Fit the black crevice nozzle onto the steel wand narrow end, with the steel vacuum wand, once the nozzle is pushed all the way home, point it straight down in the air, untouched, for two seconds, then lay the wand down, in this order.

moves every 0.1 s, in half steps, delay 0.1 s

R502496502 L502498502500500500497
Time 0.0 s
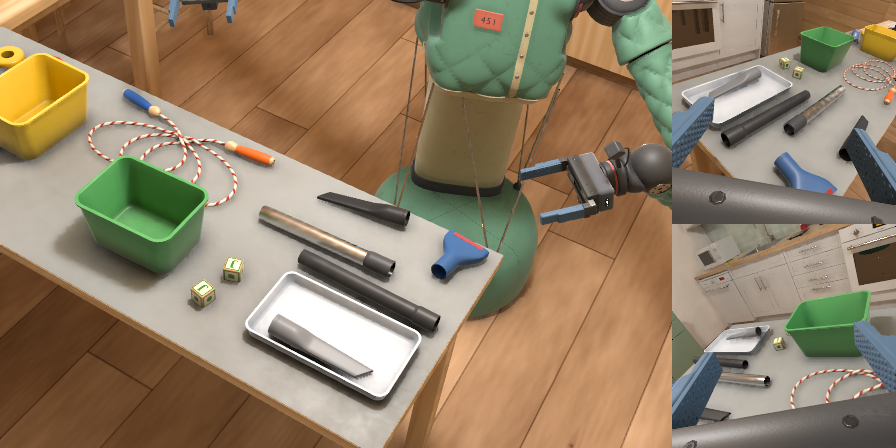C546 R441754631497511401401516505110e472759808 L597766523404524487488507599110e732830586

R506500497502498502500 L491502505498502498500
R514506485505492507494 L475510508497504492493
R523512472509486509500 L455520512497508486500
R530518461515482514495 L434530518496512481494
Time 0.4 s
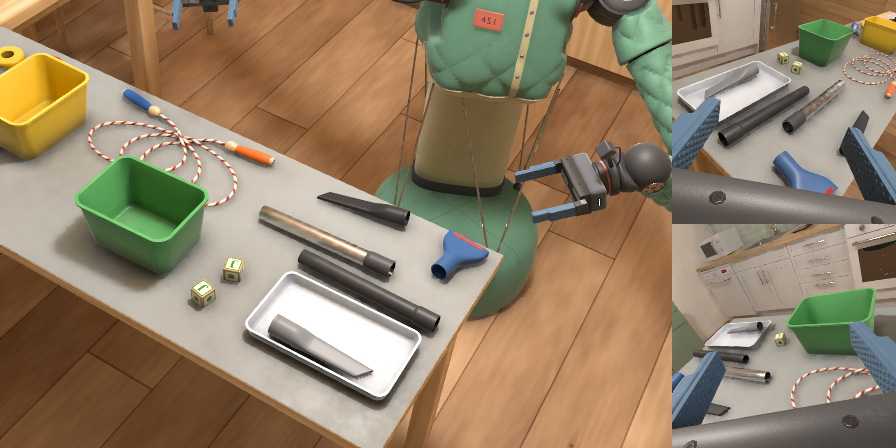C546 R442756629500514401401513502104e470759807 L593768524405529489491509599101e730829584

R537522455516478518500 L422536520494514477500
R543522452518474518496 L413540522493516473493
R545522454518474518500 L413540524493516473500
R549524457518474518495 L413538526493516473494
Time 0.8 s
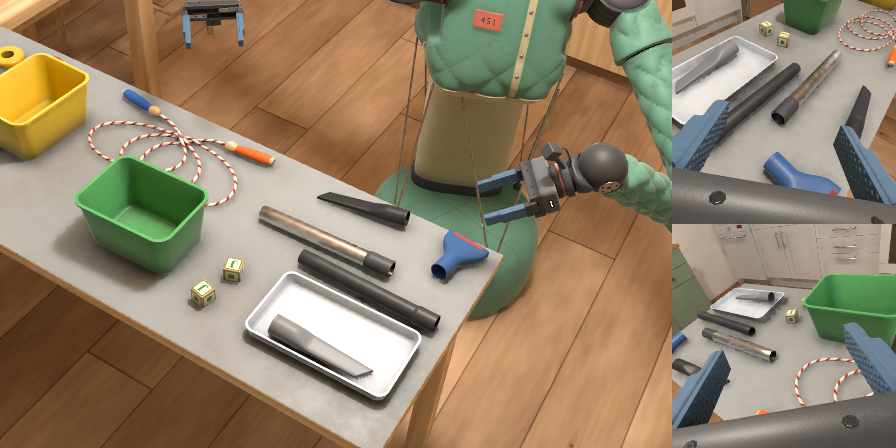C546 R450761618514528405401501485095e459756797 L575777528411545498504513599088e720824576

R548524459518476518500 L417538522495514473500
R552524459518476520496e441472426 L415538522493516473493
R554526459520476520500 L413540522493516473500e409470463
R556526461520474518496 L413540524493516473494
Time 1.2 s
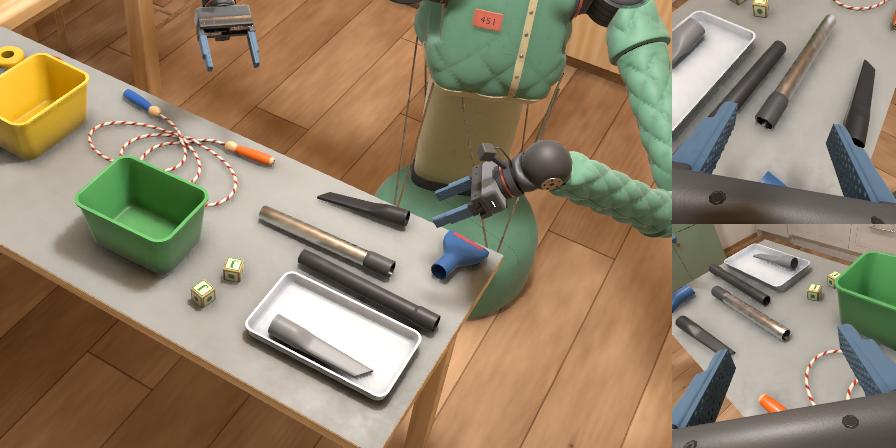C546 R461767609526543414406491467086e448749784 L556786532422562505519516597075e704816566

R556528465518474518500 L415540522493516473500
R562526466518474518495 L415536522493516473493
R563526468518476518500 L415536522493514473500
R563526468518476518496 L415536522492514475494
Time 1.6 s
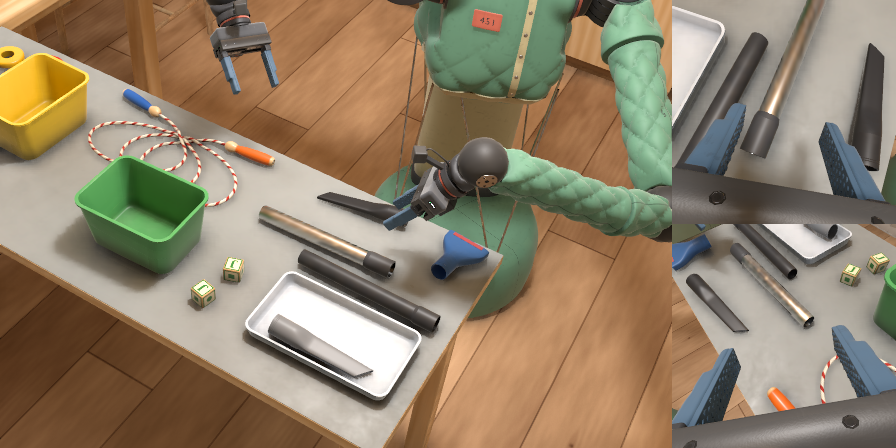C546 R473774600535559427416485448077e437745768 L536796537437577511534515593062e684808559

R565526470518476518500 L420534520494514475500
R567528472518476518495 L426532519494514475500
R571528473518474518500 L438526516494512481500e410476499
R573528475518474518496 L457518512495508487500
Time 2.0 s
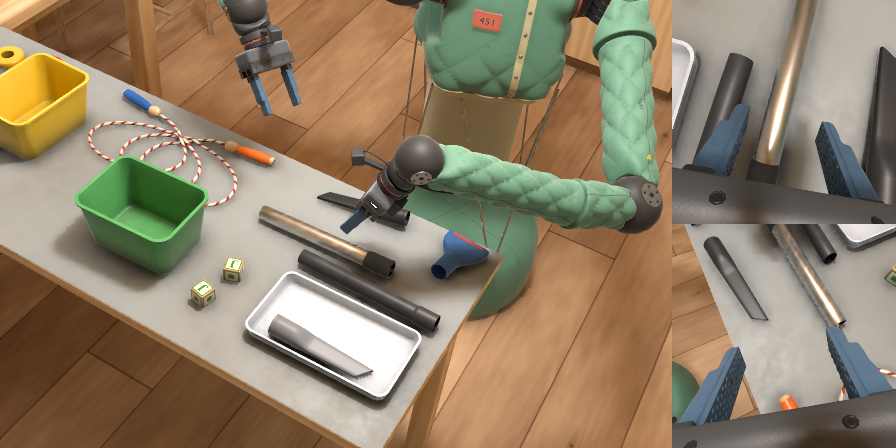C546 R487781594538574444430483431068e427745747 L518804541454588513546511588056e663799556

R577526477518476518500 L477508508497504492500
R577526477518476520496 L493498505498502498497
R576528479518476518500 L502496502500500500497
R574528481518476518500 L502496500500500500497
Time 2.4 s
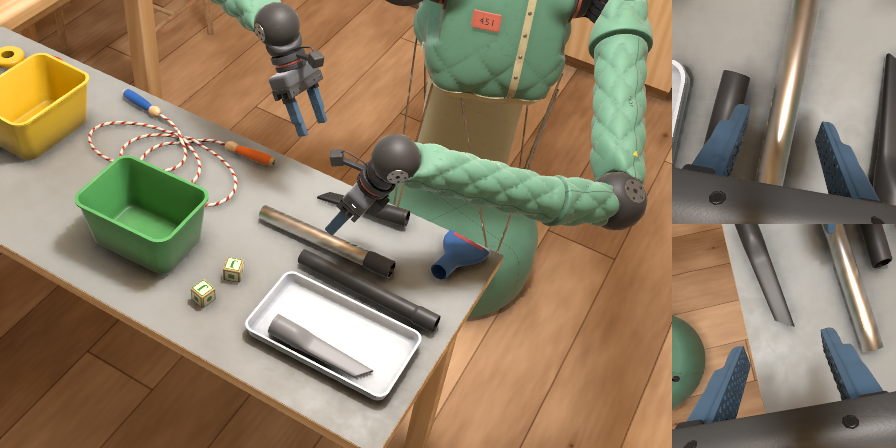C546 R503788588536585462446485417060e419751720 L514806542458590513550510586056e655797556

R562522486515480514500 L502496502
R545514490509486511500 L502496502498500500497
R526506497505492507500 L502496504500500500497
R512498499502496502497 L502494502500500502500
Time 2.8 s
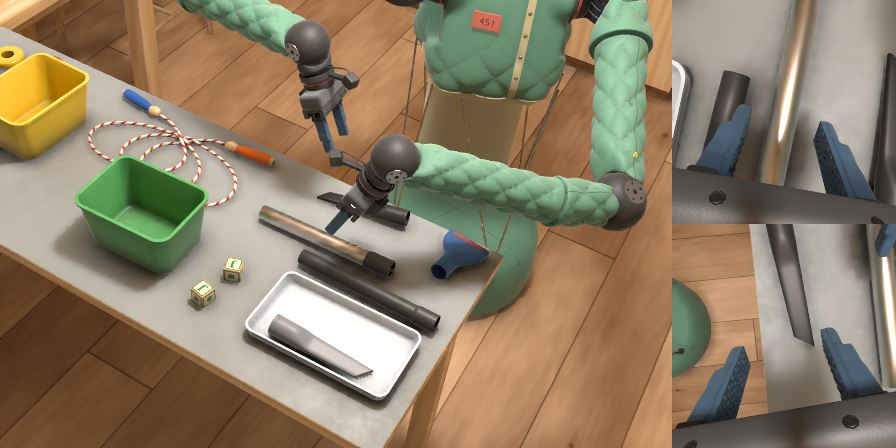C546 R514793585531592475459489409060e418759696 L513806542459590513550510586053e654796556

L502496502
R502496502
hold
hold
hold
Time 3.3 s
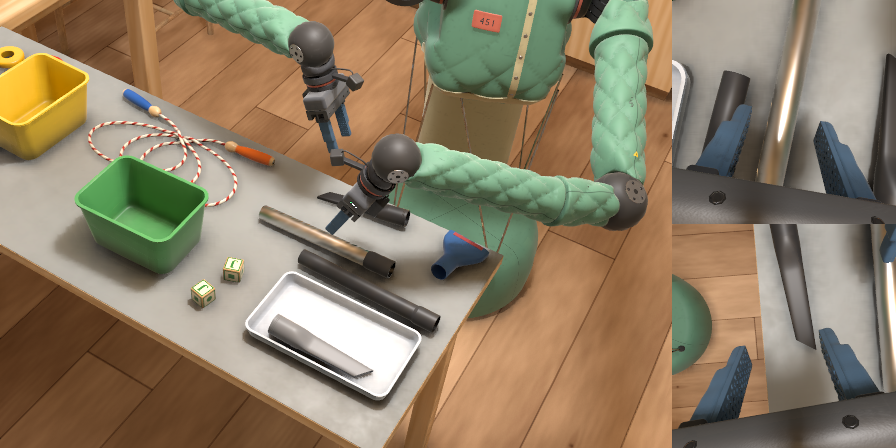C546 R515793585531592475460489409057e418760693 L514806542458590513550511586053e655797556

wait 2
R504494502 L504494502
L504492502
hold
L502496502
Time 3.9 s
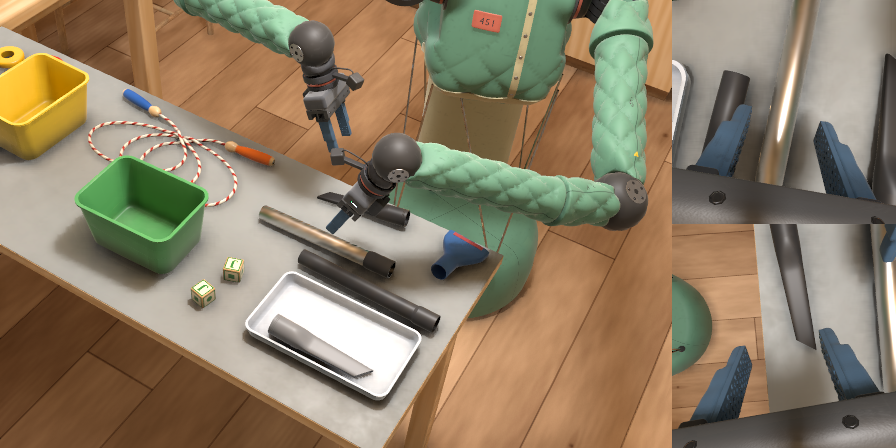C546 R515793585531592475460489409057e418760693 L514806542458590513550511586053e655796556

hold
L502500502
L500510502
L496524504
L491540505
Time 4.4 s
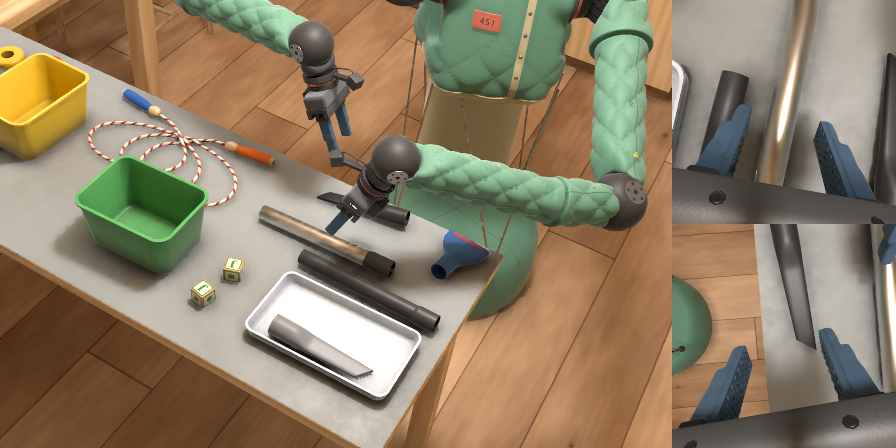C546 R515793585531592475460489409057e418760693 L513808542458590513550511586053e655797556

L489554505
L489554505
L491542505
L493532505
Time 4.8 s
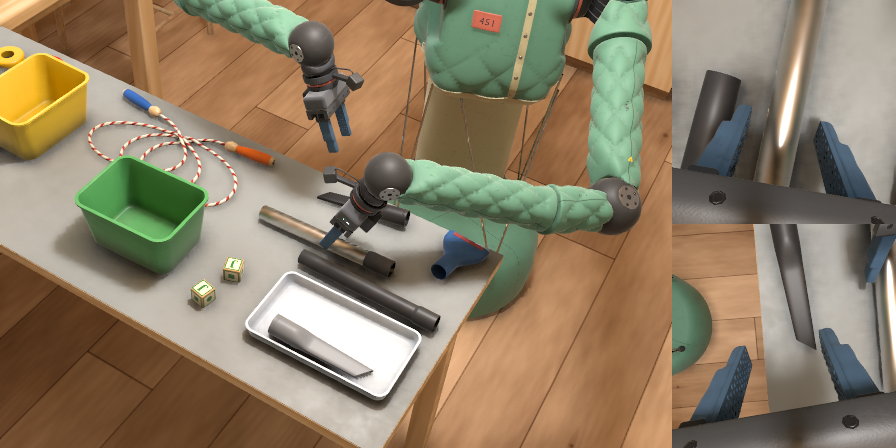C546 R515793585531592475460489409057e418760693 L511819542458590513550511586053e654802558

L496522504
L500510502
hold
hold
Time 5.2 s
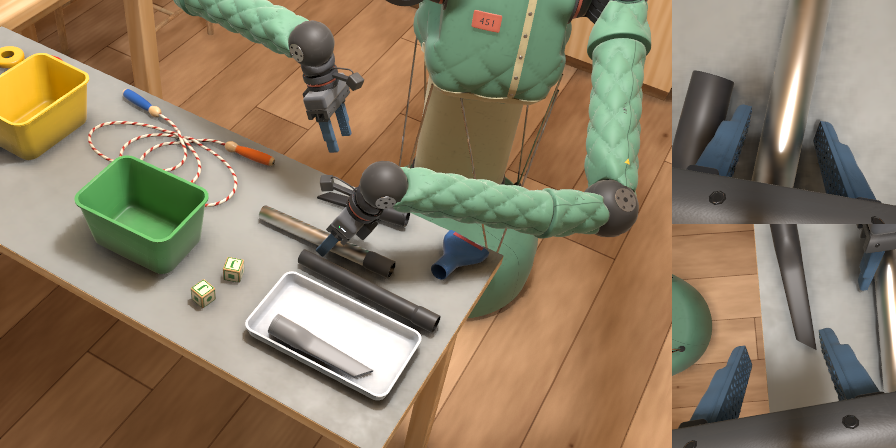C546 R515793585531592475460489409057e418760693 L510824543458590513550511586053e653805559

L502496502500500500460
L502496502500500500460
L502496502500500500460
L502496500500500500465
hold
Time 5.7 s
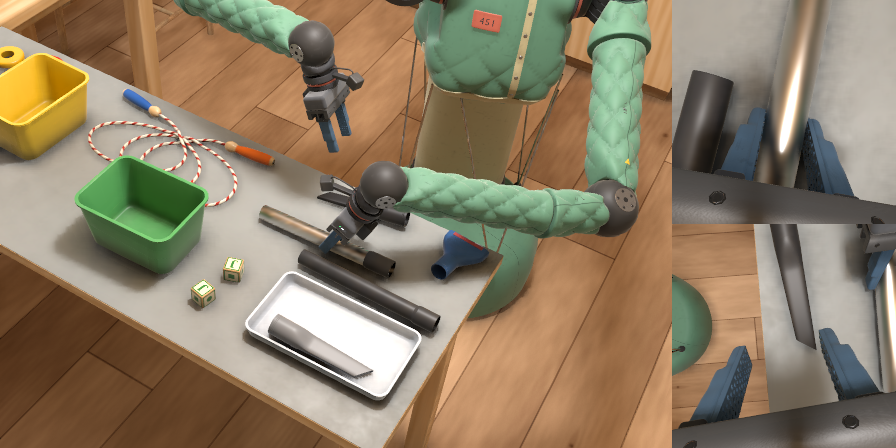C546 R515793585531592475460489409057e418760693 L510824543458590513550511586032e653805559

hold
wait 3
L502478502
L502456500
L511432495498502500500e491474493
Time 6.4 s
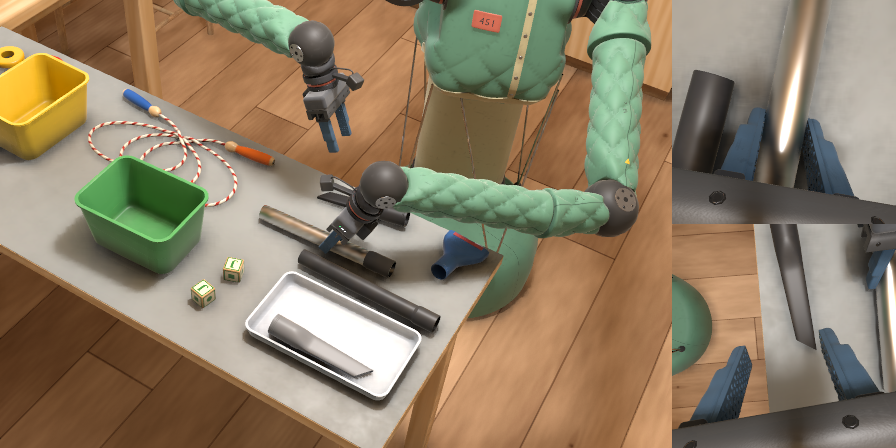C546 R515793585531592475460489409057e418760693 L510823543458590513550510586032e653804559

L526420484498506502500
L550434465496512504500
R506498501 L570452447495516506500
R517502492 L580468440495518508500
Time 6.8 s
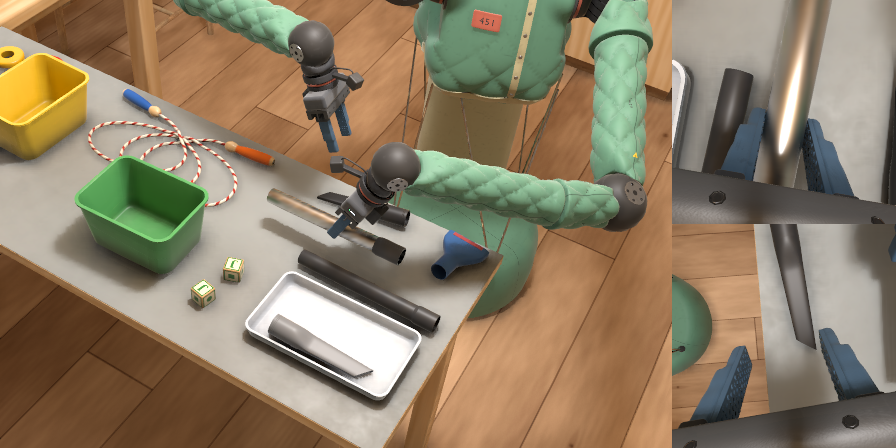C546 R515793585532592475460489409057e418760693 L515808539458590513554513583032e657797556

R530510483 L580468440493518507500
R547518471e507520430 L576470443493518505500
R558524460 L570472447493516505500
R567528452 L554478459496512504500
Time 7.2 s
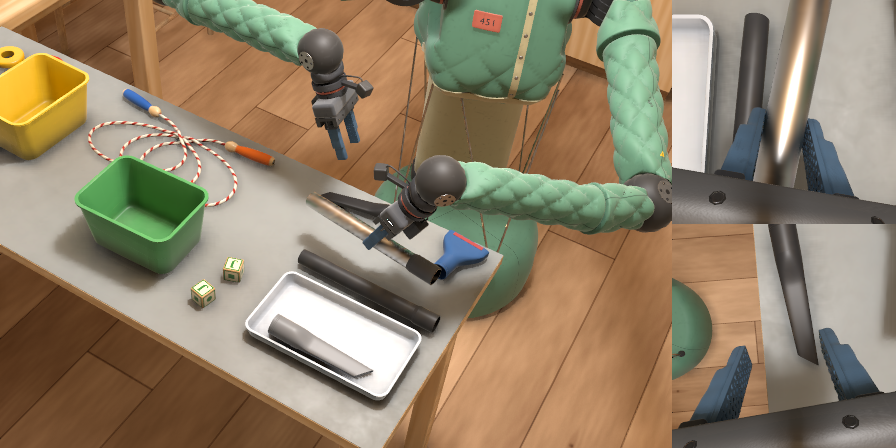C546 R521796581531592476460489409057e418762685 L532802525455588515564519575032e670795554

R573530451 L539484474498508502500
R573530453 L519490488498504502500
R562526458
R550518467
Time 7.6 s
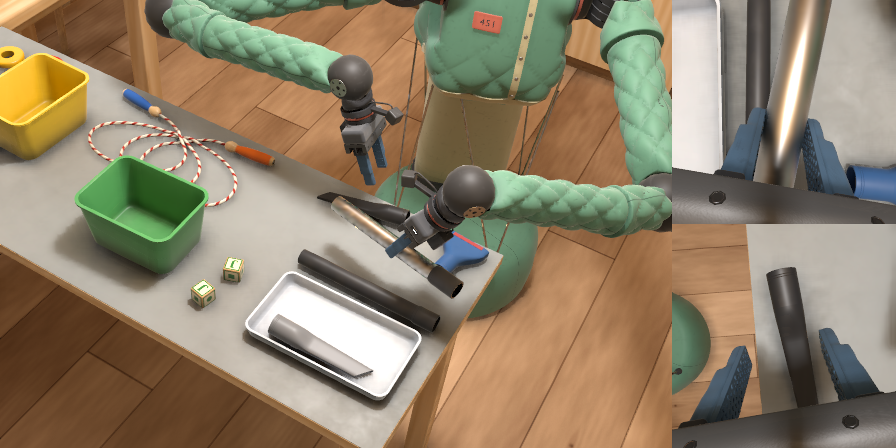C546 R536803570531592476460490409057e423769663 L540800519454588516568522570032e676793554

R536510477
R519504490
L504494502
hold
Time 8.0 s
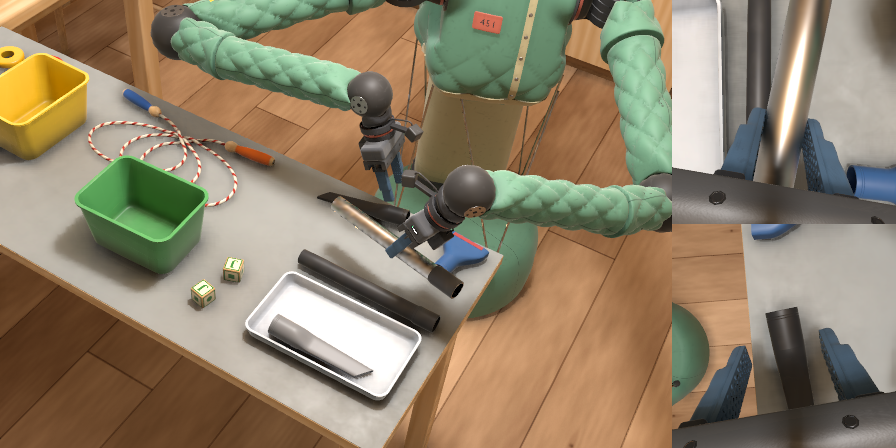C546 R544806564531592476460490409057e427773652 L540800519454588516568523570032e676793554

L502496502
hold
hold
R506516499
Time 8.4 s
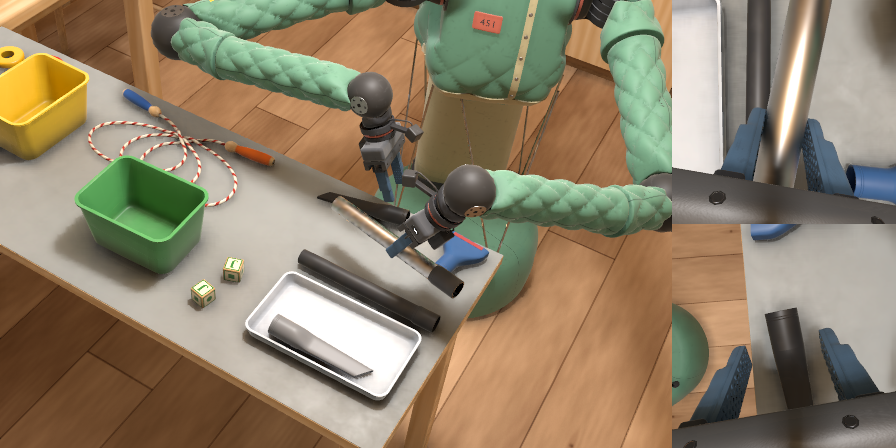C546 R544806564532592475460489409057e427773652 L541799519454588516568523570032e676793554

R509538495e505512492
R511558493e507520491
R513564491
R513556493
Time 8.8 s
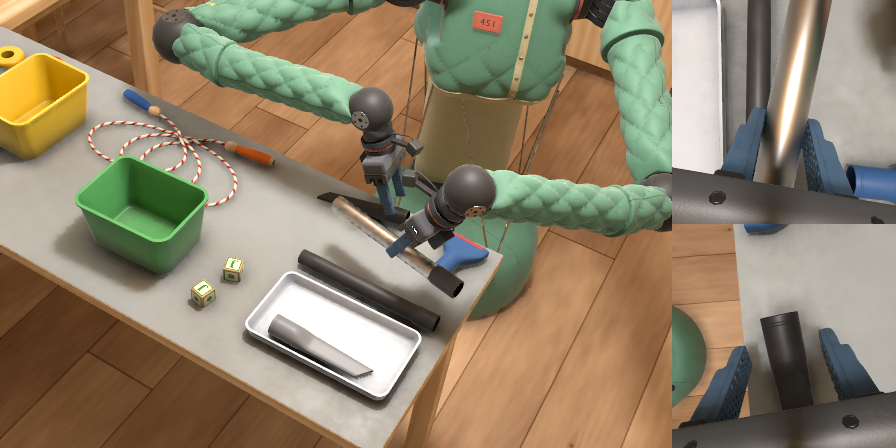C546 R545816563532592476460490409057e428775651 L540799519454588516568523570032e676793554

R508536497
R504516500
hold
hold
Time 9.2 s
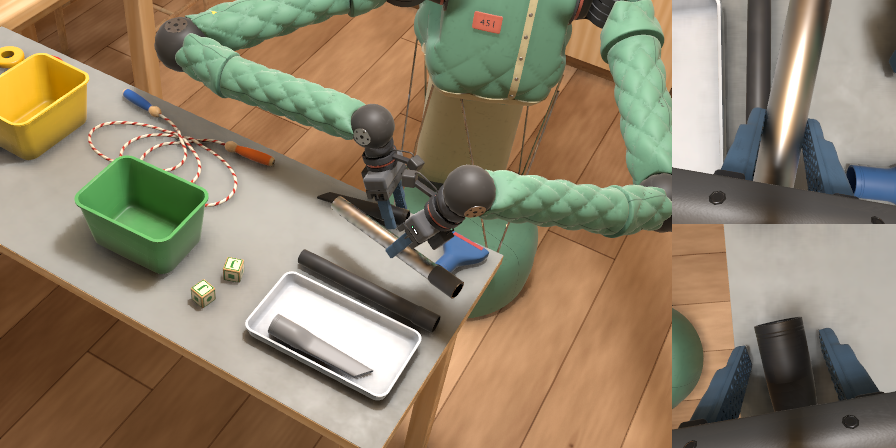C546 R546823562532592476460489409057e429780650 L540799519454588516568523570032e676793554

R502496500500502500460
R502498500500502500460
R502498502500500500460
R502498502500500500461
hold
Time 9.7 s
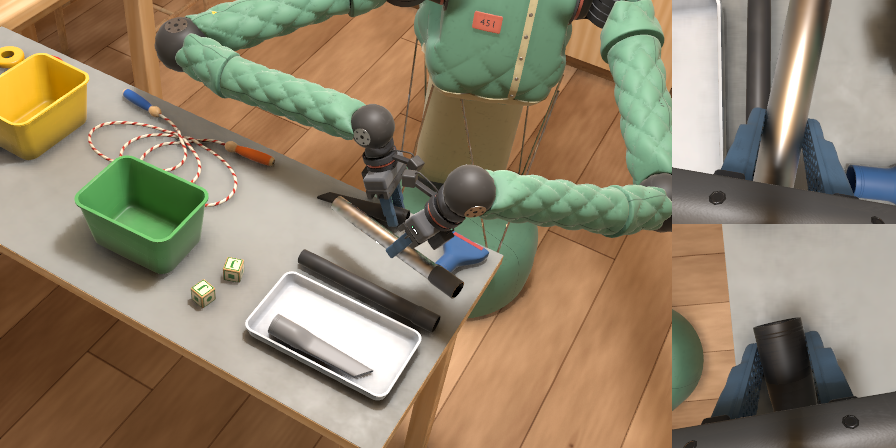C546 R546823562532592475459490409035e429780650 L540799519454588516568523570032e676793554

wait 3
R502478502
R500454502500500502500
R487432505500504504500
R471420507500510504500
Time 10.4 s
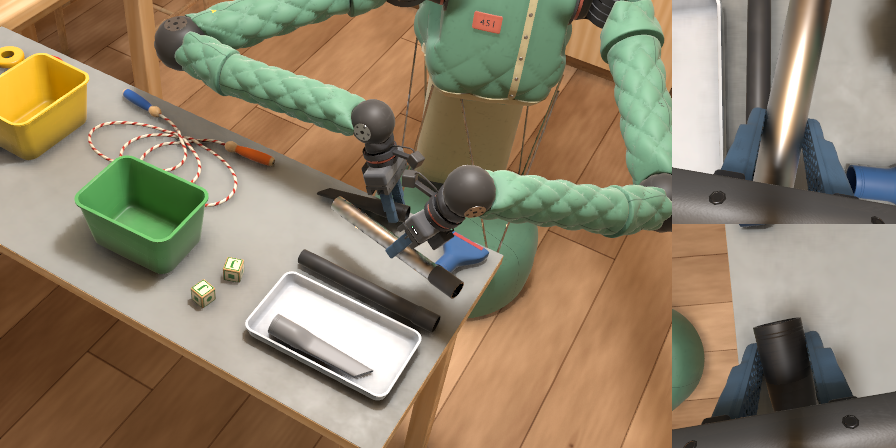C546 R546819562531592475459489409035e429778650 L540800519454588516568523570032e676793554

R441432512497520508500
R412452517495528512500
R398464520495534514500e472462576
R398466516495534512500
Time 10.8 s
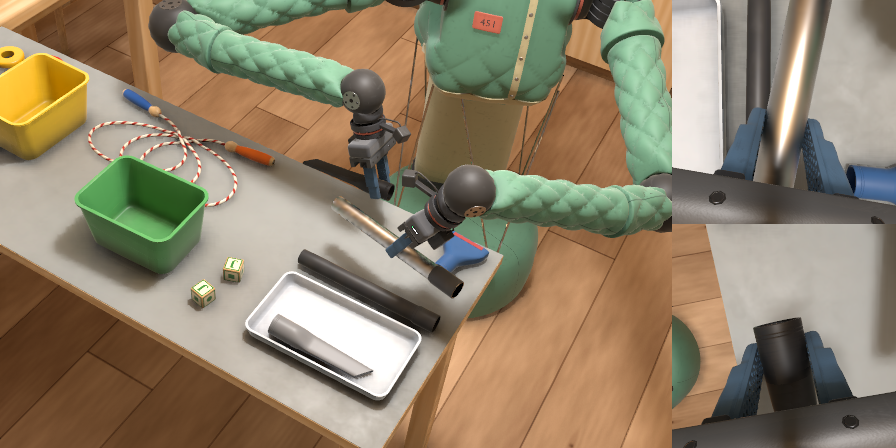C546 R533806564522593470447485416035e424771659 L540799519454588516568523570032e676793554

R400470498497528512500
R406478477497520510500
R426486453
R450494441500504502500
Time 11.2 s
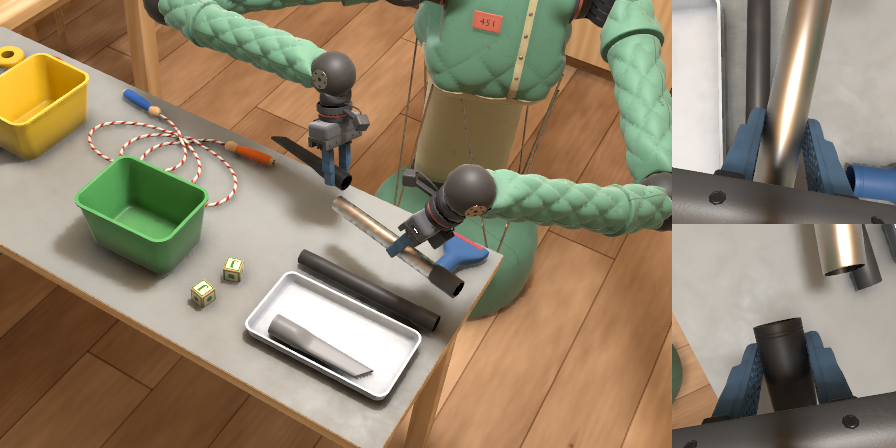C546 R511800563508593464433478429035e420765673 L541799519454588516568523570032e677793554

R483496450
R509496467
R516494485
R508496497
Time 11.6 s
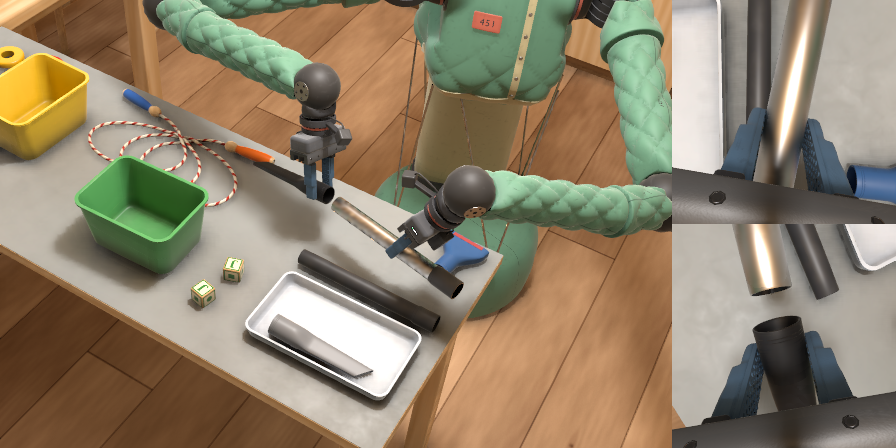C546 R505800553507593464432478430035e421766668 L540800519454588516568522570032e676793554

hold
hold
hold
hold
R504496500
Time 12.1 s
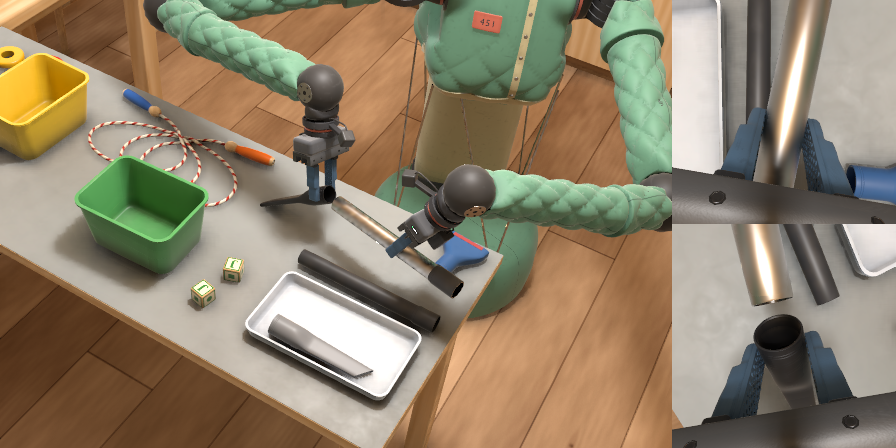C546 R506800552507593464432478430035e422766667 L540799519454588516568523570032e676793554

hold
hold
hold
R510510497500496498500 L517496488
R519524492501492494500 L531496473
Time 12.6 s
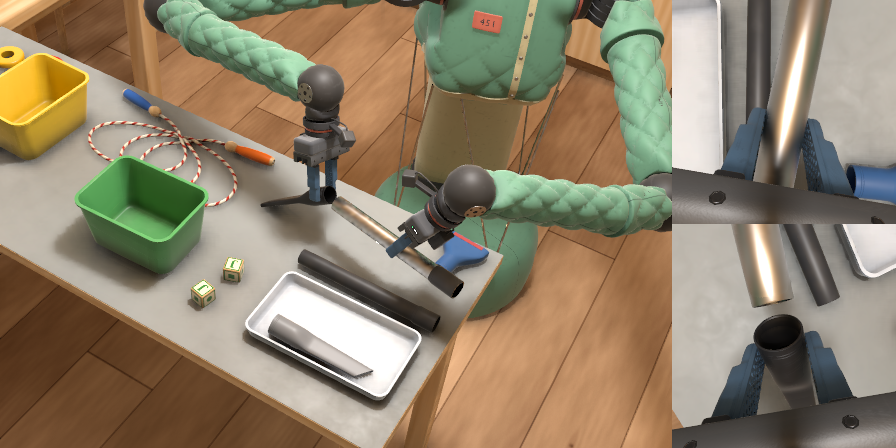C546 R506800552507593464432478430035e422767667 L540799519454588516568523570032e676793554

R523534488503490492500 L537496468
R521540488503490490500 L531496473
R519544490501490490500 L520494484
R519544492501488490500e505514488
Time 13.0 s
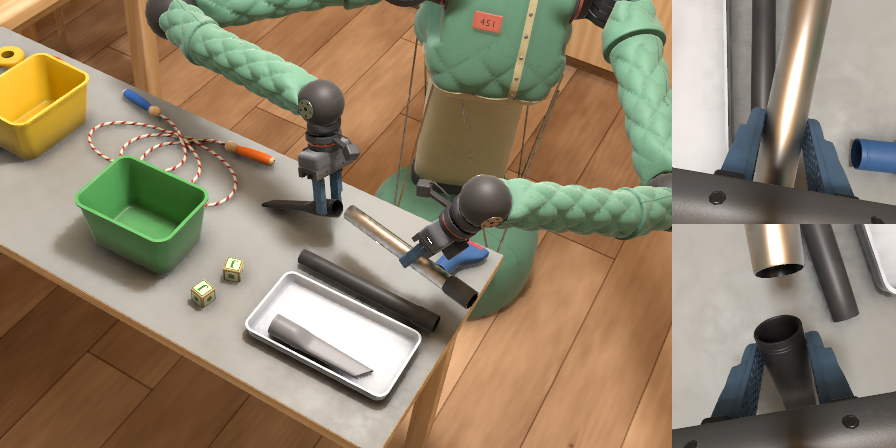C546 R510807549513593466436482425036e423770664 L547800512454587516568523570032e681792554

R517542494501488492500
R513536493501490492500
R510534497501492492500
R508528499501492494500
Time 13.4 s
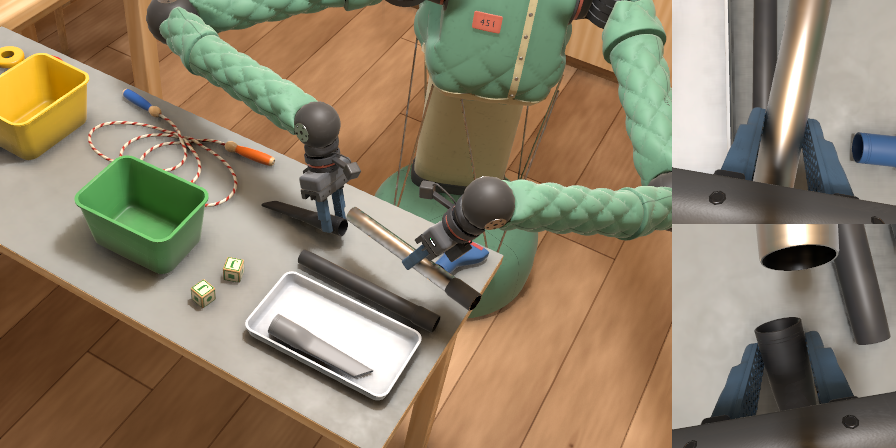C546 R513817548521593469441487420036e423772663 L548799512454588516568523570032e681792553

R506520499500494496500
R504514498500496496500
R502508500
R502504502498500498514
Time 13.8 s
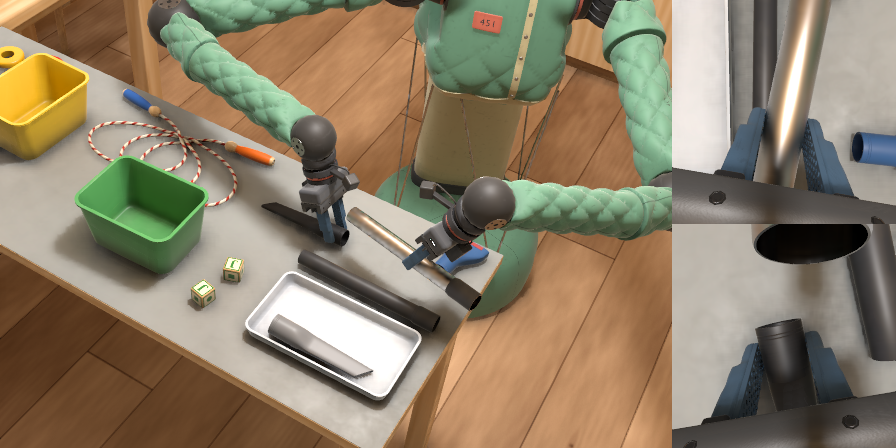C546 R514822547526592471445490417036e424774663 L548799512454588516568523570032e681792554

R502504502500500500512 L502498502
hold
hold
hold
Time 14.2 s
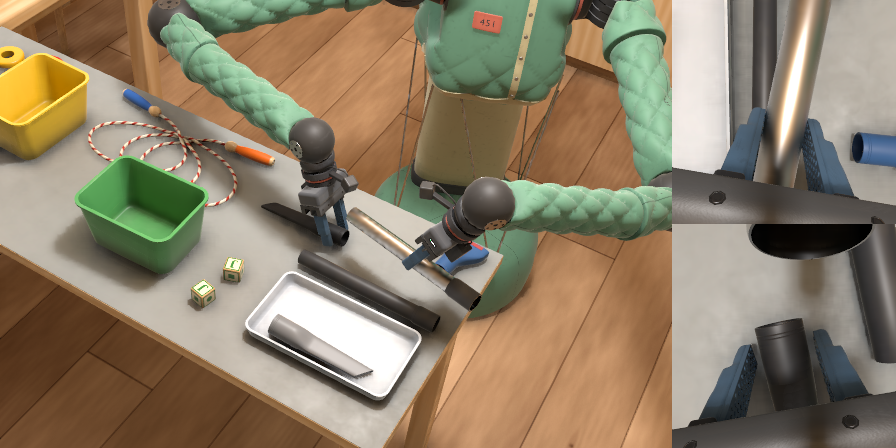C546 R514823547527592471445490417047e424775663 L548800512454588516568523570032e681792554

hold
hold
hold
hold
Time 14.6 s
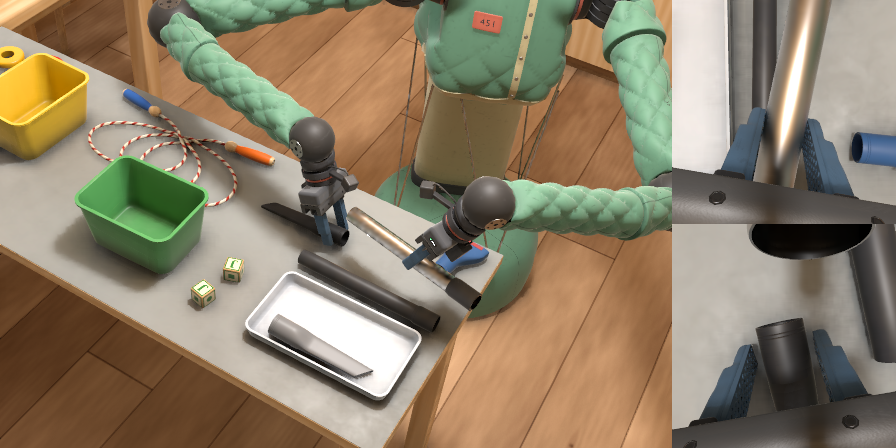C546 R514823547527592471445490417047e423774664 L548799512454588516568523570032e681792554

hold
hold
R500498502
R496500504500498500460
R496500504500498500460
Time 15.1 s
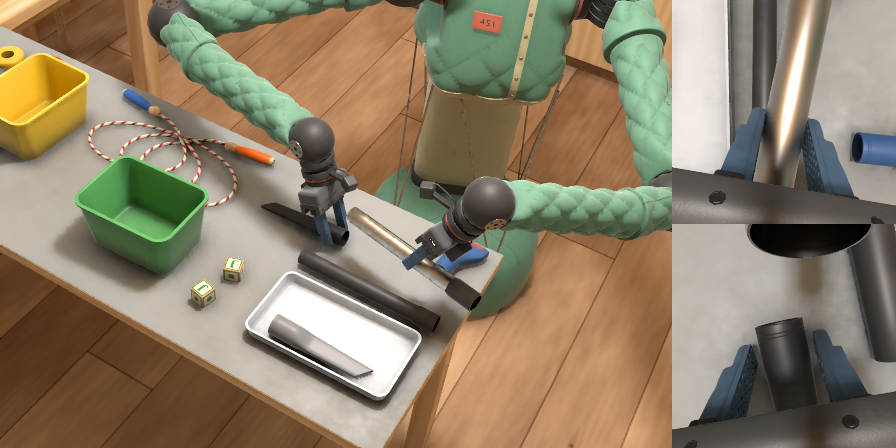C546 R514823547527592471445490417047e423774664 L548799512454588516568523570032e681792554

R500498502498500500460
R502498500498500500490
R502498500500500500490
R502498502500500500490
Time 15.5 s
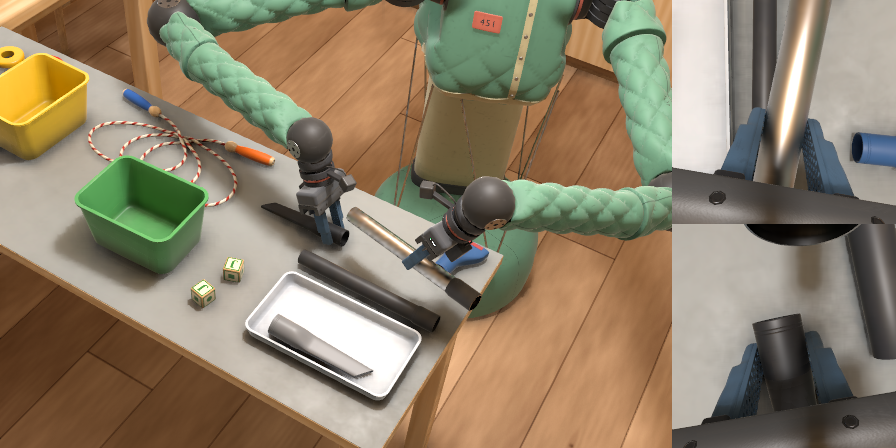C546 R513824547527592471446489417035e423774665 L548799512454588516568523570032e681792554

hold
hold
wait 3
R502484500500504502500
R502468498499508506500
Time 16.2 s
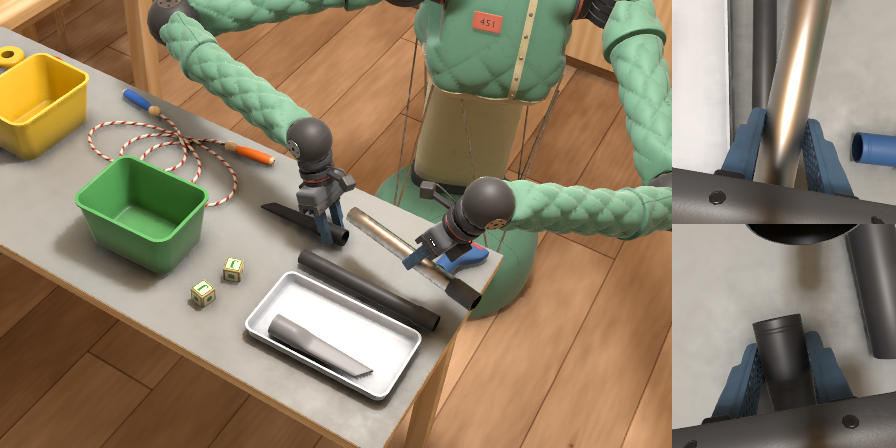C546 R513823547527592471445489417035e423774665 L548799512454588516568523570032e681792554

R502454496497510508500
R502448496497512510500
R502444498497514510500
R502444498497514510500
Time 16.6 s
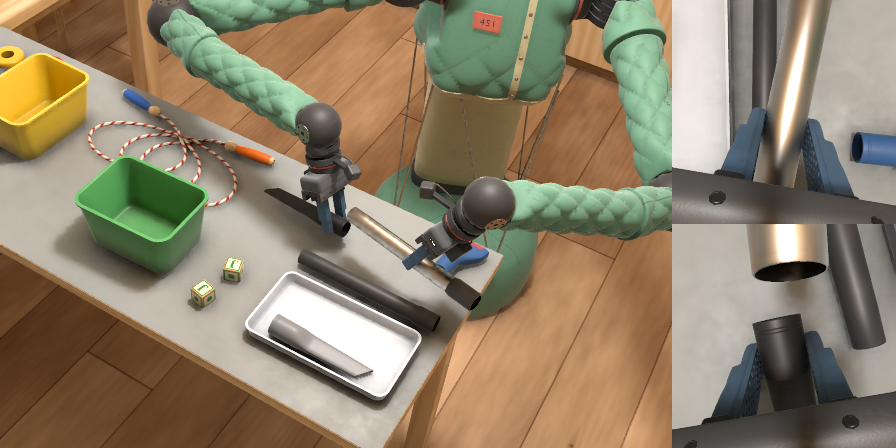C546 R513814546519593467439485422035e424773662 L548799512454588516568523570032e681792554

R500444496497512510500
R500446496497512510500
R502456498499510508500
R502466498499508506500e506490479
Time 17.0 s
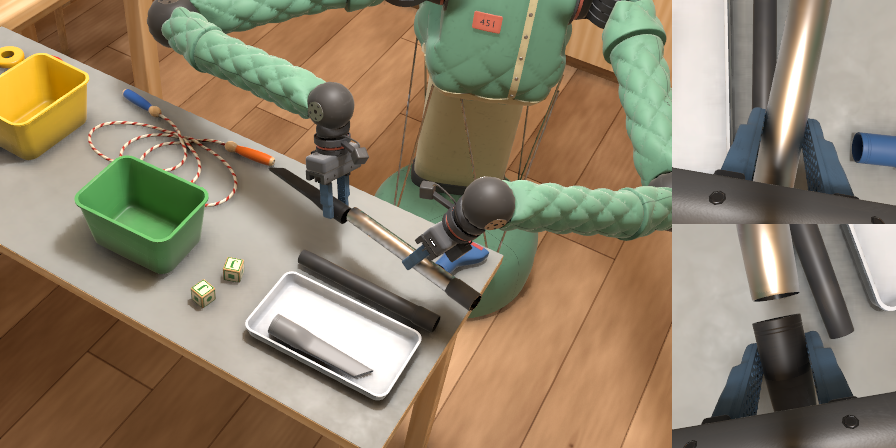C546 R513803545509593464433479428035e425770658 L548799512454588516568523570032e681792554

R502480500 Le486510503
hold
hold
hold
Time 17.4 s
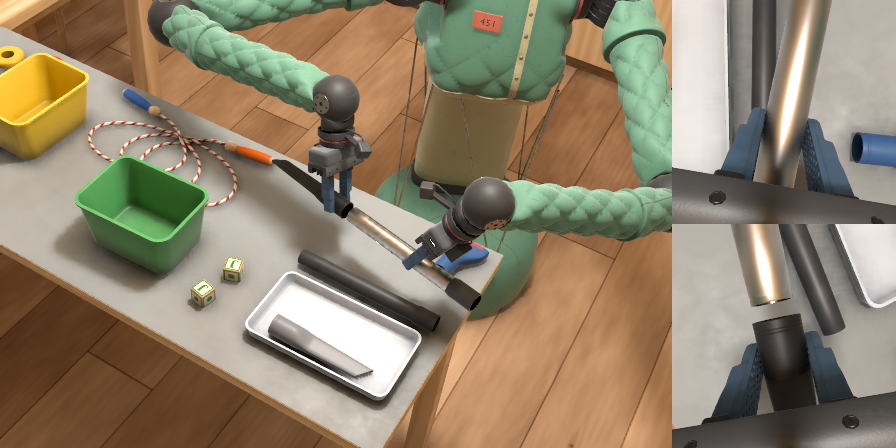C546 R513800545507593464432478430035e425768656 L548800512454588516568523570032e680793554

R506496497
R513494491502500502500
R515496489
R513496491
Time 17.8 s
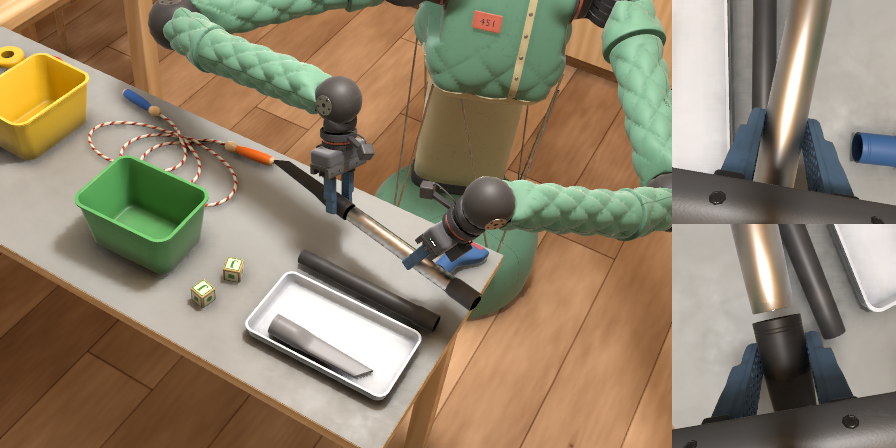C546 R515800544506593465432478430035e426768654 L548799512454588516568523570032e681793554

R511496493
R509496495
R506496499
R504496500
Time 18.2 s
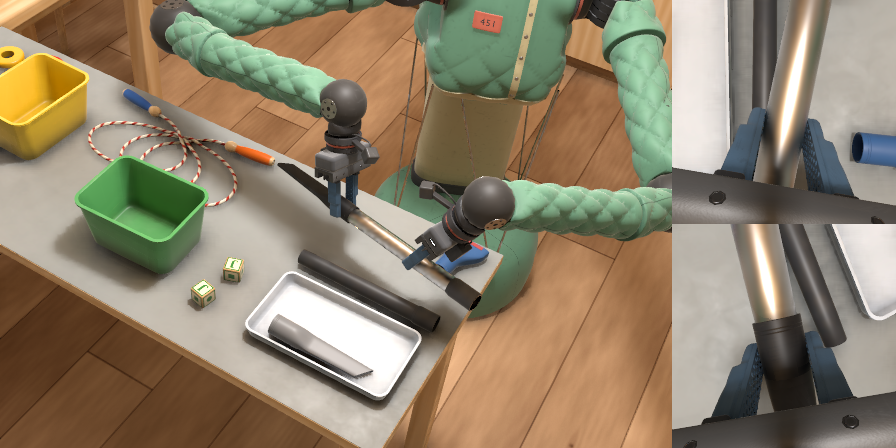C546 R516800542506593465432478430035e427769651 L548799512455588516568523570032e680793554

hold
hold
R506496499 L500496504
R508496497 L497496508500502500500
R509496495 L495496508
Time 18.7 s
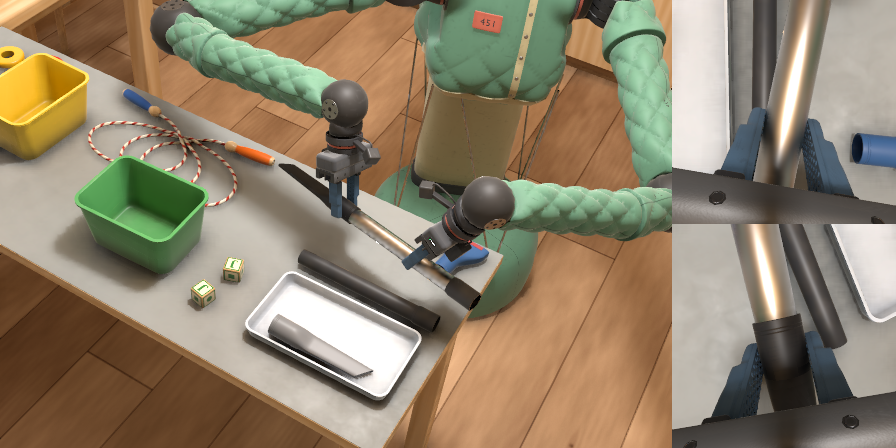C546 R517800541506593465432478430035e427769650 L547799512454588516568523570032e680793554

R509496495 L495494510
R511496495 L493494511
R511496493 L493496511
R511496493 L491496513
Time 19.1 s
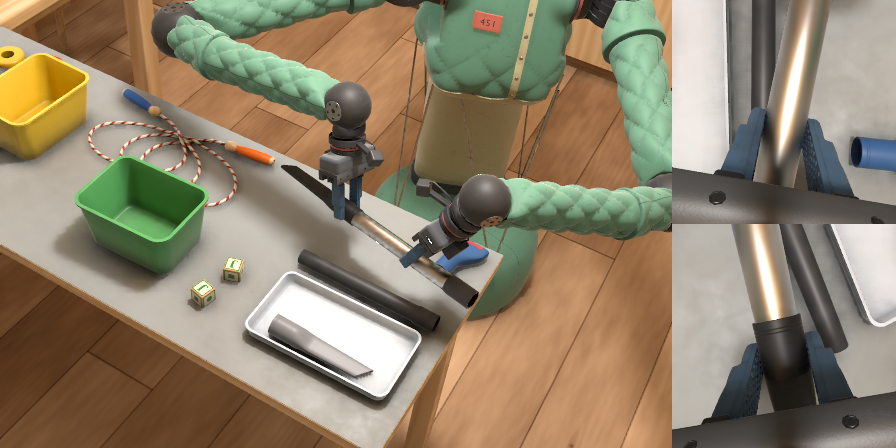C546 R518800540506593465432478430035e428769648 L546799513455588516568522569032e680793554

R511496491 L488496515
R515496489 L486496517
R515496489 L486498517
hold
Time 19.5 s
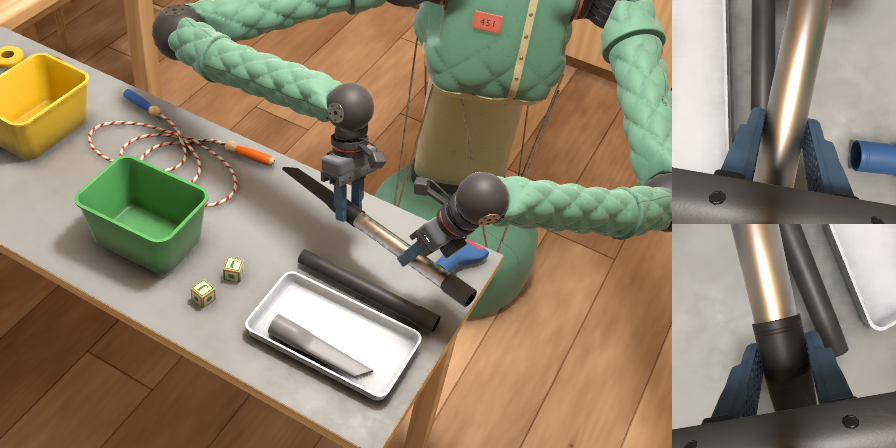C546 R519800539505594465432478430035e429769647 L545799514455588516568522570032e679793554

hold
L493496513
hold
L493496511
R506498499 L495496508
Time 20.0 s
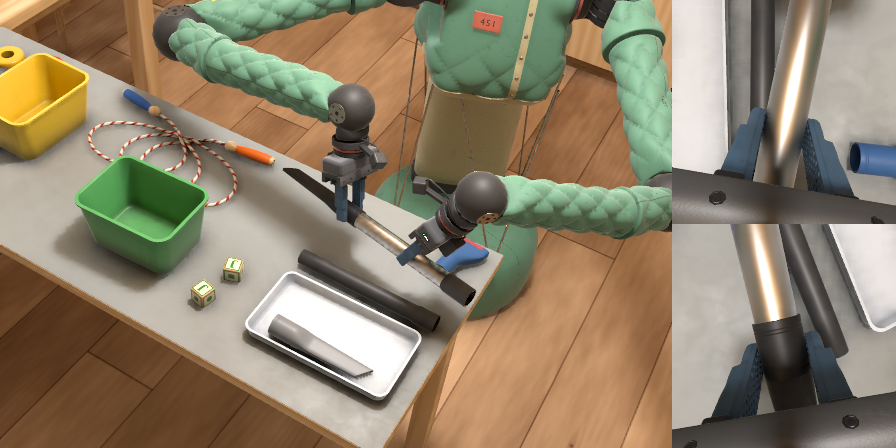C546 R519800539505594465432478430035e429769646 L545799514455588515568522570032e679793554

R504498500 L497496506
R502496502 L500496504
R500496504 L504496500
hold
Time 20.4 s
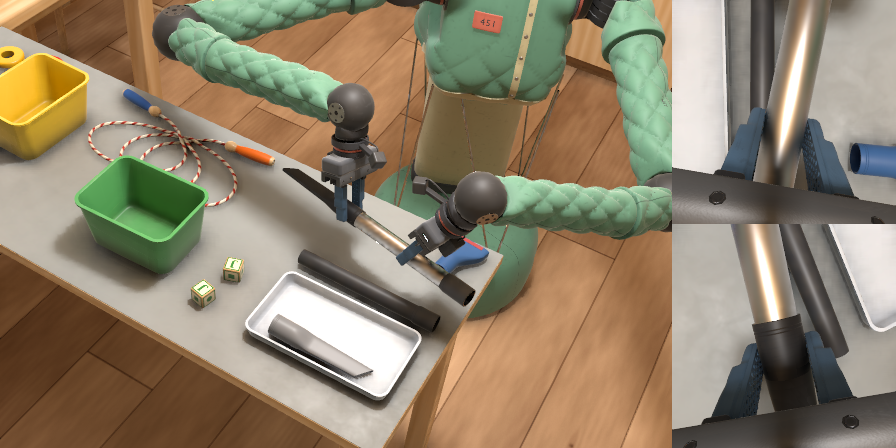C546 R519800539506593465432478430035e429770647 L545799514455588516568522569032e679793554

hold
R500496504
hold
R500496504500498500529
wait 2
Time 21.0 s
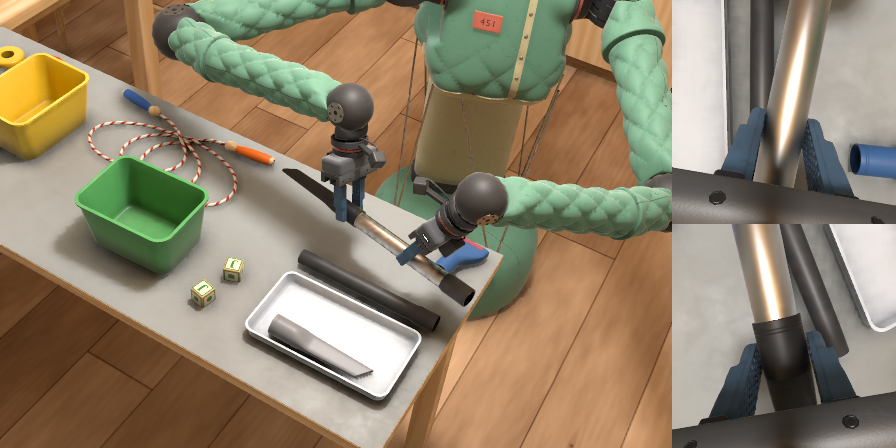C546 R519800540506593465433478430049e429770647 L545799514455588516568522569032e679793554

hold
R502494502
R499480508
R498462516
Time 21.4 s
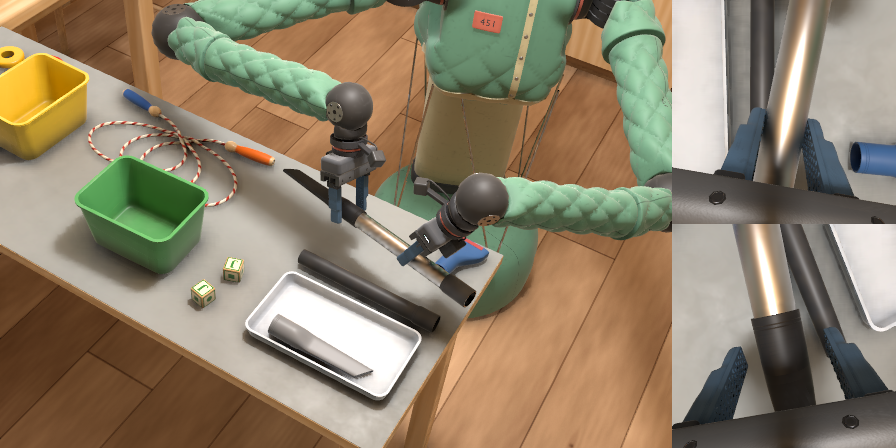C546 R519799540506593465433478429064e429769647 L545799514455588516569522569032e679793554

R491442529
R480432544 L502492502
R462444559e478472556 L502478504494502497500
R447458569 L502462504486504495500
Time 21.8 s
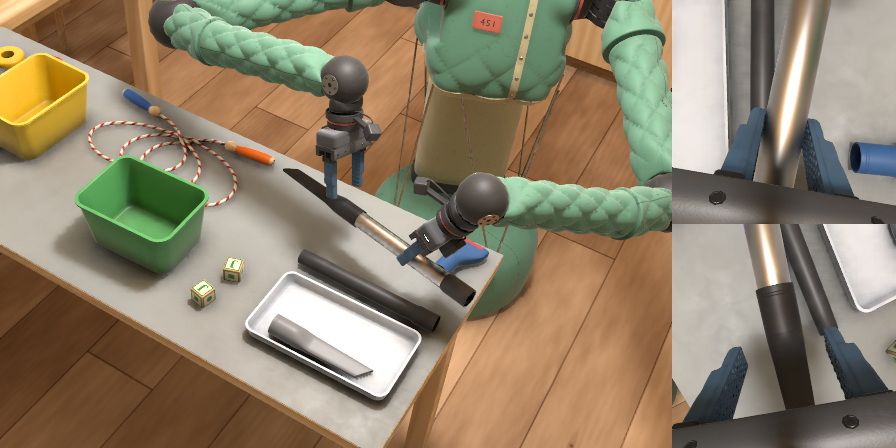C546 R515788547506593464433478429064e426766652 L545799514455588516569523569032e679793554

R438468574 L499438506479506490500
R436474574 L501420506473508485500
R437476570 L501410506470510483500
R443478565 L501408506470512483500
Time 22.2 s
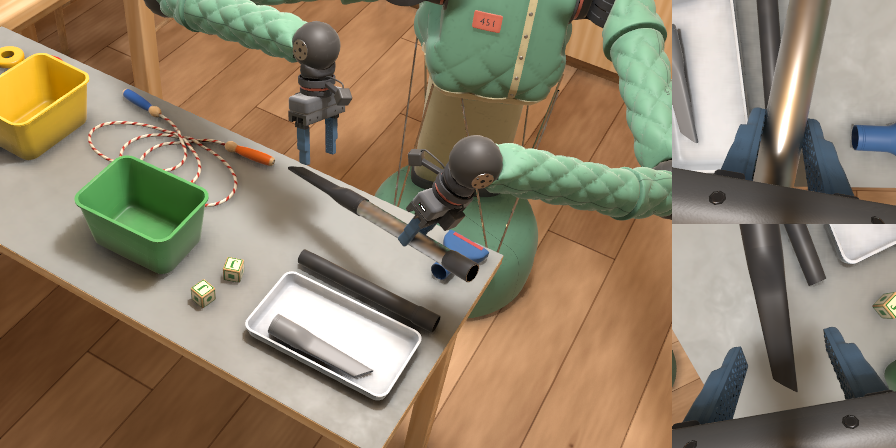C546 R501782563506593464433478430064e420760673 L545785515464593502574527561032e677781551

R459482550 L501410506469512485500
R475488534 L501412506469510485500
R488492515 L502416504469510485500e472426495
Re500498502 L500416504468510483500e472430501
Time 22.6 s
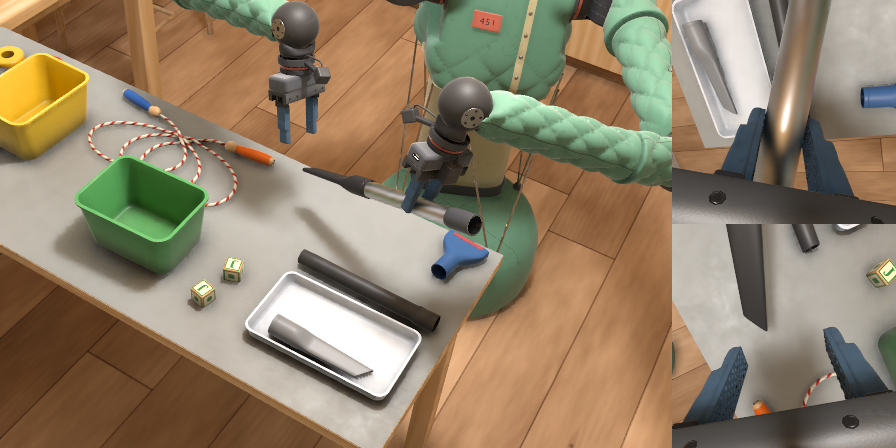C546 R493779572506593464433478429064e418757690 L545767516475595482583530547032e674762549

L499422506470510483500
L499420508469510485500
R504498504 L501426508467512485500
L499430508468512483500
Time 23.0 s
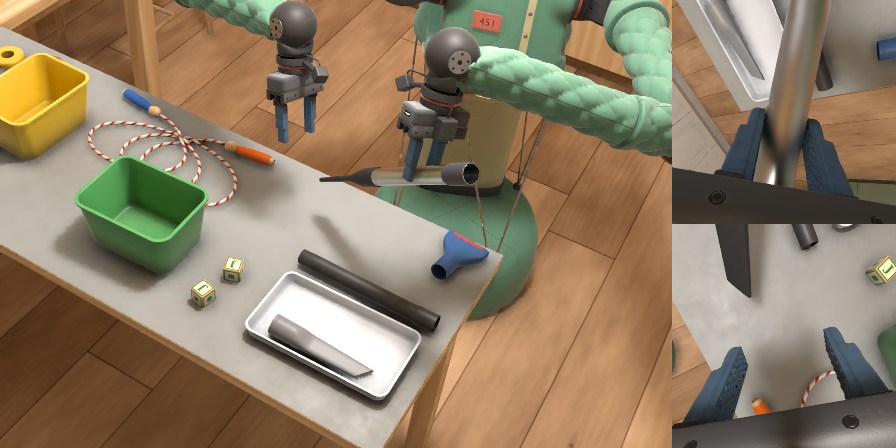C546 R492779572506593465433478429064e418756691 L544750517485591462590529533032e671746549

L499434508470510483500
L499440508469510485500
L499448508469510485500
L499450508468512483500
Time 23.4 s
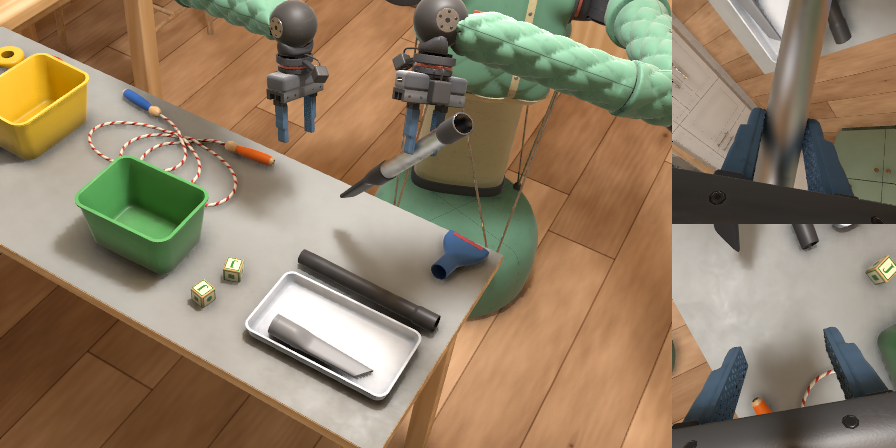C546 R492779572506593465433478429064e418757691 L543738518492581442595523519032e669731551

L497458508468512483500
L497462510469510485500
L497468510469510485500e489470509
L499476510469510485500e491476507
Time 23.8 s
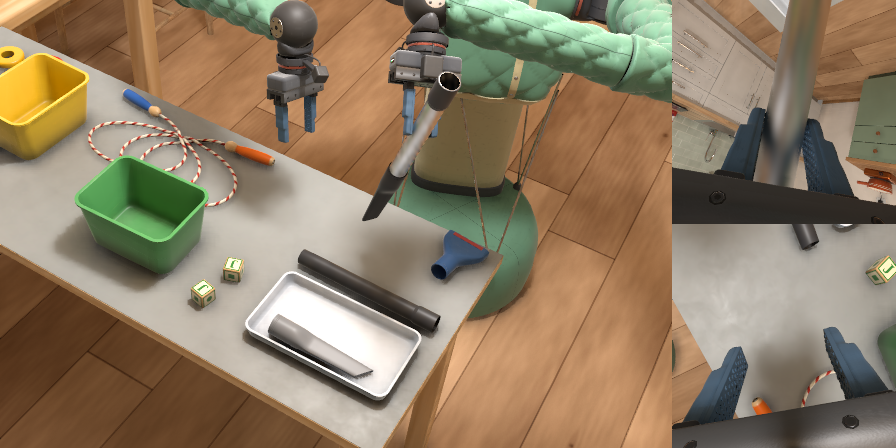C546 R492779572506593465433478429064e418757691 L542729519496565425599514506032e668719554

L499482508469510485500e491478507
L497484508471510485500
L497488508477508488500
L499492508487506493500
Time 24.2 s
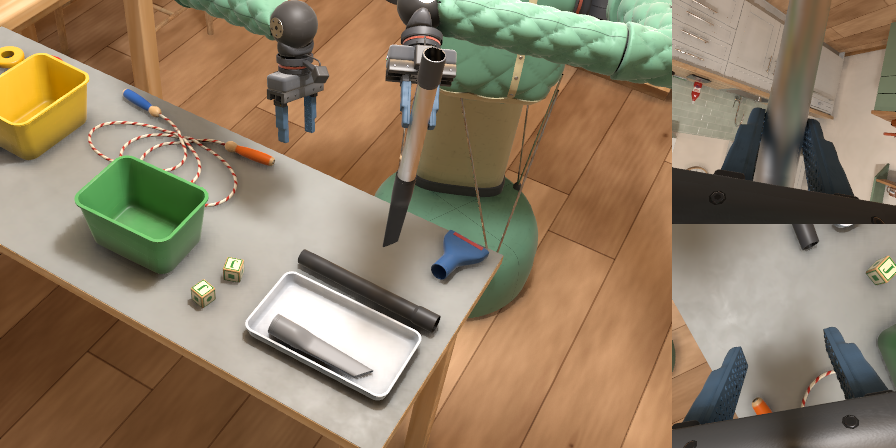C546 R492779572506593465433478429064e418756691 L541726520496548412600502497032e669712556

L502494504492502497500
hold
L504496502500500500500
hold
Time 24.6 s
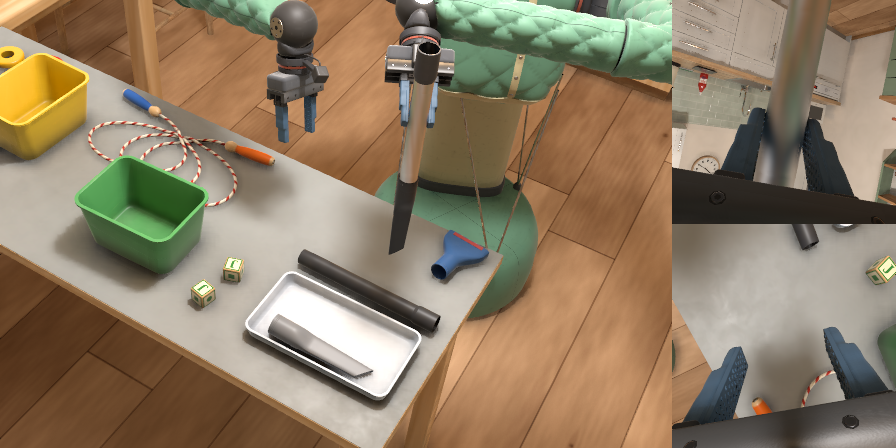C546 R492779572506593465433478429064e418756691 L541726521496543410600500495032e669710557

hold
hold
hold
hold
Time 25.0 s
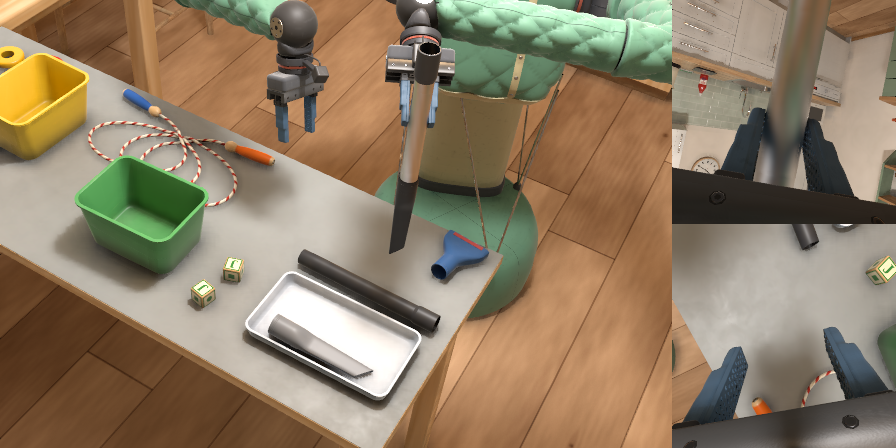C546 R492779572506593465433478429064e418756691 L541726521496544410600500495032e669710557

hold
hold
hold
hold
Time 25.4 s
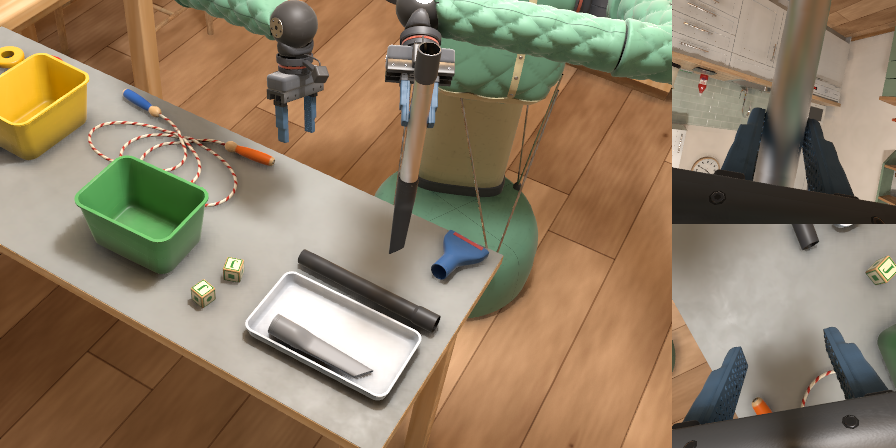C546 R492779572506593465433478429064e418756691 L541726521496544410600500495032e669710557

hold
hold
hold
hold
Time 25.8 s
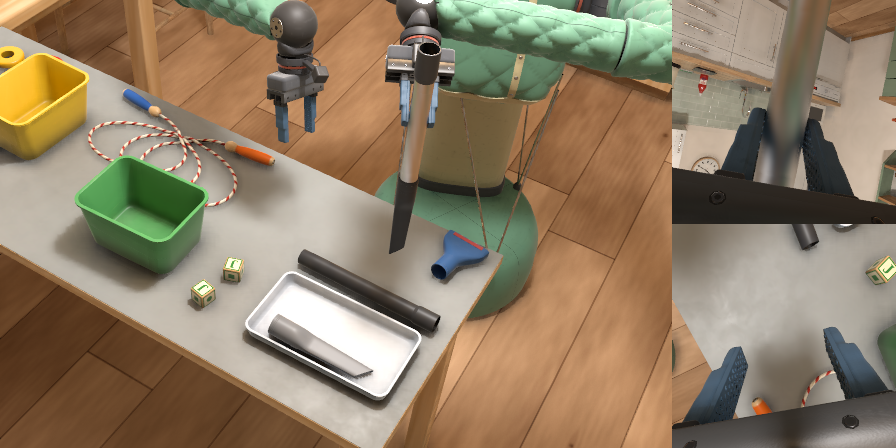C546 R492779572506593465433478429064e418756691 L541726521496544410600500495032e669710557

hold
hold
hold
hold
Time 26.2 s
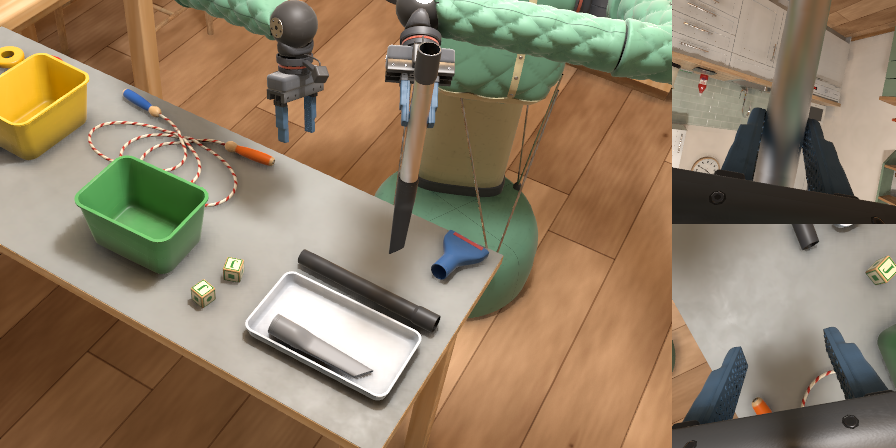C546 R492779572506593465433478429064e418756691 L541726521496544410600500495032e669710557

hold
hold
hold
L502498504504498502500
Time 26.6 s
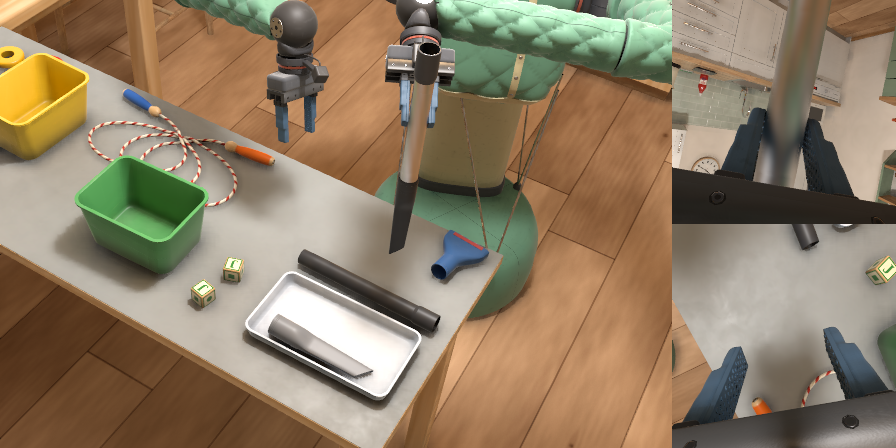C546 R492779572506593465433478429064e418756691 L541726521496544410600500495032e669710557

L499502506512494505500
L499508508521490510500
L499512508527488515500
L499516508528486517500e482514496
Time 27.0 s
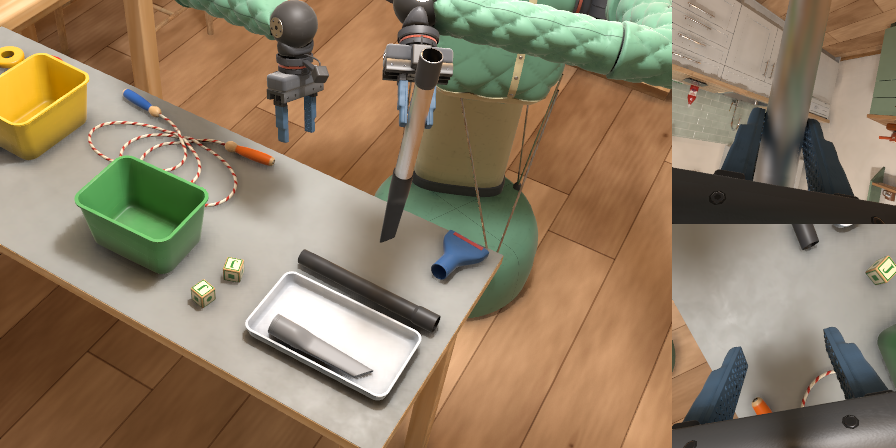C546 R492779572506593465433478429064e418756691 L541728522498554416600505501032e667713556

L497520510528486517500e482504500
L497524514530486517500e482522494
L497532512531486515500e484522494
L497538510531486515500e488512497
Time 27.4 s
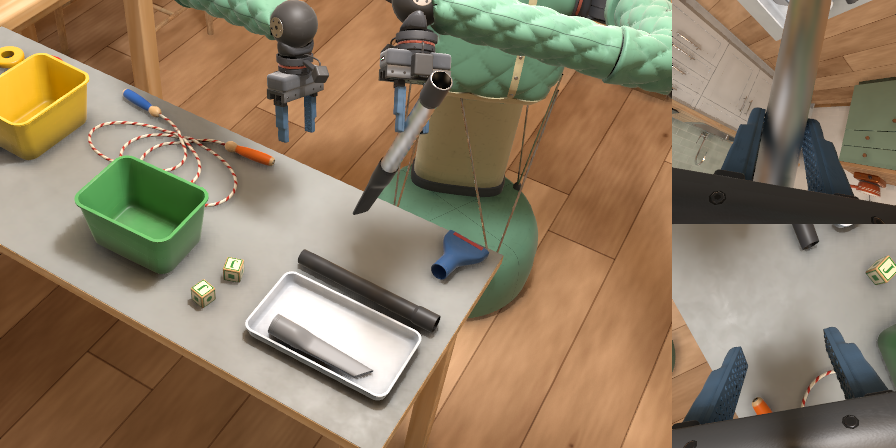C546 R492779572506593465433478429064e418757691 L539734524498571430598516514032e665715555

L497542512530486517500e491530491
L497550514530486517500e489554485
L495554512530486517500
L495558512530486517500
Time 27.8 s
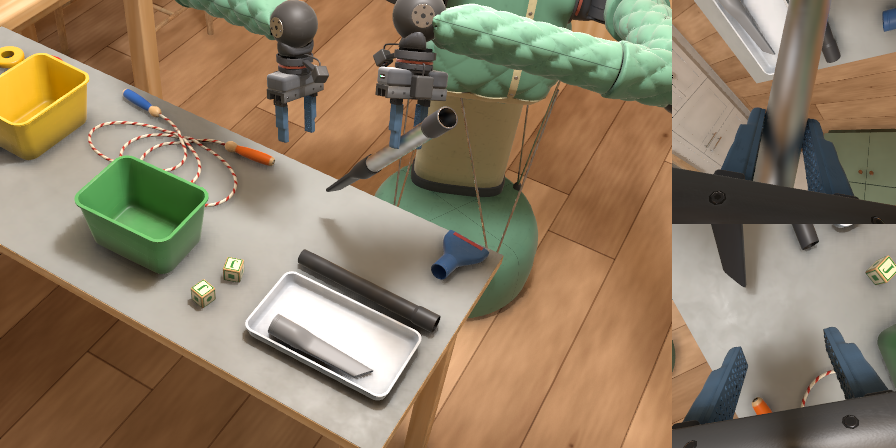C546 R492779572506593465433478429064e418756691 L538744526495585448593523529032e665721554

L495562512531486515500
L495568514531486515500
L495570514530486517500
L495576514530486517500
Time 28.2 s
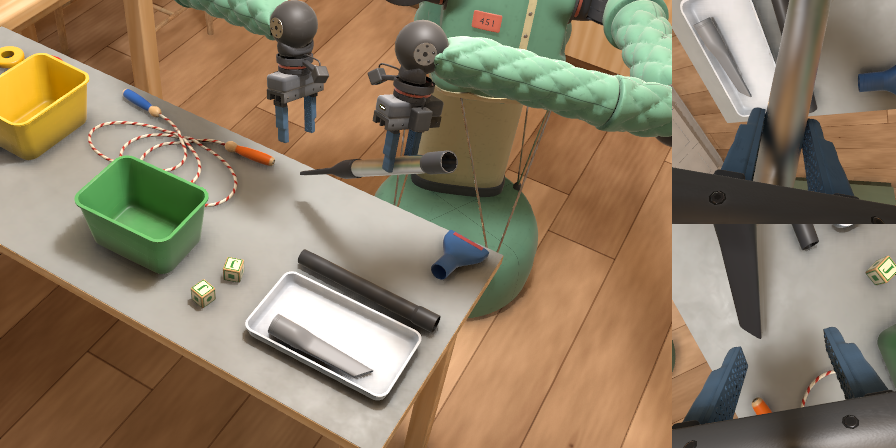C546 R492779572506593465433478429064e418756691 L536759528489594469586525545032e665735551

L495578512530486517500
L493580511530486517500
L493580511531486515500
L493584511531486515500
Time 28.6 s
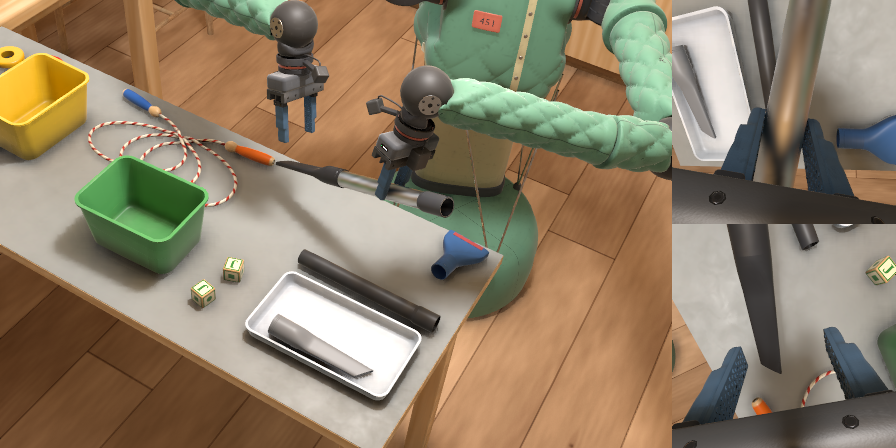C546 R492779572506593465433478429064e418756691 L534777530479597490577523560032e667753549

L493582511530486517500
L495586514530486517500
L493588511530486517500e505608515
L493594509527488515500
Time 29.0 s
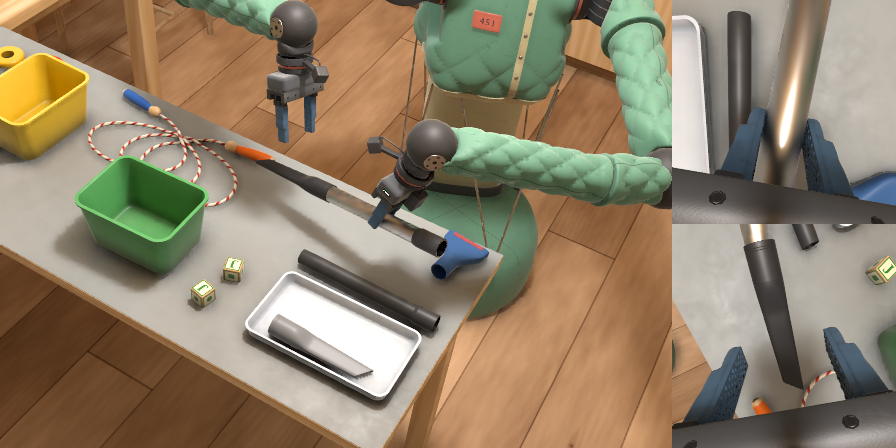C546 R492779572506593465433478429064e418756691 L532797533467594510567516572032e671774550

L495598508521490512500
L499588506513494507500
L502572504
L502546502
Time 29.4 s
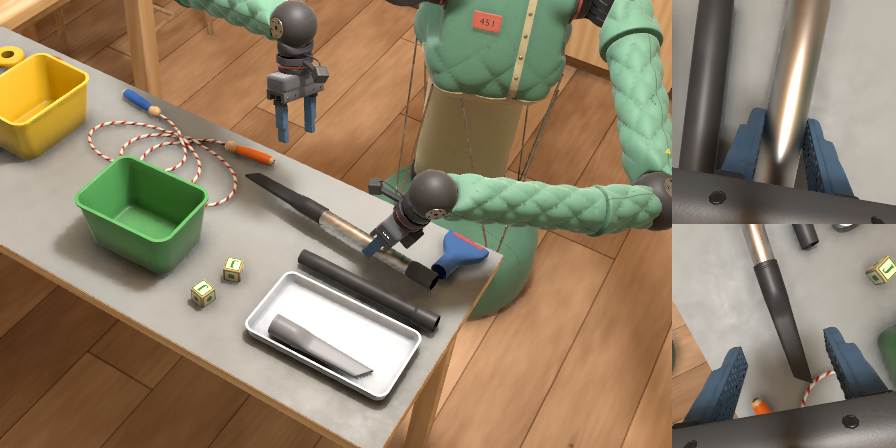C546 R492779572506593465433478429064e418757691 L531818534460589520561510578032e673793553

L502526502
L502510502
hold
hold
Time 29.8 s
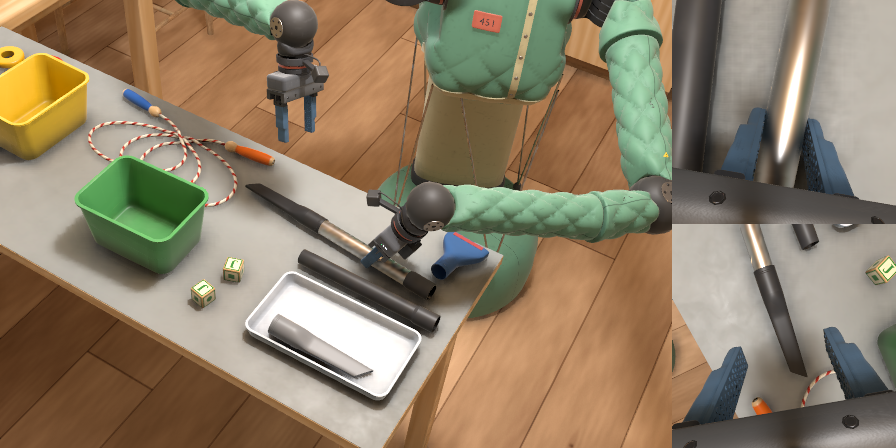C546 R492779572506593465433478429064e418756691 L531824534460589520562510578032e674796555

L502498502500500500523
hold
hold
hold
hold
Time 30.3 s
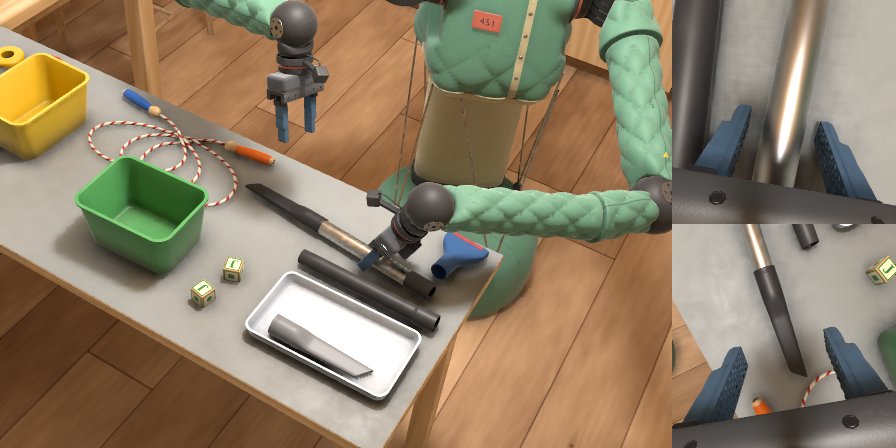C546 R492779572506593465433478429064e418757691 L531824534460589520562510578055e674797555

hold
L504484500
L508466499
L515440495
L519416494
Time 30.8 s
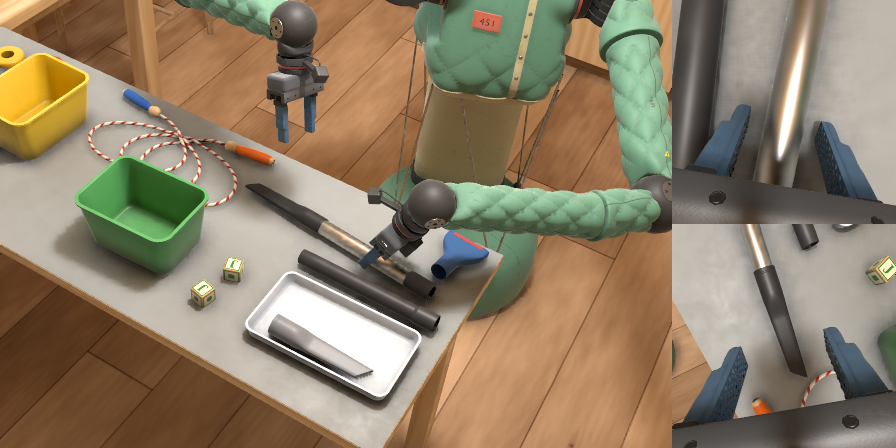C546 R492779572506593465433478429064e418757691 L532821533460589520562510578055e674795554

L521402490
L523396490
L521412492
L517436496
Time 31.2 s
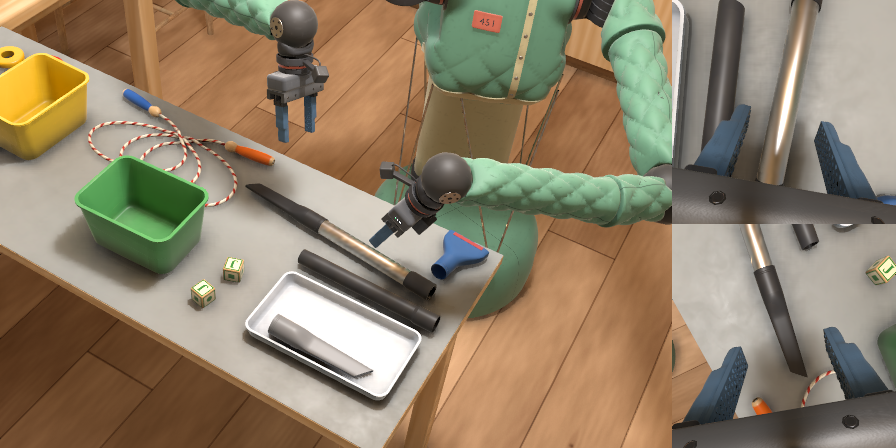C546 R492779572506593465433478429064e418757691 L536801531460589520562511578055e676785552

L510458497
L506482501
hold
hold
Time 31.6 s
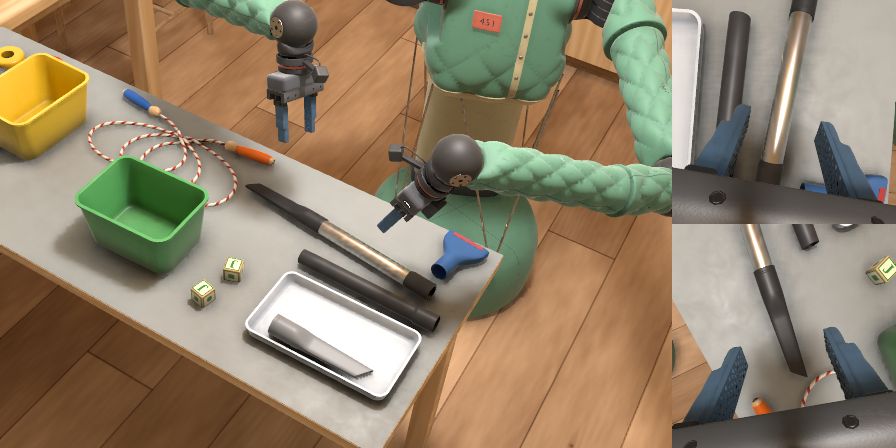C546 R492779572506593465433478429064e418757691 L538792530460589520562510578055e677780551

hold
hold
hold
hold
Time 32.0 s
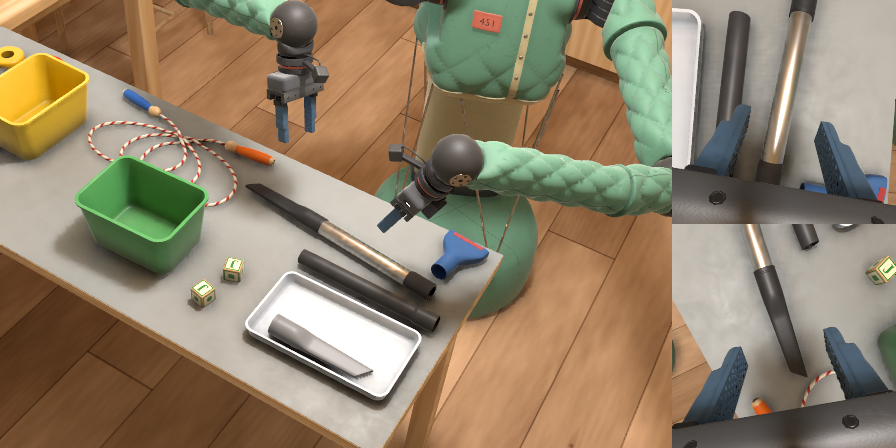C546 R492779572506593465433478429064e418757691 L538792530460589520562510578055e677780551

hold
hold
hold
hold
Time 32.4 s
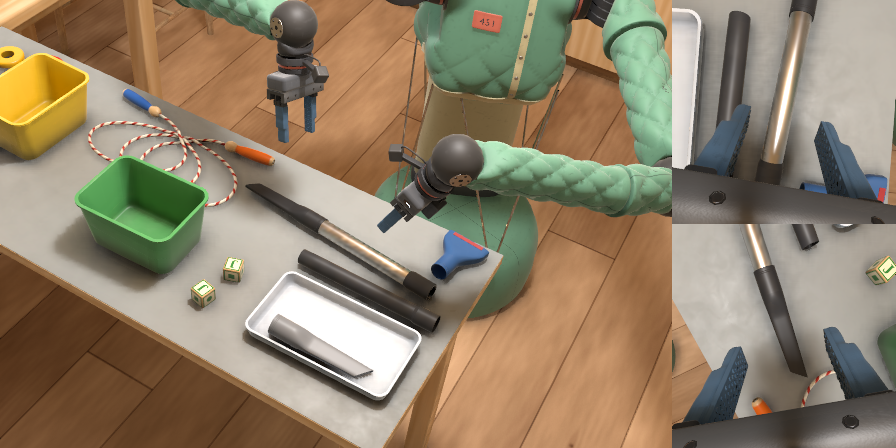C546 R492779572506593465433478429064e418757691 L538792530460589520562510578055e677780551

hold
hold
hold
hold
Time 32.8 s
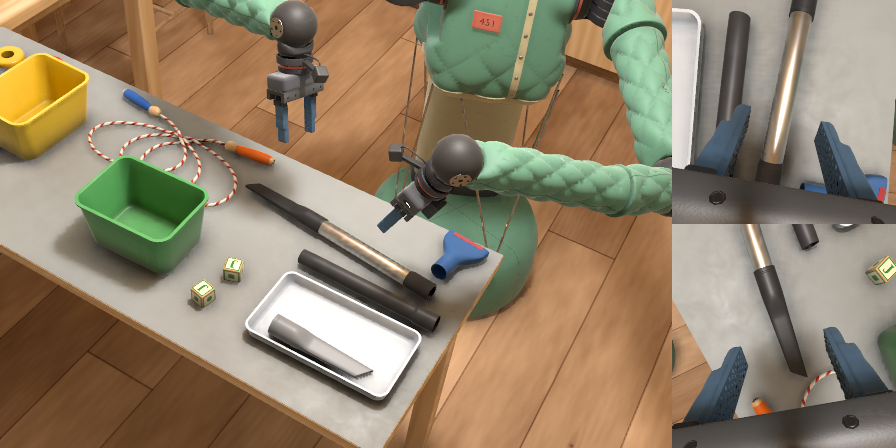C546 R492779572506593465433478429064e418757691 L538792530460589520562510578055e677780551

hold
hold
hold
hold
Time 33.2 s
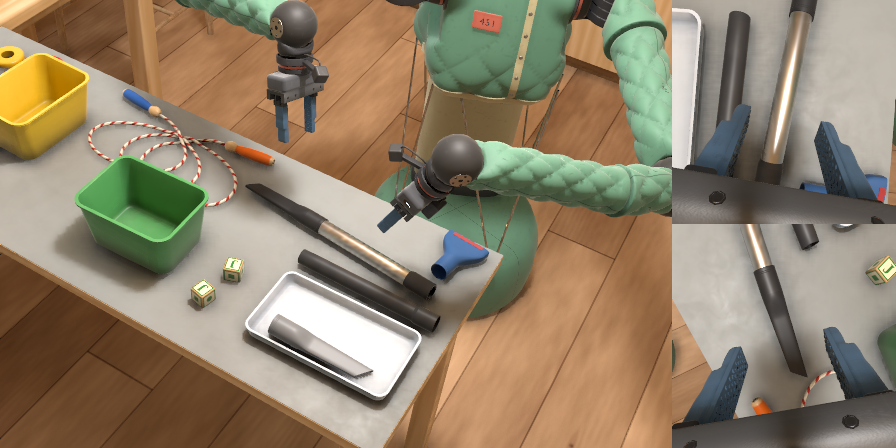C546 R492779572506593465433478429064e418757691 L538792530460589520562510578055e677780551

done
